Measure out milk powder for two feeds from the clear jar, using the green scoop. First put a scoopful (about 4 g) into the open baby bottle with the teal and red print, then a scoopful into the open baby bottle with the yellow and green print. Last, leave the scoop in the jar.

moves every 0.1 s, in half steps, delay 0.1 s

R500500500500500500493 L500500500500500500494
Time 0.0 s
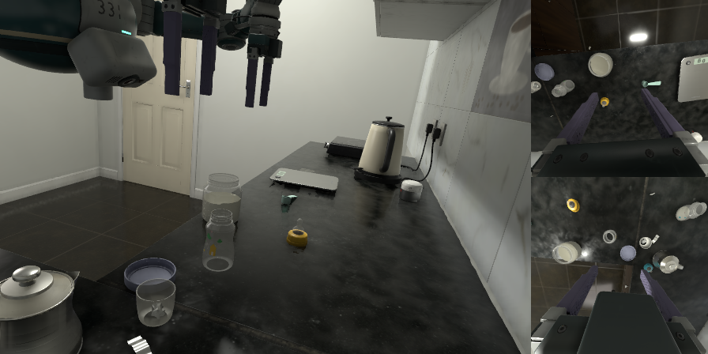C516 R474508373500600500469500405080e439469335 L496514444500600500531500595080e472471491

R501500502507506501500 L506506504501494497500
R504502503516516501479e489496483 L513516509503484496481e497496508
R509504504528528502500e478490471 L525530519504468494500e493496513
R515502508538540504472e473502464 L539544528504454489468
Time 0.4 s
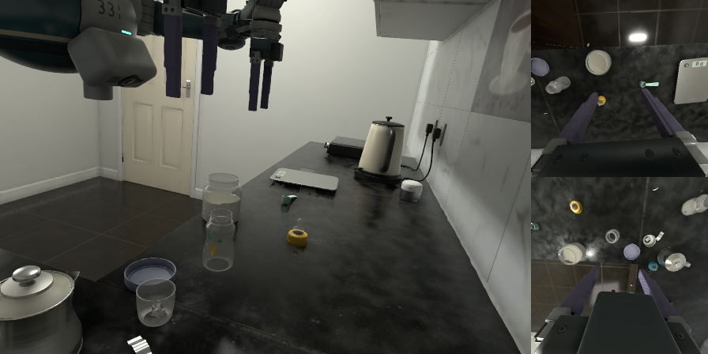C516 R475508373500600508462507408069e438469334 L498517445502600501523498597076e472471491

R521500510547548503500e470516462 L544552534506446486500
R524496508548550503475e467530465 L545554536506442486472
R529490504546548502500e469530469 L543552537506442486500
R532488502547548503484 L542552539506442486482
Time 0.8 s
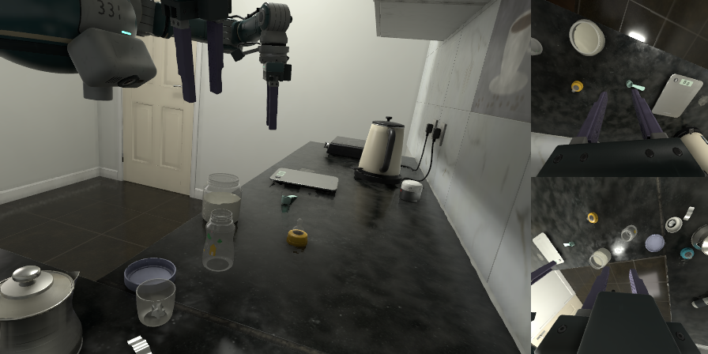C516 R480507375507590542431535437030e430473325 L508529453510599509478494597036e471474493

R537486497548548503500 L539554538506442486500
R538482492546548502500 L539552538506444486500
R542480486547550503500 L538552539508442485500
R546478481548548503500 L535550538508444485500
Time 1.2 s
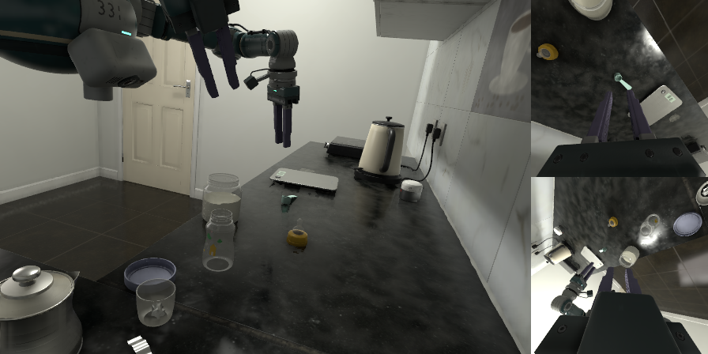C516 R488503373525572565414548481021e423480320 L517540461514597519439493579027e471479491

R547476474548548503500 L533550539505444484500
R549474469547548503500 L531550540505442484500
R543478470541542502500 L526544534504450487500
R534482474531534500500 L519532524504464491500
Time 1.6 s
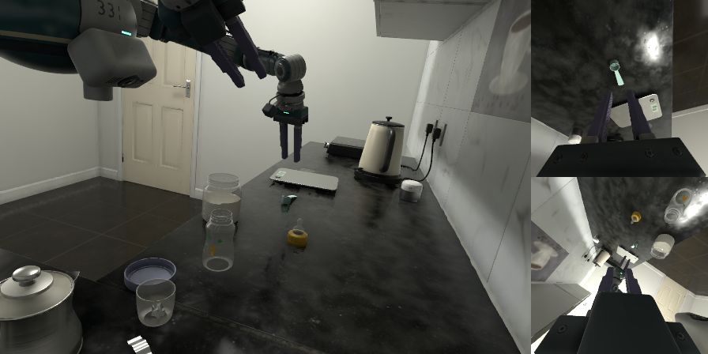C516 R498498367547549573414545526021e417485317 L523551469514595529412498548027e472484487

R521490483518522500500 L510518515504480494500
R510494493507508501500
L501500502
R500500500 L502500499500500500500
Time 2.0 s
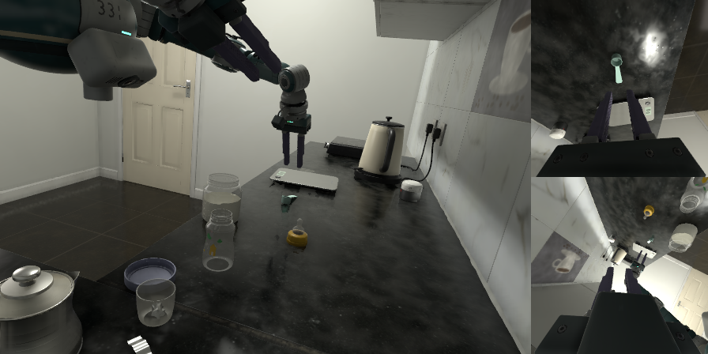C516 R501497365554543572417541538021e415486316 L524553471514594532408500540027e473485485

hold
hold
hold
R498506501 L500504500
R500520500e497518499 L500518500e501512502
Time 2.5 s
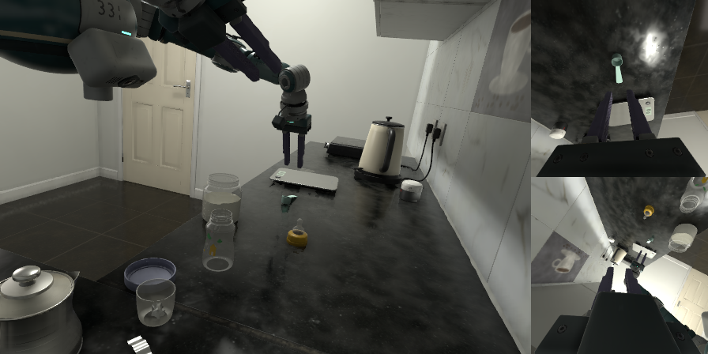C516 R501497365554543572417542537021e415486316 L525553471514594532408500540027e473485485

R500536500e500536500 L498536501e501530502
R500542500e500544500 L498544501e501542502
R500538500e500540500 L500538500e500540500
R500526500e500528500 L502526499e500528500
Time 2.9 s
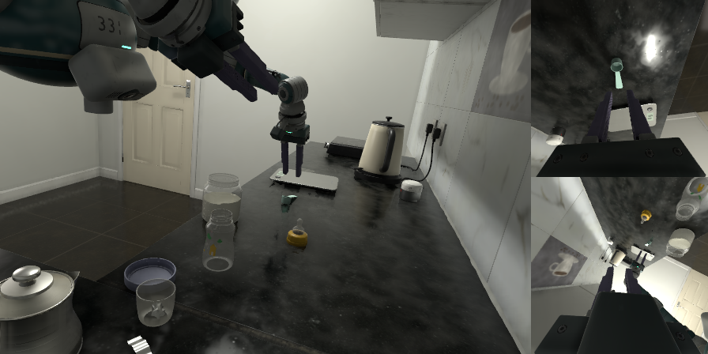C516 R501505365554543572417542537021e415492316 L524561471514594532408500540027e473491485

R500510500
L500502500
hold
hold
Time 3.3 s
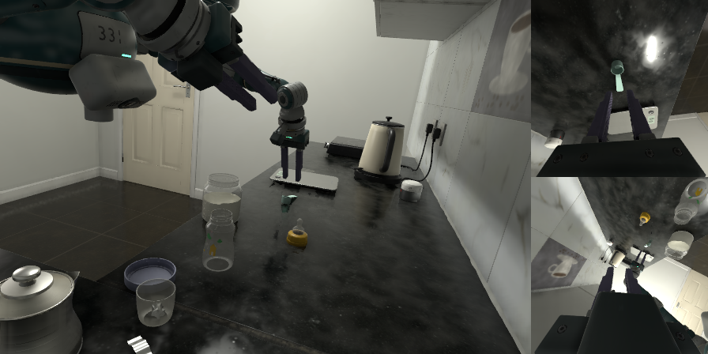C516 R501507365554543572417542537021e415496316 L525563471514594532408500540027e473494485

hold
L501510502
L502520504
L503534505
L505542506
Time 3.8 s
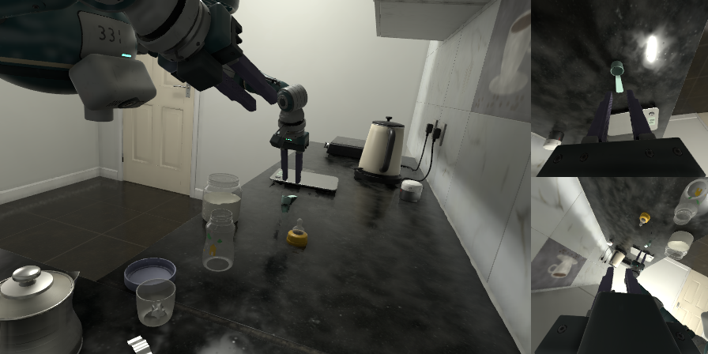C516 R501507365554543572417542537021e415496316 L525565472514594532408500540027e473495485

L503542505
L501538502
L500534500
L500528500
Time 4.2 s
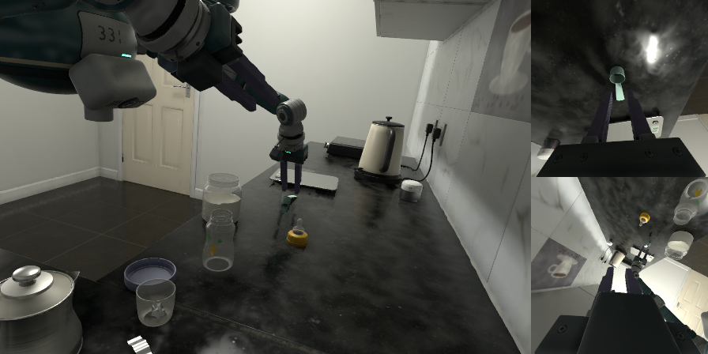C516 R501507365554543572417542537021e415496316 L525574473513594532408500540027e473500481

L500522500
L500514500
L500508500
hold
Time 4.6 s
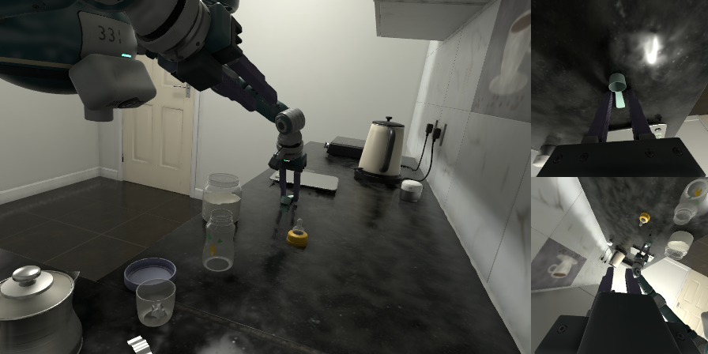C516 R501507365554543572417542537021e415496316 L525578473514594532408500540027e473501480

hold
L500500500498500501496
hold
hold
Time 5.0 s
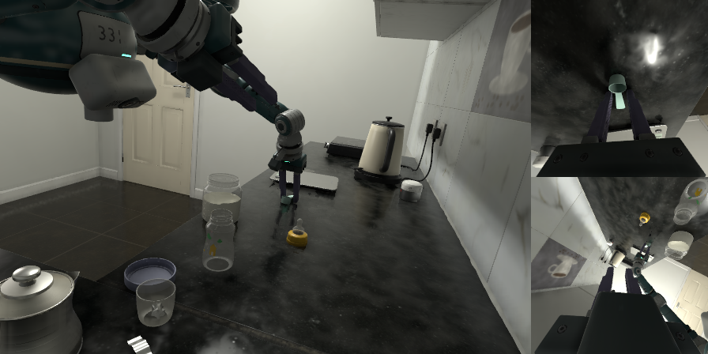C516 R501507365554543572417542537021e415496316 L525579473513594531408500540027e473502480

hold
L500500500500500500496
hold
L500500500500500500496
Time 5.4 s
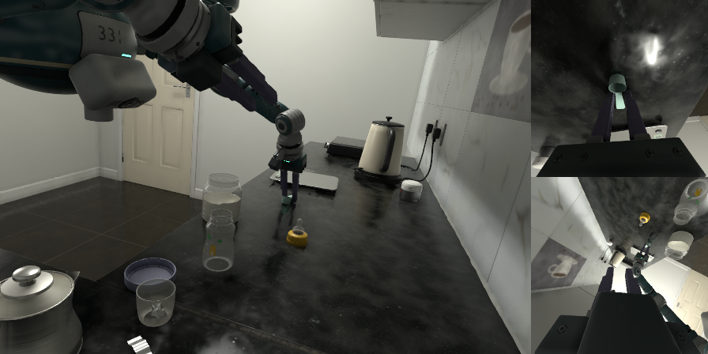C516 R501507365554543572417542537021e415496316 L525579473513594531408500540019e473502480

hold
L500500500500500500496
hold
L500500500500500500496
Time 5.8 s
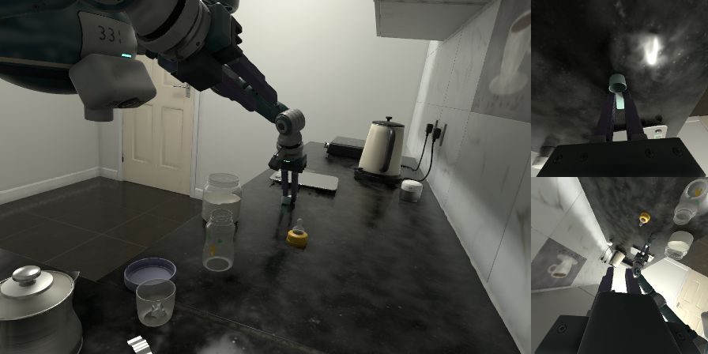C516 R501507365554543572417542537021e415496316 L525579473513594531408500540014e473502480

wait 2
L500482500
L501462497
R501502502 L501438497
R504502503 L496428491496496502500
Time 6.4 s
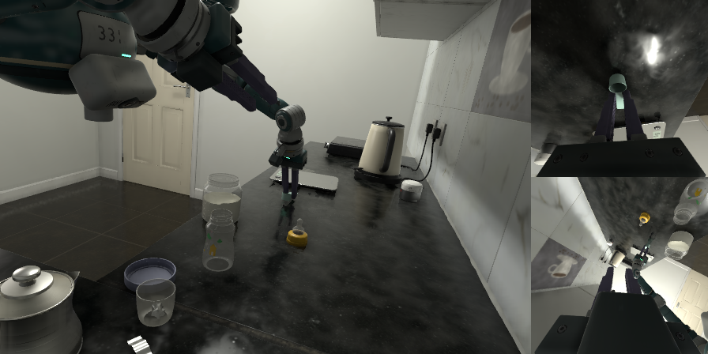C516 R501507365554543572417542537021e415496316 L525573472514594531408500540013e473498483

L483438471484486508500
R502500504 L469458444469478513500
R502502504 L460474420458470519500e500488504
R503504505 L455480406451464522500e501494502
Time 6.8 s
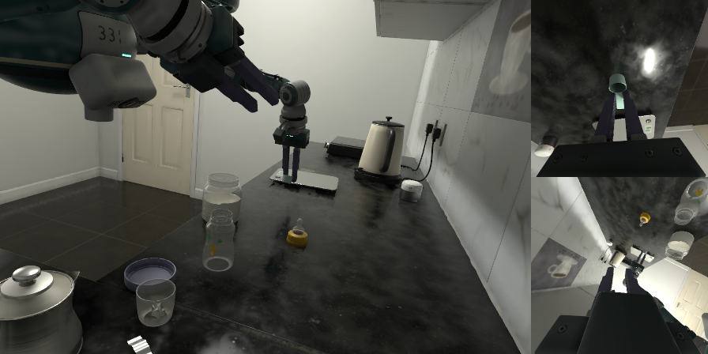C516 R502507365554543572417542537021e416496317 L522562466507598521405500532013e473495485

R504502504 L457478401447462524500
R504502504 L460474397445462523500
R505504506 L466468396445462523500
R505504506 L471462398446462522500
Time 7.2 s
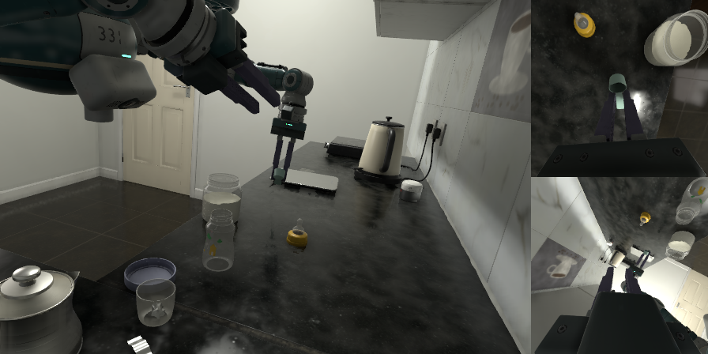C516 R502508367554543572417542537021e417497317 L512556443489597478401489504013e472496487

R505504506 L477456400447464524500
R505504506 L480454403447464524500
R506506508 L486450406445462523500
R504506507 L491446411446462522500
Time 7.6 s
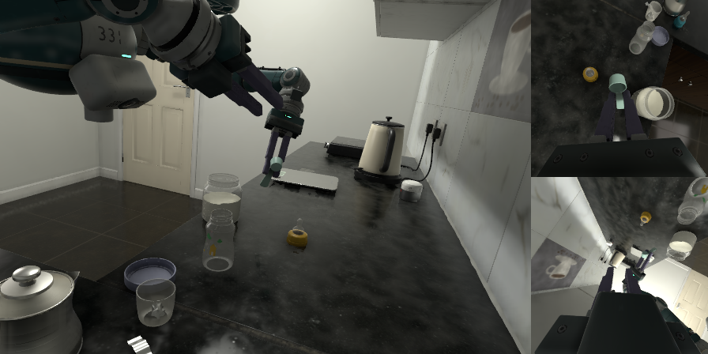C516 R503509368554543572417542537021e418497318 L508548424484582444405473487013e470499488

R504504507 L496444417446462522500e479524515
R505504506 L503442420446462522500
R505504506 L507442429446462522500
R505504506 L510444435446462522500
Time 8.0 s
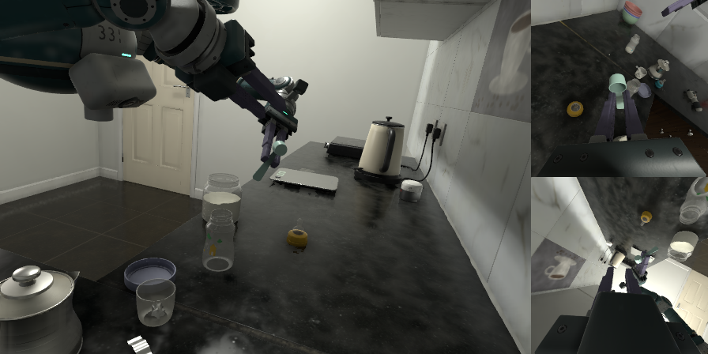C516 R505510370554543572417542537021e419497319 L507535404495547412419447476013e465507491

R503502505 L513444442446462522500
R504502504 L517444449446462522500
L521446458446462522500
R504502503 L523450466446462522500
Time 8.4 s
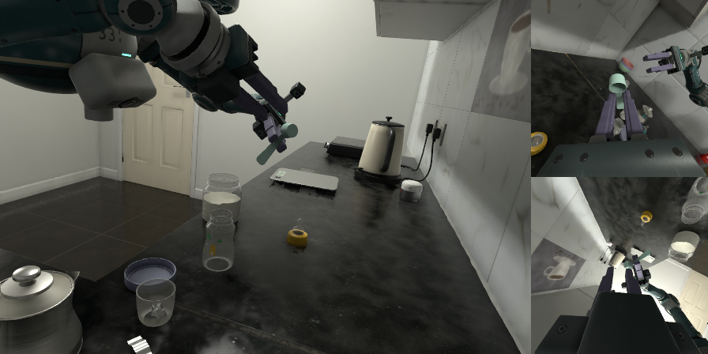C516 R506510371554543572417541537021e420498320 L510523392516511402436426481013e458517488

L525454474445462521500
R501502502502500499500 L524460481448462522500
L519470488458470519500
R501500502 L515480495471478513500
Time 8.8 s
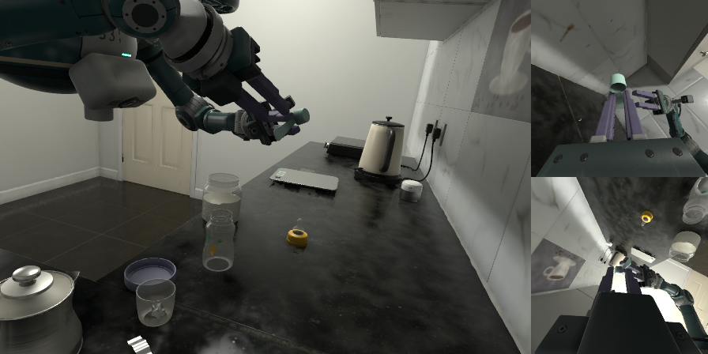C516 R506511371554543573417542537021e420498320 L514515388540483410450413495013e451528480

L508488498485488505500
L502496499
hold
L500500500500500500500
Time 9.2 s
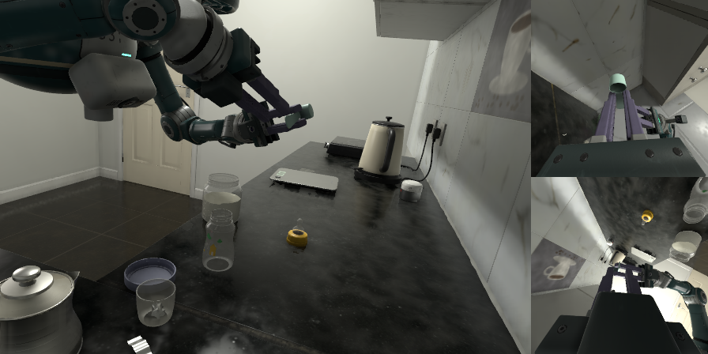C516 R506511371554542573417542538021e420498320 L516512387550473418456410502013e445533473

R501500502
R504502507498500501500
R509506513497500504500
R515510521498500505500
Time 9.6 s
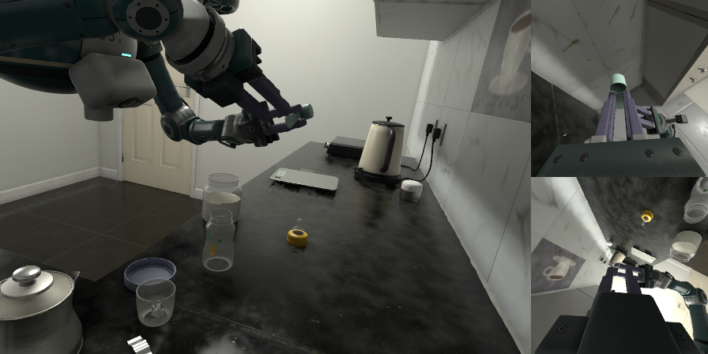C516 R507511373554543572417541537021e421498321 L516512387550473418456410502013e445533473

R519514529498500505500
R519514529497500504500
R516512523
R512510514
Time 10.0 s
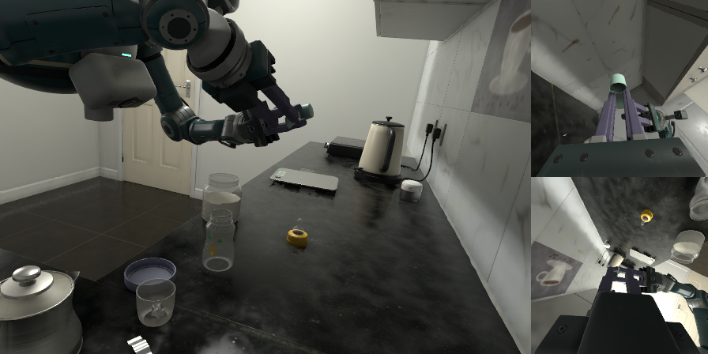C516 R510514378552546572416539536021e425498324 L516512387550473418456410502013e445533473

R507506510
R504504504
hold
R500500500
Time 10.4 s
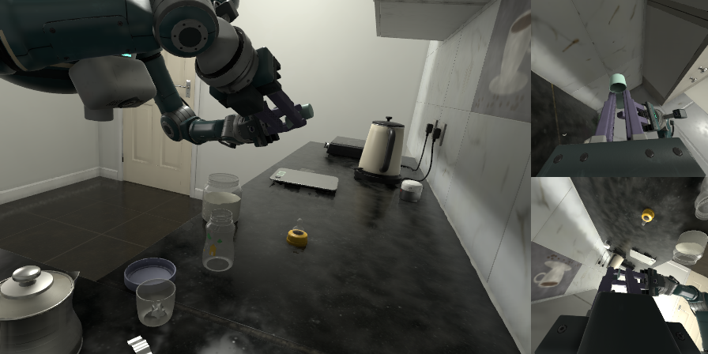C516 R512515379552546572416539537021e427498325 L516512387550473418456410502013e445533473

R500500500500502500479
hold
hold
hold
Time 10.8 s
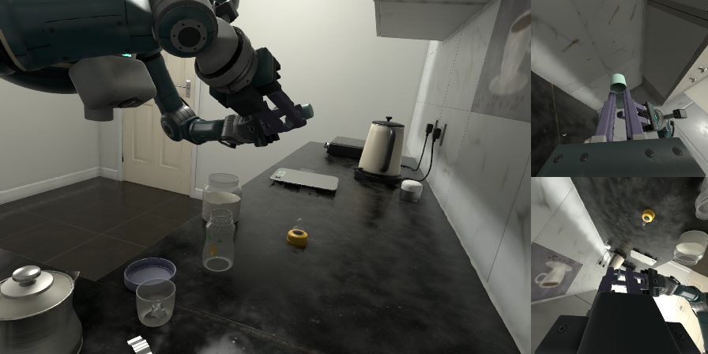C516 R512515379553546571416539537021e427498325 L516512387550473418456410502013e445533473

hold
hold
hold
hold
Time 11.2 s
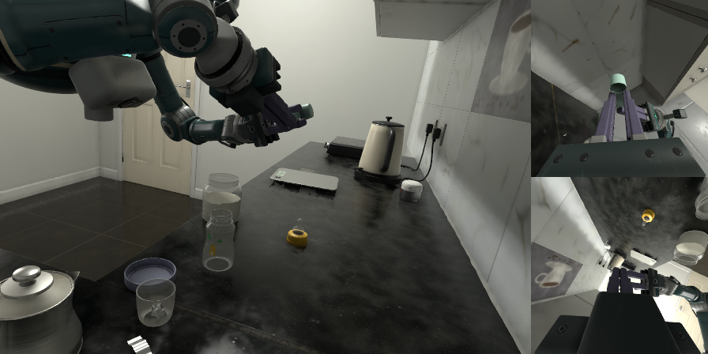C516 R512515379553546571416539537001e427498325 L516512387550473418456410502013e445533473

hold
hold
L500500500500500500518
hold
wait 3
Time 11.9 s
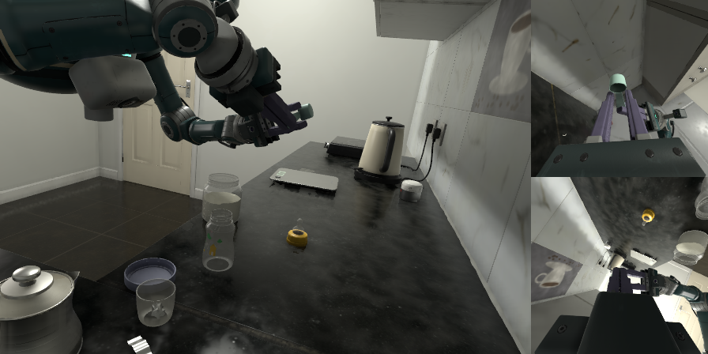C516 R512515379553546571416539537001e427498325 L516512387550473418456410502029e445533473

hold
L496502506
L488506517
L480512537
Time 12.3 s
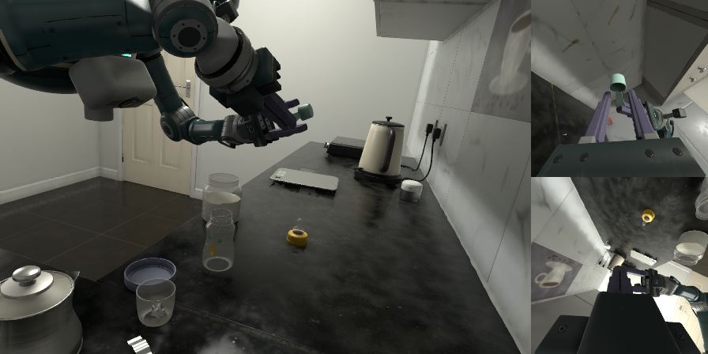C516 R512515379553546571416539537001e427498325 L515512388550473418456410502031e443533474

L471516555500498500500
R494500505503504505500 L474514573500492500500
R484502513506510517500 L488510591500484500500
R469502522509520531500 L498504604500478500500
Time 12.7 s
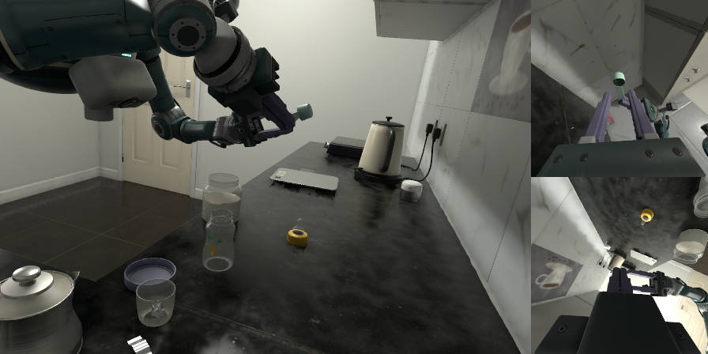C516 R511515380553547571415536539001e427498325 L511515401553474420456410500031e436534481

R458504532513528545500 L503500613500474500500
R448504539517534552500 L505500616499472498500
R448504544519536555500 L506500620497472499500
R451502545518538558500 L505500621498472501500
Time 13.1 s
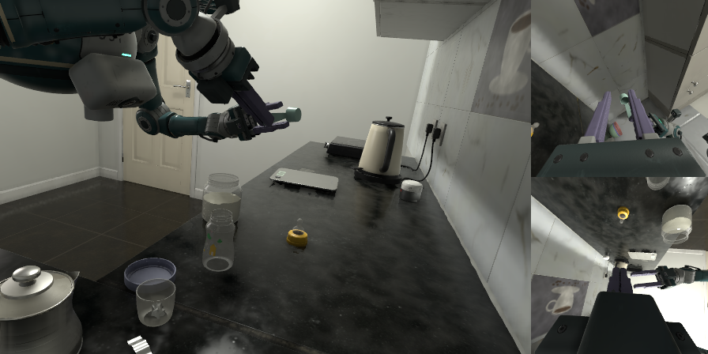C516 R500516389550558565421499561001e424493321 L511515427569474432457410491031e419533490

R454502546518536558500 L504498619500470500500
R455502545519536555500 L502498620499470498500
R458502546519536555500 L501500618499472498500
R463504546518538558500 L499500606498476501500
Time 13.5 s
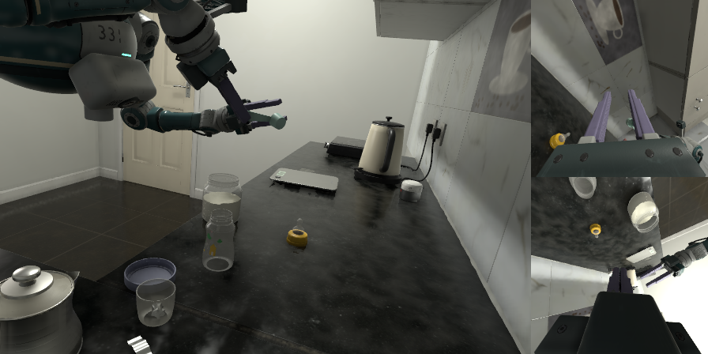C516 R492516397542567561443467575001e427490323 L512515449580474445459410484031e410531492

R465504547518538558500 L501500582498480501500e476502488
R469506545519536555500 L501500551499486498500e486506485
R472508543519536555500 L500502522e496504491
R475512544517536556500 L501500506e499502498
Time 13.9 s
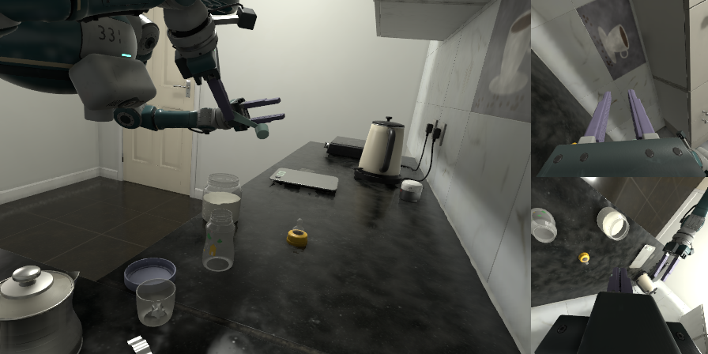C516 R484518408527574561490439579001e434488330 L511515464585473455461410479031e405531490

R477514543517536556500 Le501502497
R480516541519536555500
R483520538519536555500
R488524538517536556500
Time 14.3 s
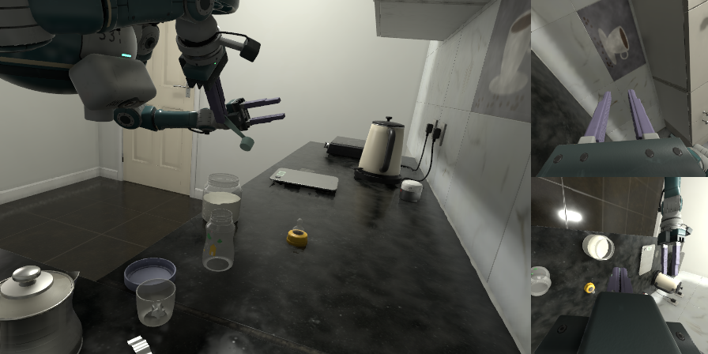C516 R480521416512574566536435567001e438490335 L512515464585473456461410479031e405531490

R489528537516536555500
R492530533516536555500
R494534532518536554500
R496532527515532548500
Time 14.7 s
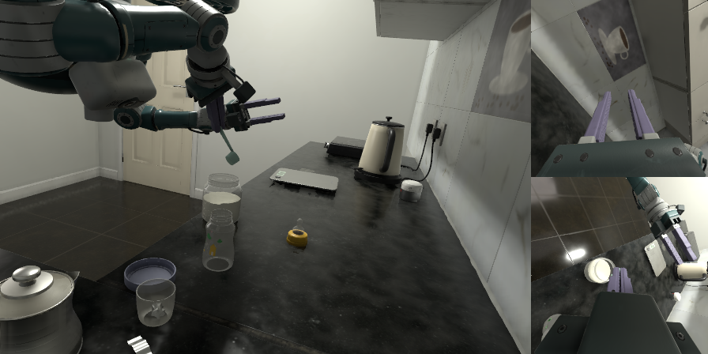C516 R478527423503569572571448548001e440494339 L512515464586473456461410479031e405531490

R497524521512524537500
R499516512507516523500
hold
R500502500501502502500
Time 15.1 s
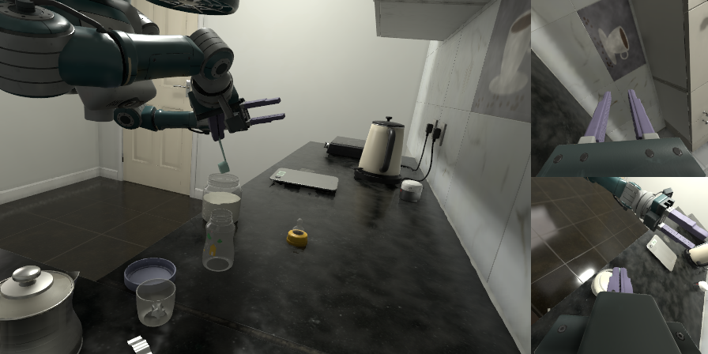C516 R478531427498564577588464532001e439499342 L512515464585473456461410479031e405531490

R500500500
hold
R501506502499500503500
R504518503499500507500
R504534504499498512500
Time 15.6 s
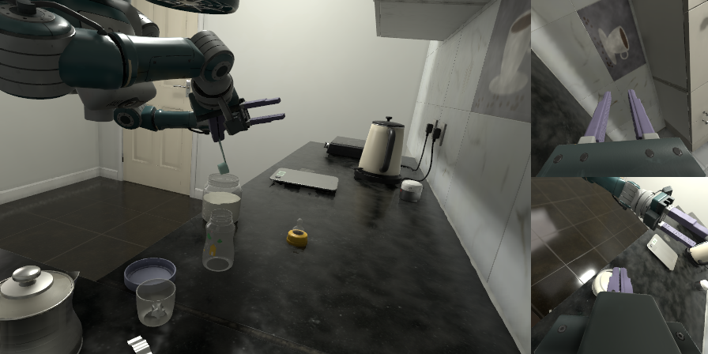C516 R478533427497564577589467531001e440500343 L512515464585473456461410479031e405531490

R507550505500498518500
R505556506498500519500
R499554507498500514500
R496548506497500508500
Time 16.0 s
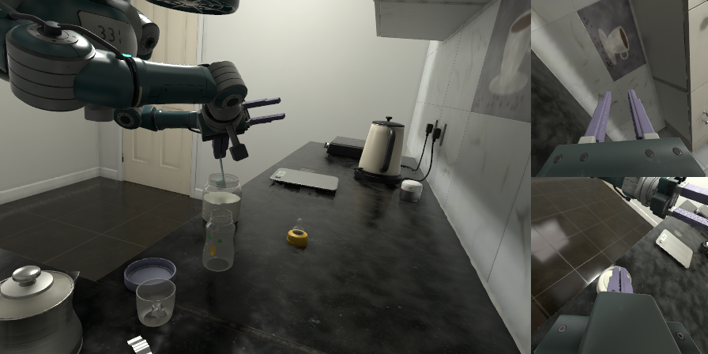C516 R479544428488563576592478532001e441504350 L512515464586473456461410479031e405531490

R495546507496500506500
R499538507
R506526508499502498500
R515516508502502495500
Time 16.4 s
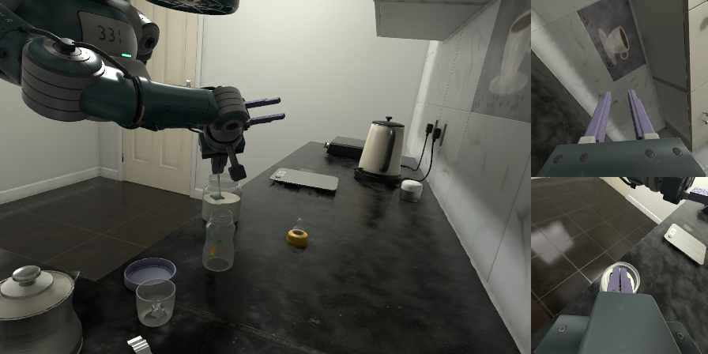C516 R479551430487564576593481533001e441506353 L512515464585473456461410479031e405531490

R522508509504500489500
R523500506503500487500
R517492503504500489500
R513484498
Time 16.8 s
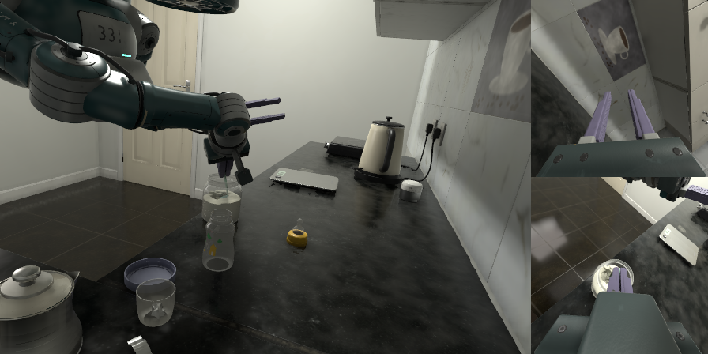C516 R483552431492563577591473532001e441507356 L512515464585473456461410479031e405531490

R509476496
R506470495499500503500
R504468494
R502466495499500503500
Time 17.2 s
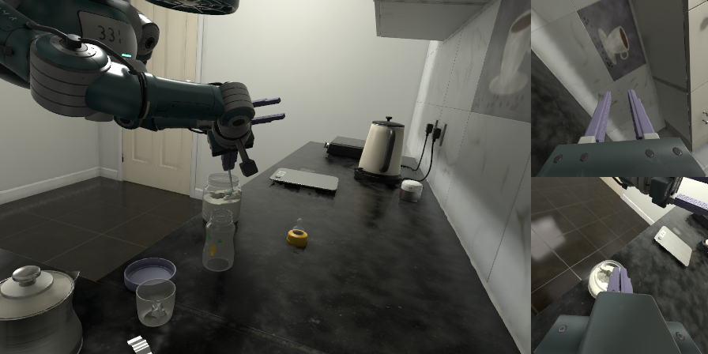C516 R484546430491563577591474532001e442504355 L512515464585473456461410479031e405531490

R504464494499500503500
R500468491503498501500
R494474487510494493500
R485480483518490487500
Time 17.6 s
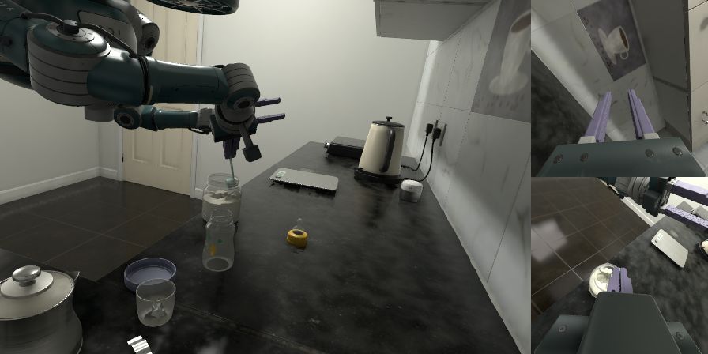C516 R484540428491561579590472533001e442502352 L512515464585473456461410479031e405531490

R478484479524488481500
R478488478528486479500
R478490479528482479500
R481490480528480479500
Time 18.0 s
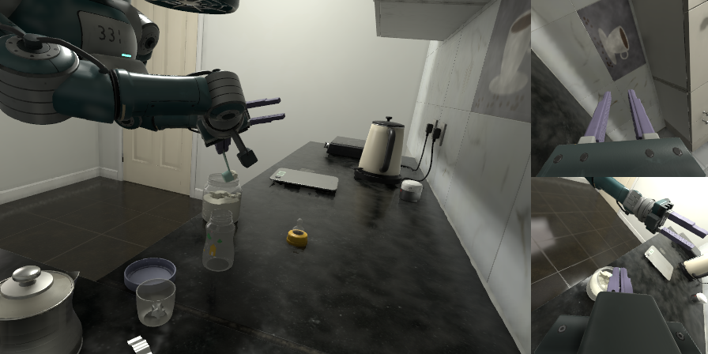C516 R480537424490547588581453535001e437508345 L512515464585473456461410479031e405531490

R485490479529482481500
R488492481525484483500
R491494487519486488500
R494496492512490492500
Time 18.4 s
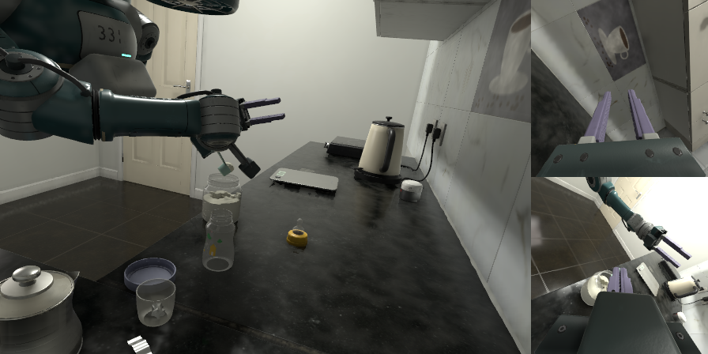C516 R477535420485534593571439534001e434511345 L512515464585473456461410479031e405531490

hold
hold
hold
hold
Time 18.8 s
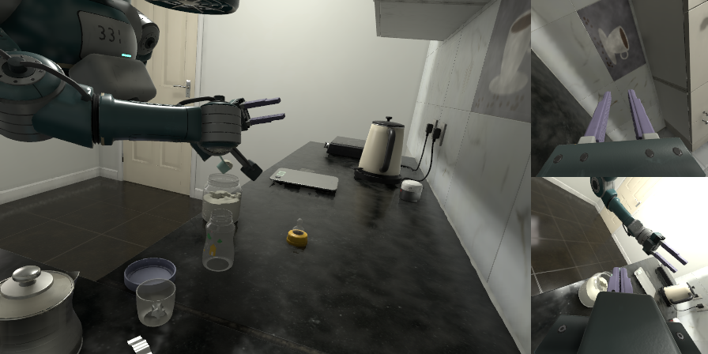C516 R477535419483531594569436534001e434512346 L512515464585473456461410479031e405531490

hold
R496496479500506500500
R495490455501514497500
R495484428501522497500
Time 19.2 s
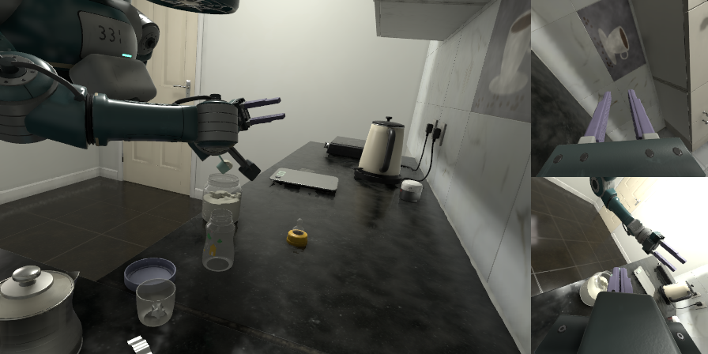C516 R476534417486531594570436532001e433512344 L512515464585473456461410479031e405531490

R497480410501528497500
R495478402501530497500
R494478400503530496500
R495480397503532496500
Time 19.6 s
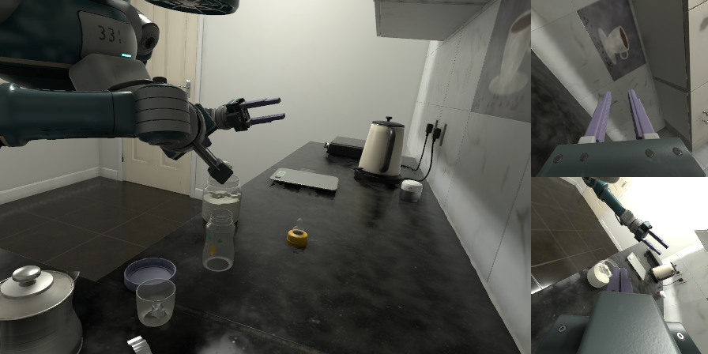C516 R475529395509530595573433514001e416512325 L512515464585473456461410479031e405531490

R496484394502532495500
R498486394502534495500
R498488394503534496500
R499494395503534496500
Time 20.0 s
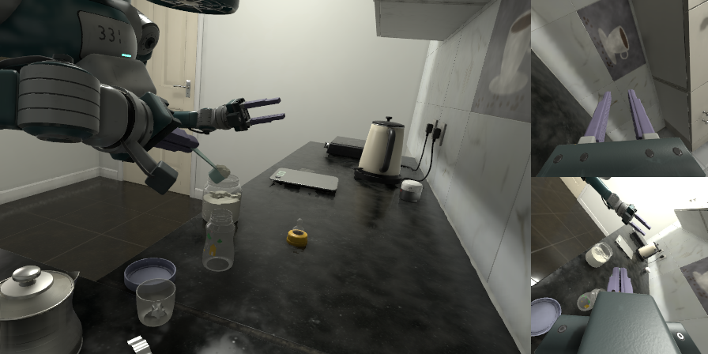C516 R474526372534529590572431495001e399507315 L512515464585473456461410479031e405531490

R502498396502534495500
R502502396500534496500
R502504394501534497500
R503510391503536496500
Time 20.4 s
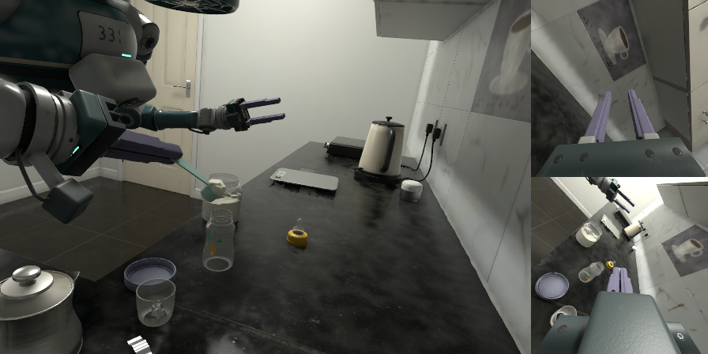C516 R475526350556527579566429477001e387502312 L512515464585473456461410479031e405531490

R505514390502538495500
R507520389502538495500
R508522386502538495500
R509526388502538495500
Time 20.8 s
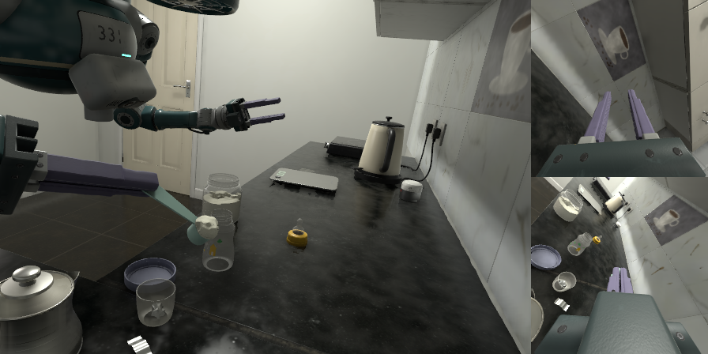C516 R476530326576523561555427459001e382500312 L512515464585473456461410479031e405531490

R510528390500538496500
R510524412501530497500
R508518436501522497500
R505510466
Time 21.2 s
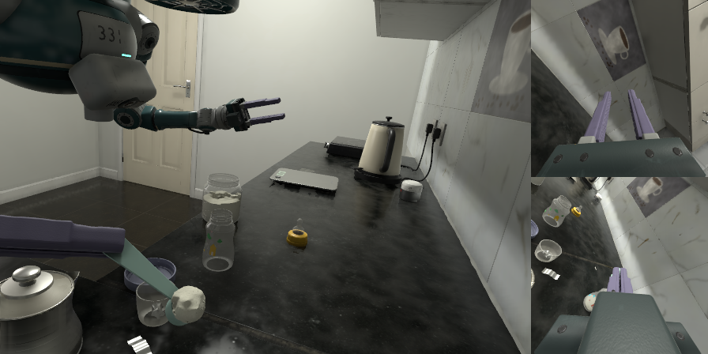C516 R477535306588520542542426448001e383504313 L512515464585473456461410479031e405531490

R502504490500504500500
hold
hold
hold
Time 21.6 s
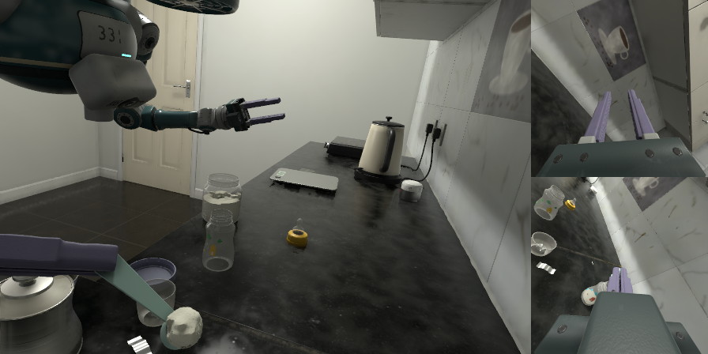C516 R477535305589520541541426447001e383504313 L512515464585473456461410479031e405531490

hold
R503500496511504504500
R505502493523510506500
R511504490538514512500
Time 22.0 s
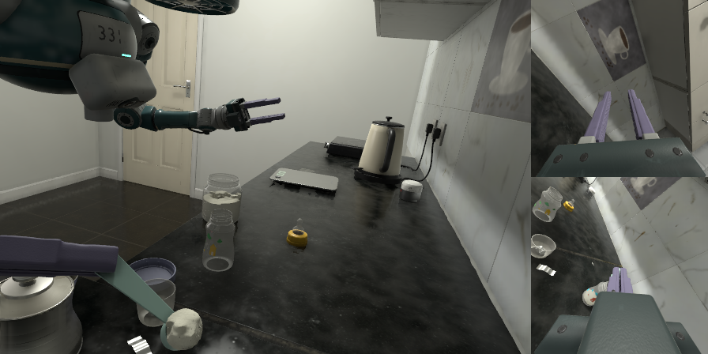C516 R478535304590519539541432440001e383505313 L512515464585473456461410479031e405531490

R512506487548518516500
R512502485555520517500
R512502483556520519500
R511500481556520519500
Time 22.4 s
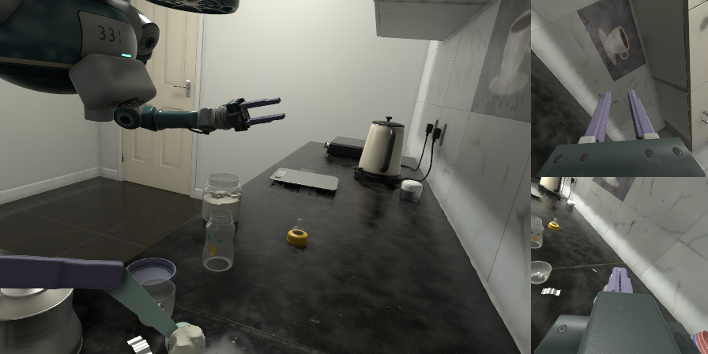C516 R480536302592516535538460417001e385506314 L512515464585473456461410479031e405531490

R510500479555520517500
R510504479555520517500
R509506478555520517500
R508504476555520517500
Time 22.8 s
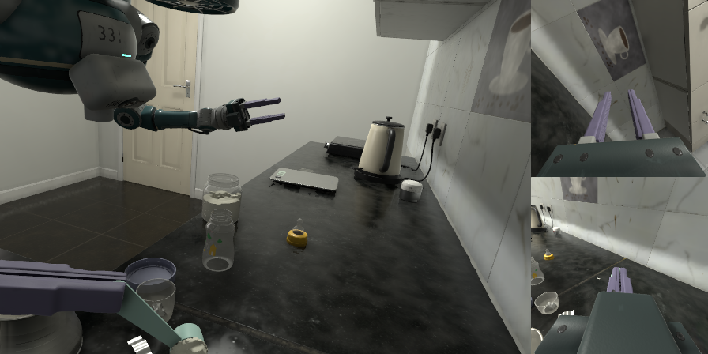C516 R482537298595516527528502404001e386505313 L512515464585473456461410479031e405531490

R507506474556520519500
R507508474556520519500
R505510475555518517500
R502512477554518518500
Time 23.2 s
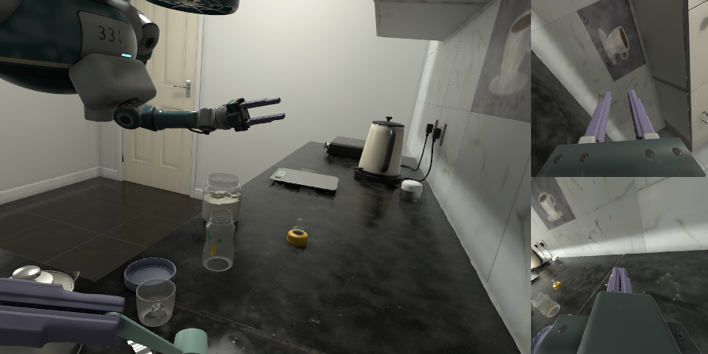C516 R484539291596519520509548413001e388504313 L512515464585473456461410479031e405531490

R501512479554518518500
R501512484543516514500
R501508488530512510500
R499506494516506505500
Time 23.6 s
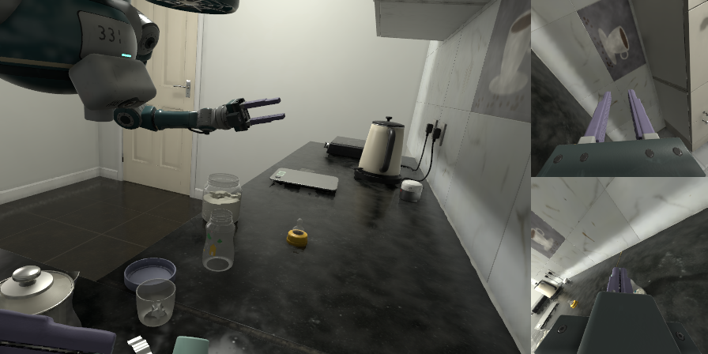C516 R484541288596523516494573432001e389503312 L512515464585473456461410479031e405531490

R499502498
hold
hold
hold
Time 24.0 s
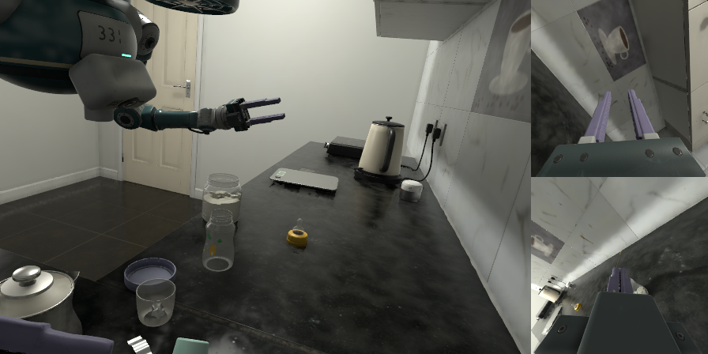C516 R484541288596523516493575434001e389503312 L512515464585473456461410479031e405531490

hold
R501482511497496499500
R500464527492492497500
R500456563483478493500
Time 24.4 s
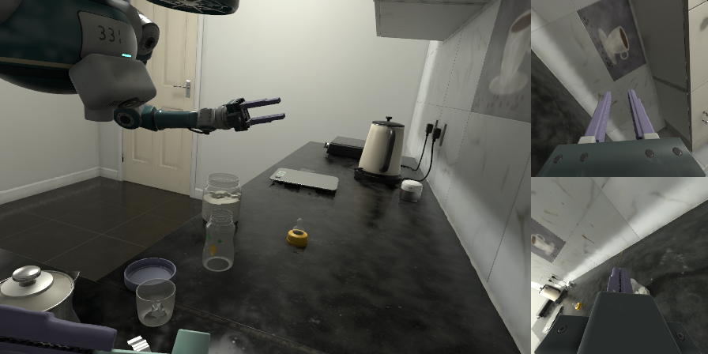C516 R484537290596523518495573432001e387501312 L512515464585473456461410479031e405531490

R499458601472466489500
R499462623466458486500
R497466631466454486500
R497470636465452484500
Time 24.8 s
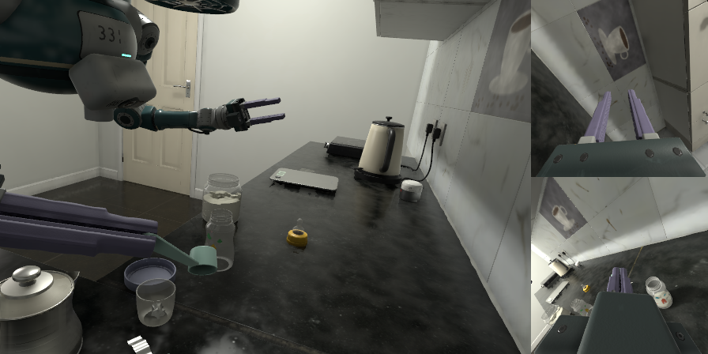C516 R484529314590521539521556420001e382496310 L512515464585473456461410479031e405531490

R495472637463452485500
R494476635463452485500
R495482632464454487500
R494486635464454487500
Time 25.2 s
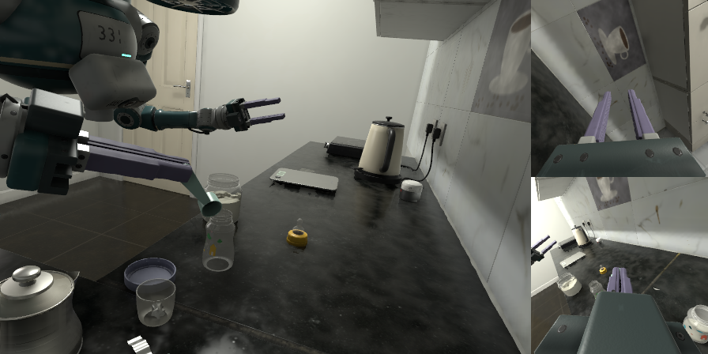C516 R483525339577525558550533420001e383494310 L512515464585473456461410479031e405531490

R494490635464454487500
R493494633463452485500
R494498631466454486500
R493502629466454486500
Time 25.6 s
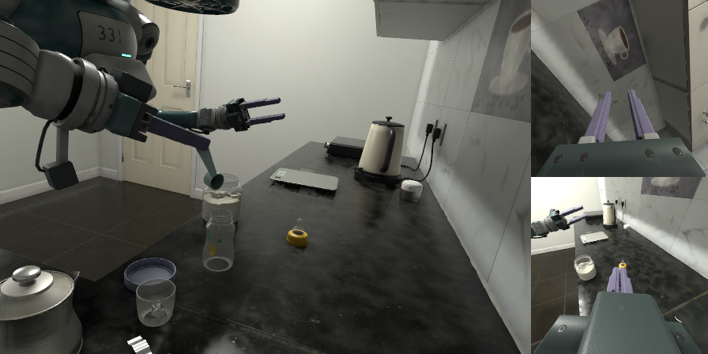C516 R482523371555537575580504440001e396497310 L512515464586473456461410479031e405531490

R494506622466458486500
R492510618467458488500
R492514618467458488500
R493516615467460488500
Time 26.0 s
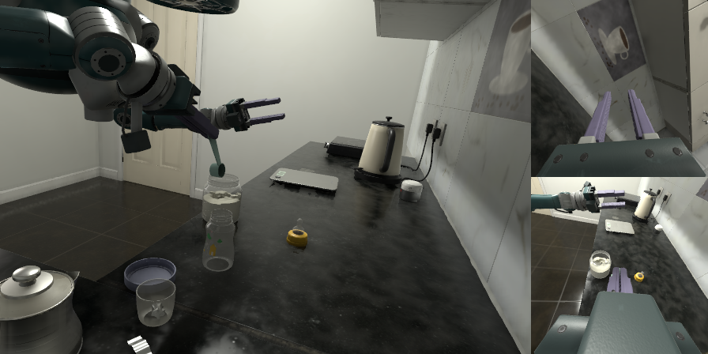C516 R480525397535552578594484469001e415497317 L512515464586473456461410479031e405531490

R491518616466460486500
R491520616466460486500
R491522612469460487500
R492518591475466490500
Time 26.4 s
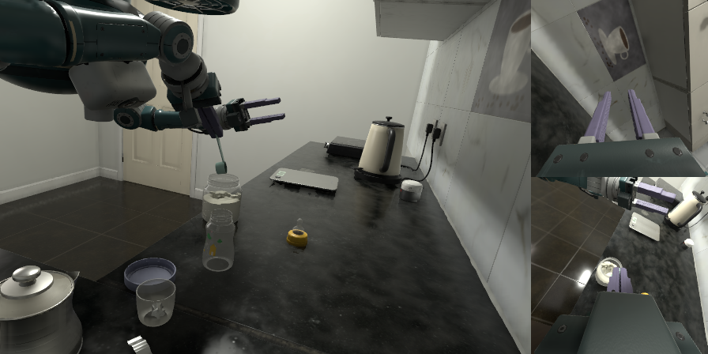C516 R479529419520566572596472499001e431495328 L512515464586473456461410479031e405531490

R495512565481476494500
R497506535491488496500
hold
hold
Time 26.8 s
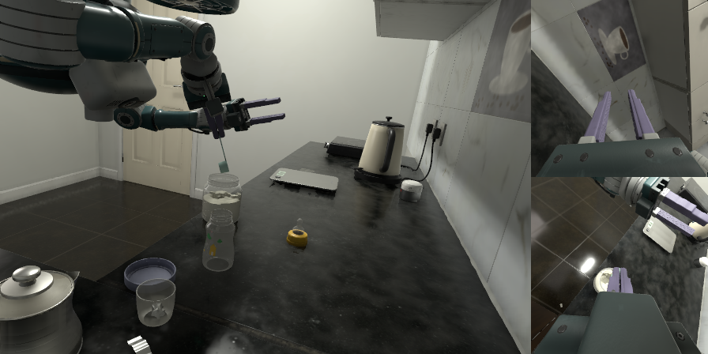C516 R478531430513573567593469517001e442492343 L512515464586473456461410479031e405531490

hold
R502510499500500504500
R504524500498500510500
R508540498496500515500
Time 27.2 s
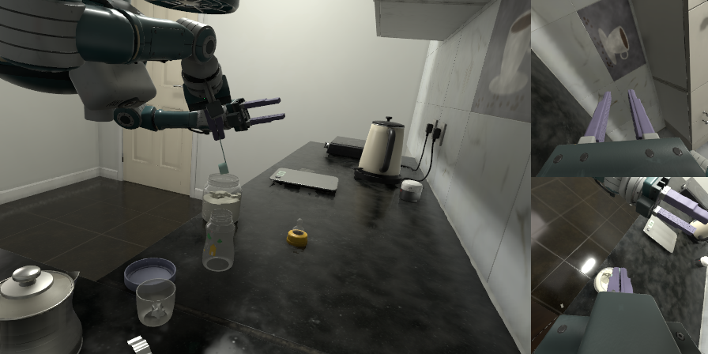C516 R478533430511574567594472516001e442493344 L512515464585473456461410479031e405531490

R510552497496500518500
R507554496497500517500
R502550495499500512500
R498546492499502507500
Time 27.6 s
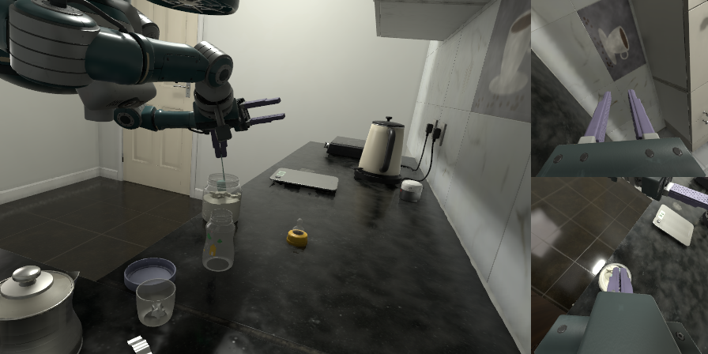C516 R480543430502576565597482517001e443497347 L512515464585473456461410479031e405531490

R500542491498502505500
R505534493
R510526497499500498500
R516516501501500493500
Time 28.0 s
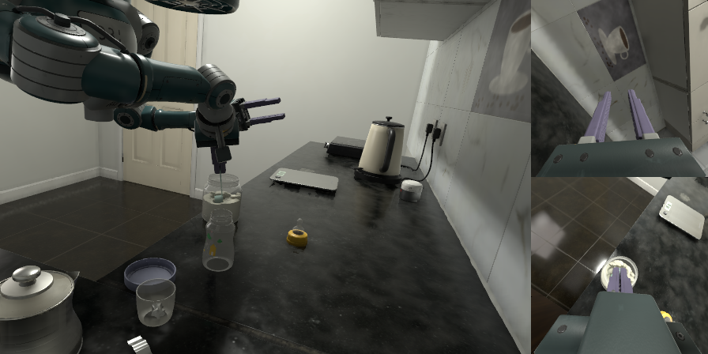C516 R480551428500576565598485516001e442501349 L512515464585473456461410479031e405531490

R523508502501500488500
R522498504501500488500
R518492504502500490500
R510484506
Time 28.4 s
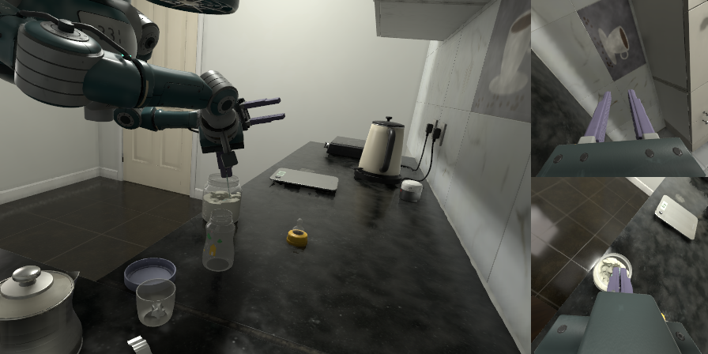C516 R484552429506575566596478517001e442502350 L512515464585473456461410479031e405531490

R505478506
R502472508
R499470507
R498468505
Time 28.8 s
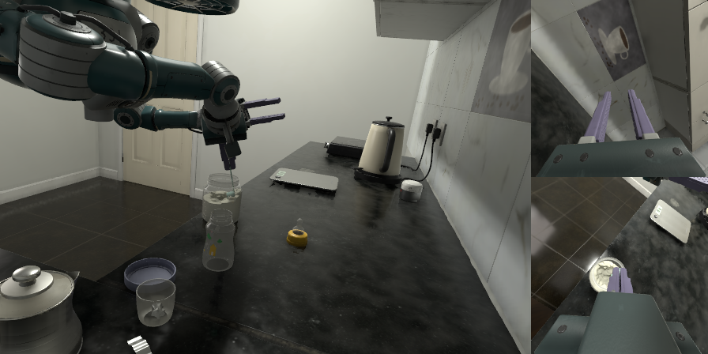C516 R485546430507575566596477516001e443499351 L512515464585473456461410479031e405531490

R497468504
R495468503502500499500
R491470500507500496500
R487478491517500489500
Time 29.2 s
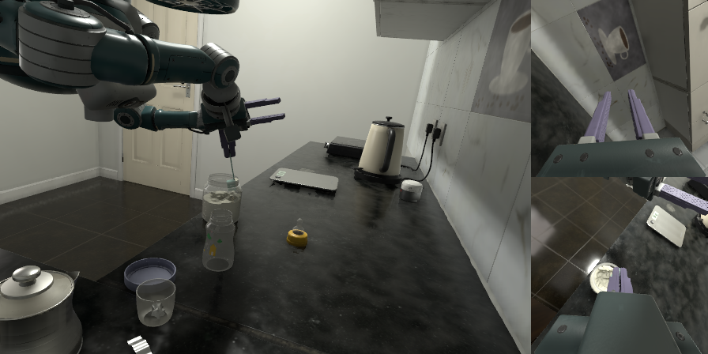C516 R484540431508573567596475516001e443497348 L512515464585473456461410479031e405531490

R479482486525500483500
R475486481528498479500
R473488482529498478500
R476490483526496476500
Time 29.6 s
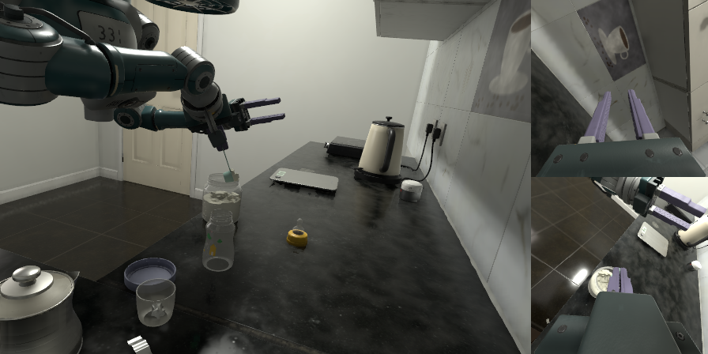C516 R479536427517557580591459510001e434504336 L512515464585473456461410479031e405531490

R477494485525494474500
R479496486525492474500
R479498486524494477500
R483496488520496481500
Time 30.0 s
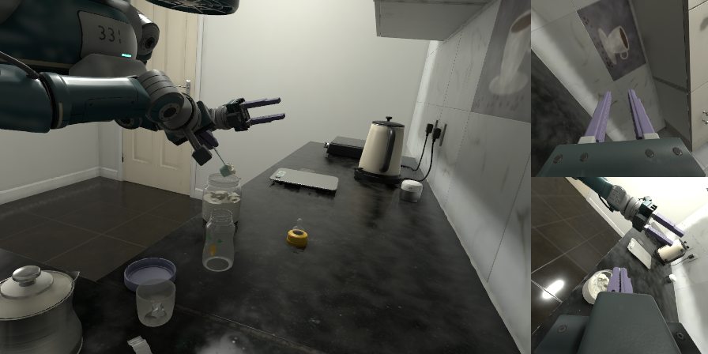C516 R474535424522538590581442505001e423512330 L512515464585473456461410479031e405531490

R487498491512496485500
R494498496507498492500
hold
R500500500
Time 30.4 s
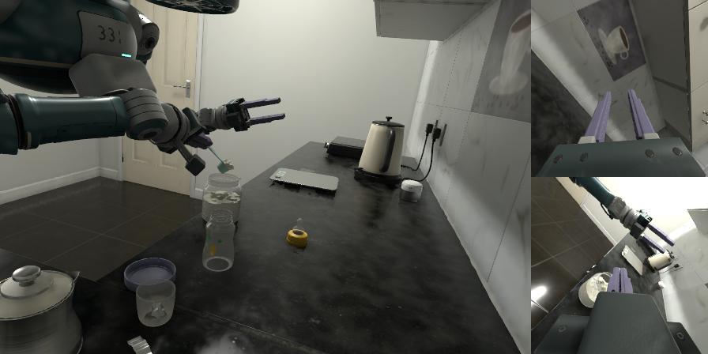C516 R473535423523531592577436502001e418515330 L512515464585473456461410479031e405531490

hold
hold
R500494487497502499500
R499486471496506497500
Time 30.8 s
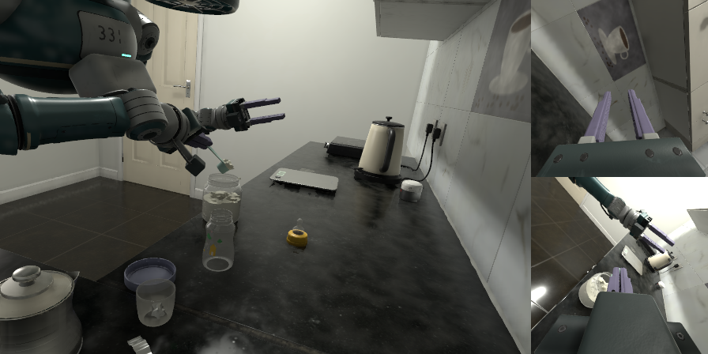C516 R473535423523531592577437502001e418515330 L512515464585473456461410479031e405531490

R498478447495510494500
R499474431492512493500
R500476420490516494500
R499480413490518494500
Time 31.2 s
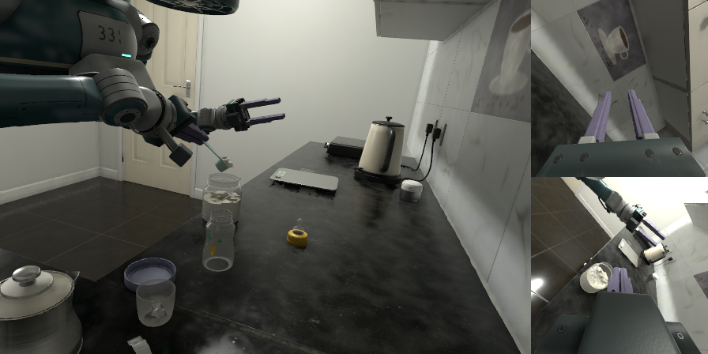C516 R473529408533535587574433499001e410508320 L512515464585473456461410479031e405531490

R498492411490518494500
R500504411491516491500
R501516412491516491500
R501524417490516494500
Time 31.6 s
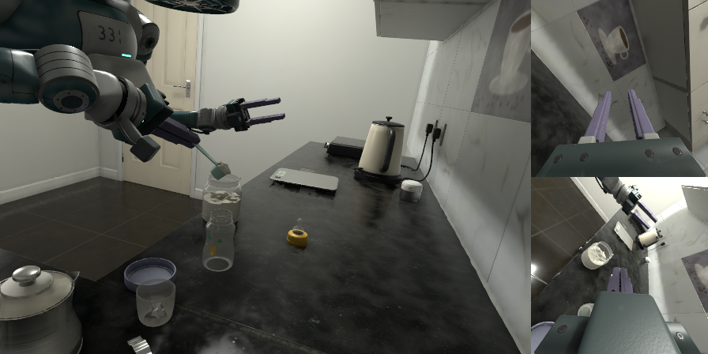C516 R472530389546539580570429494001e397502313 L512515464585473456461410479031e405531490

R500524433493514495500
R501518453496510496500
R501510475
hold
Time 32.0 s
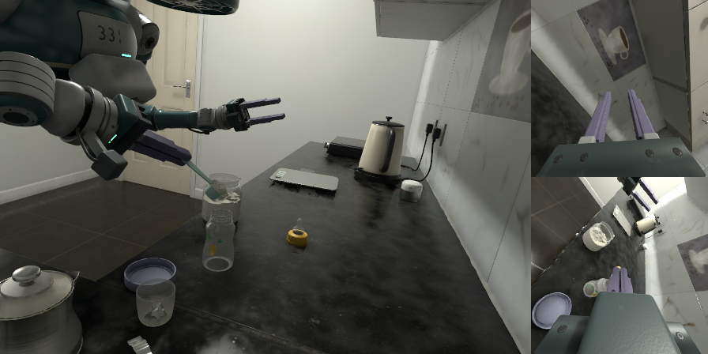C516 R472533379553540574567426492001e391500311 L512515464585473456461410479031e405531490

hold
hold
hold
hold
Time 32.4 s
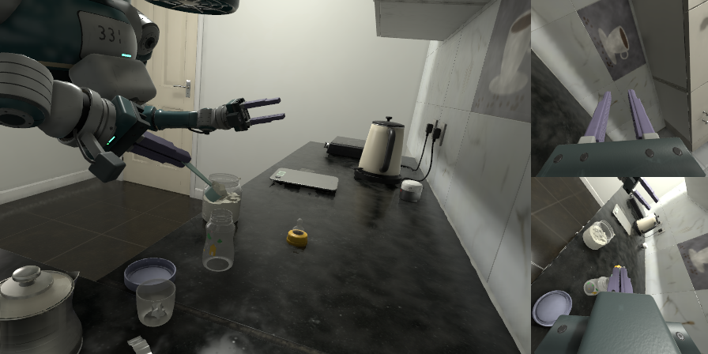C516 R472533378553540574567426492001e391500311 L512515464585473456461410479031e405531490

R504502500504504509500
R511502499511508521500
R517502498520514535500
R521502498526518543500
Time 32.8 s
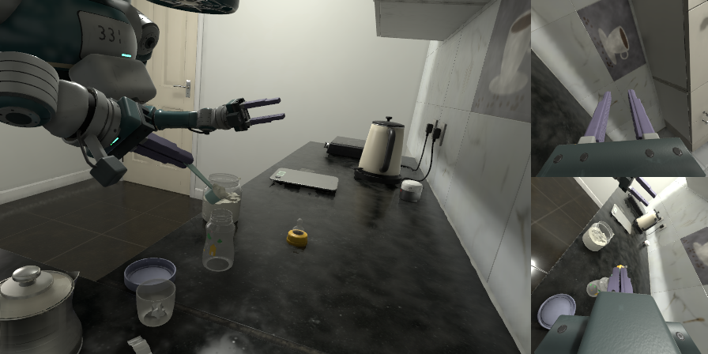C516 R474534378552542575576438483001e393500311 L512515464585473456461410479031e405531490

R524502495529518548500
R527500491528518551500
R527500491528518551500
R528500488530520550500
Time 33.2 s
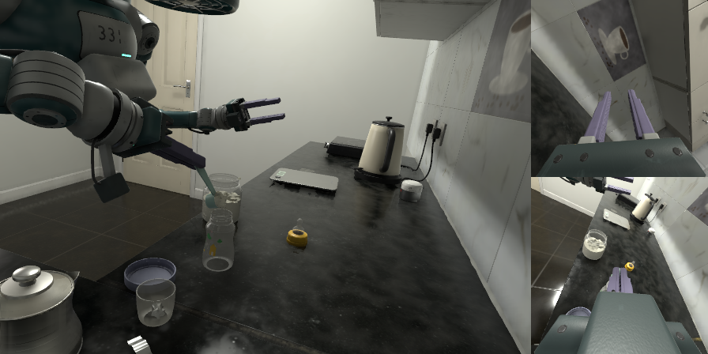C516 R479534377547544577588469464001e398501312 L512515464585473456461410479031e405531490

R527502487530520550500
R529504486528518551500
R530506485528518551500
R529508483530520550500
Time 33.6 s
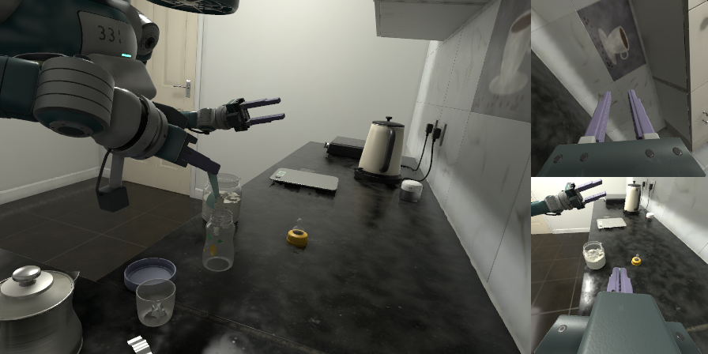C516 R486535374540543581584518449001e408502315 L512515464585473456461410479031e405531490

R526512480530520550500
R526514480528520551500
R524516481528518551500
R520518481529518548500
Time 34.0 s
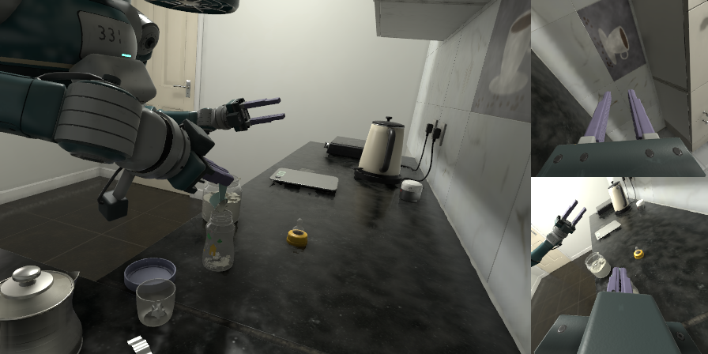C516 R491538370536540584563557447001e415503319 L512515464585473456461410479031e405531490

R517516485522516538500
R513512489513512527500
R505508493507506514500
hold
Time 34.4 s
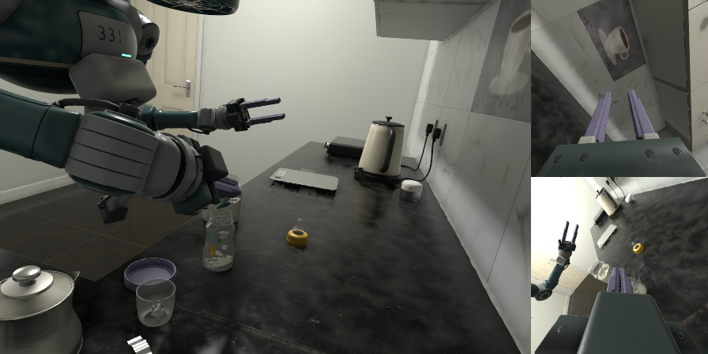C516 R494540367535537586544574450001e419504322 L512515464585473456461410479031e405531490

hold
hold
hold
hold
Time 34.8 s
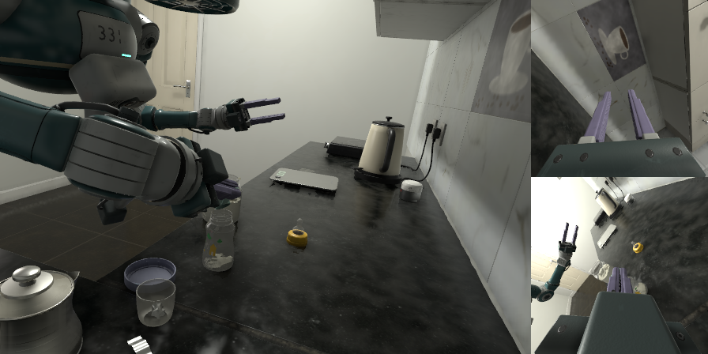C516 R494540367535537586544575450001e419504322 L512515464585473456461410479031e405531490

R499484507498498496500
R497466517496494491500
R491454540488484481500
R486452565480474470500
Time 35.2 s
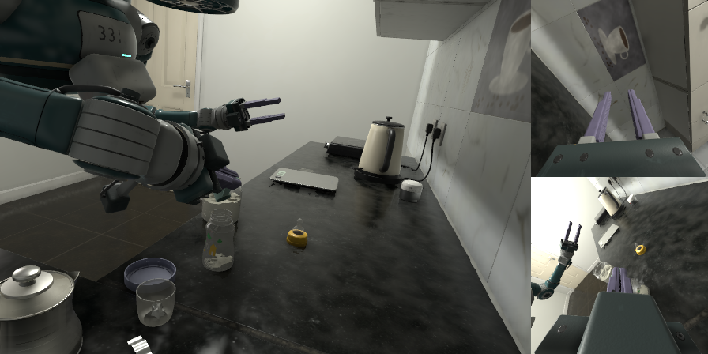C516 R493534371533538586552569450001e418502320 L512515464585473456461410479031e405531490

R480456584474466462500
R479462591473464460500
R477470592474464457500
R478478589474464457500
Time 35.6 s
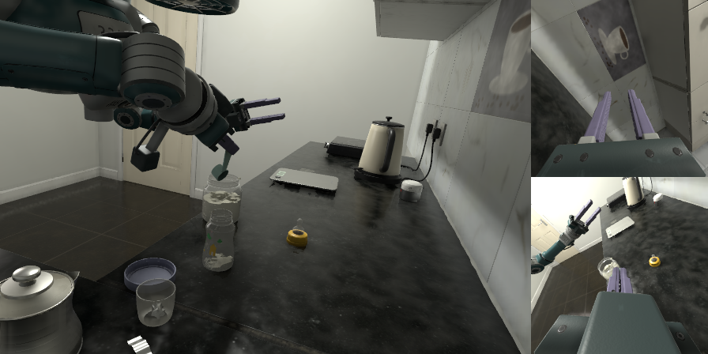C516 R489527388525546586577545454001e421498320 L512515464585473456461410479031e405531490

R478488589474462457500
R478494589472462458500
R476504590472464458500
R476512590474464457500
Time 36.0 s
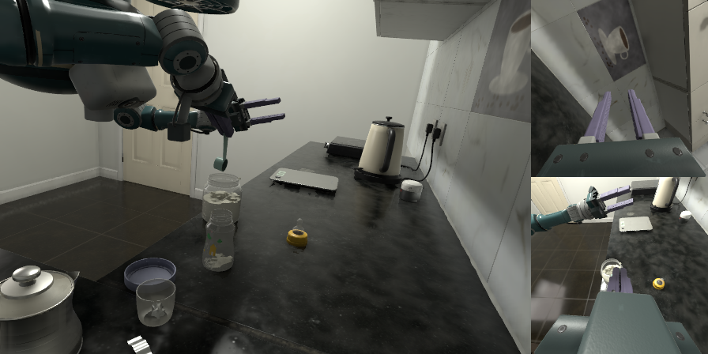C516 R484525407518556581596509473001e428495325 L512515464585473456461410479031e405531490

R477518588474464457500
R477522583475466459500
R482520567479474468500
R488516547485480479500
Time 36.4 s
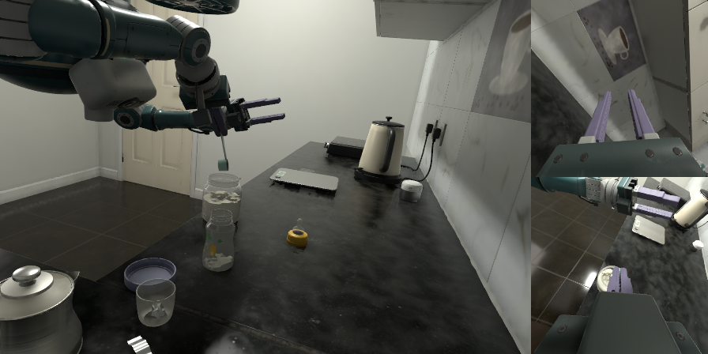C516 R479529426516566573597475501001e439491336 L512515464586473456461410479031e405531490

R494508523492490488500
hold
hold
hold
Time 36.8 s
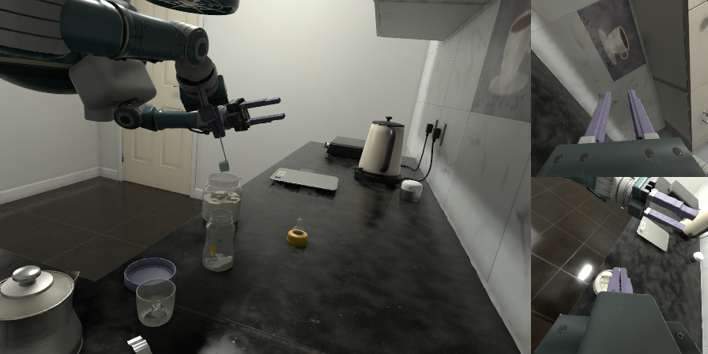C516 R478530429517568571595470507001e440490339 L512515464585473456461410479031e405531490

hold
R500510500
R500522500
R500538500
R500548500
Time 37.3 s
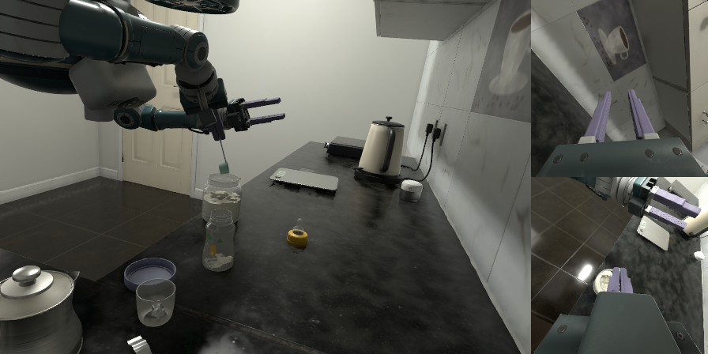C516 R478533429517568571595470506001e440493339 L512515464585473456461410479031e405531490

R500550500
R502548499
R502542499
R502536499
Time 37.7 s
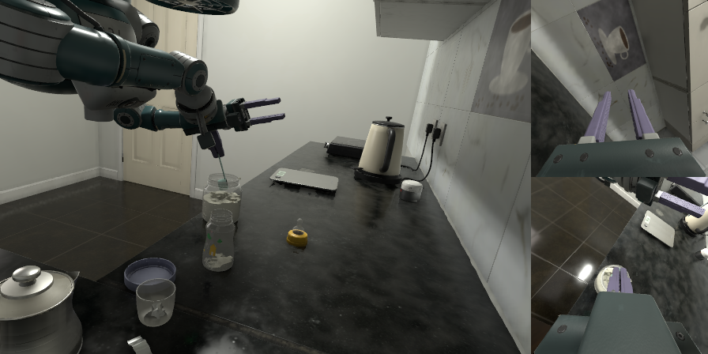C516 R479543429517568572595470506001e439497340 L512515464585473456461410479031e405531490

R503532501
R503530501
R500524500
R500516500
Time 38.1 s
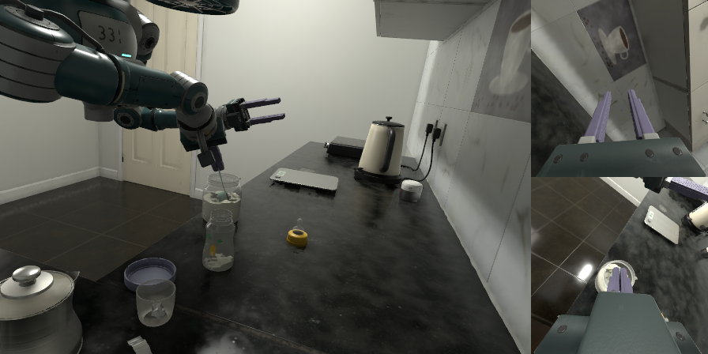C516 R479550429517568572595470506001e438501341 L512515464585473456461410479031e405531490

R500508500
hold
hold
hold
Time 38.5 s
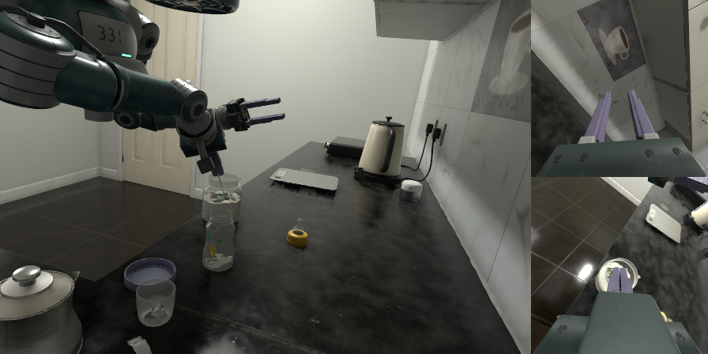C516 R479552429517568571595470506001e438502341 L512515464585473456461410479031e405531490

hold
R500500500500500500515
hold
hold
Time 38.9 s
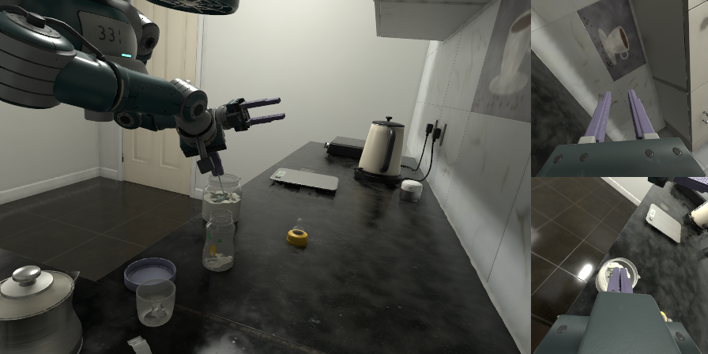C516 R479552429517568571595470506001e438502341 L512515464585473456461410479031e405531490

hold
hold
hold
hold
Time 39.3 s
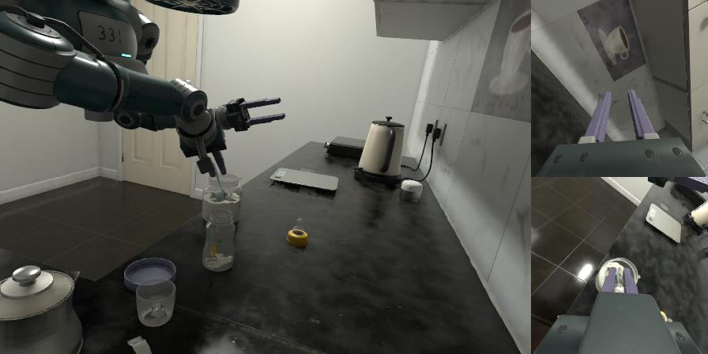C516 R479552429517568571595470506016e438502341 L512515464585473456461410479031e405531490

R500496496
R497492490
R496484484
R495478478500500500503
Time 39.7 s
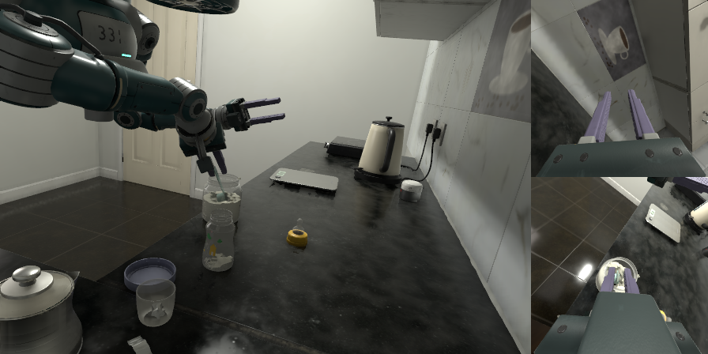C516 R479551428517568571595470506016e437501340 L512515464585473456461410479031e405531490

R494470474
R494460474500500500511
R495446478
R495436482500500500513
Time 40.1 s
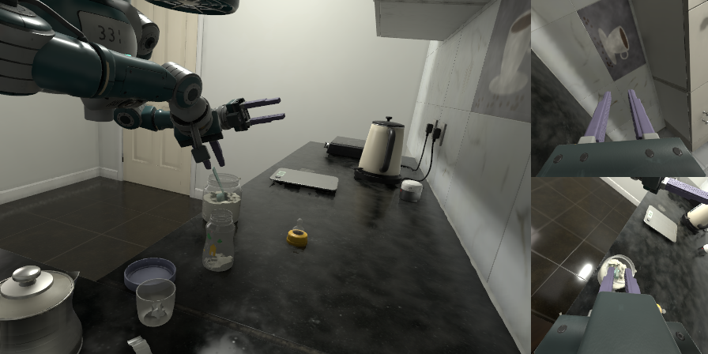C516 R478545423517568571595470506023e436498335 L512515464585473456461410479031e405531490

R497430486
R497428486500500500505
R496440488
R496456493
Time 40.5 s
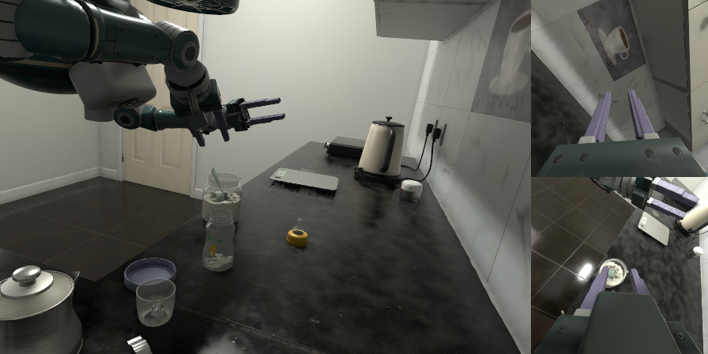C516 R477530420518568571595469506041e435491331 L512515464585473456461410479031e405531490

R498478496
hold
R500500500
hold
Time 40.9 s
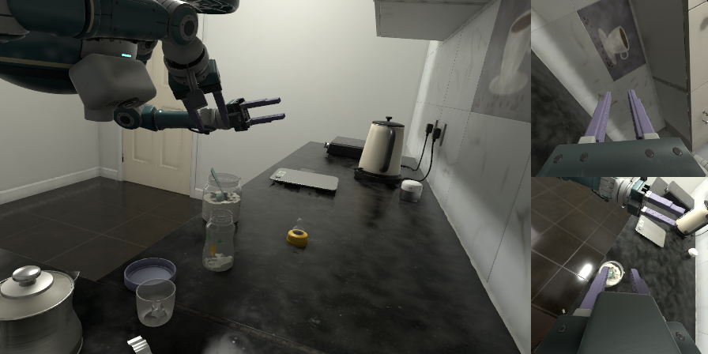C516 R476524419517568571595469506041e435488330 L512515464585473456461410479031e405531490

hold
hold
hold
hold
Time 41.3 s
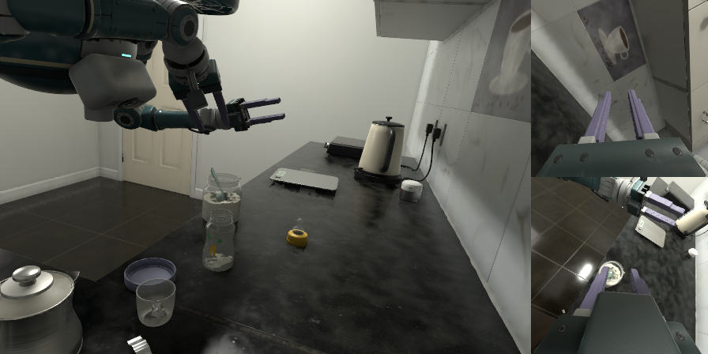C516 R477524419517568571595469506041e435488330 L512515464585473456461410479031e405531490

hold
hold
hold
hold
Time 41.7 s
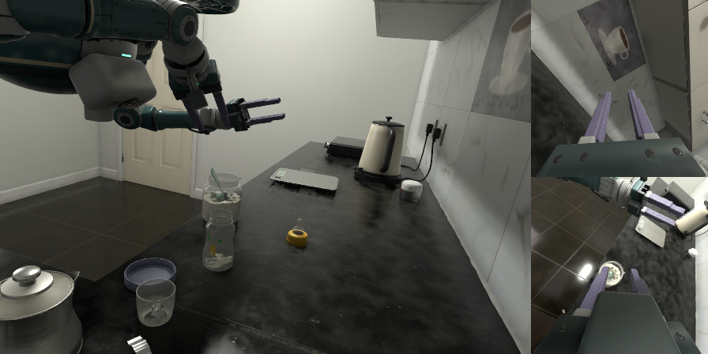C516 R476524419517568571595470506041e435488330 L512515464585473456461410479031e405531490

hold
hold
hold
hold
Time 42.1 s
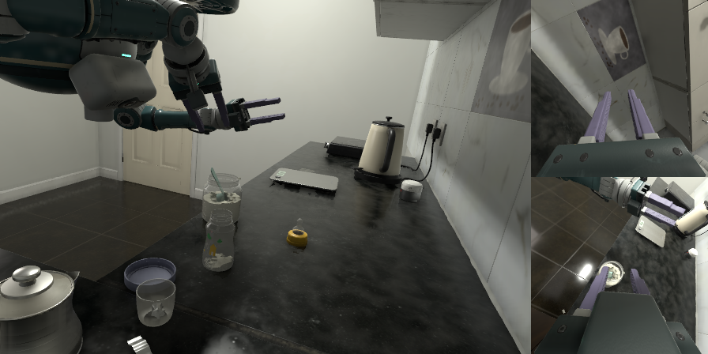C516 R476524419517568571595470506041e435488330 L512515464585473456461410479031e405531490

done
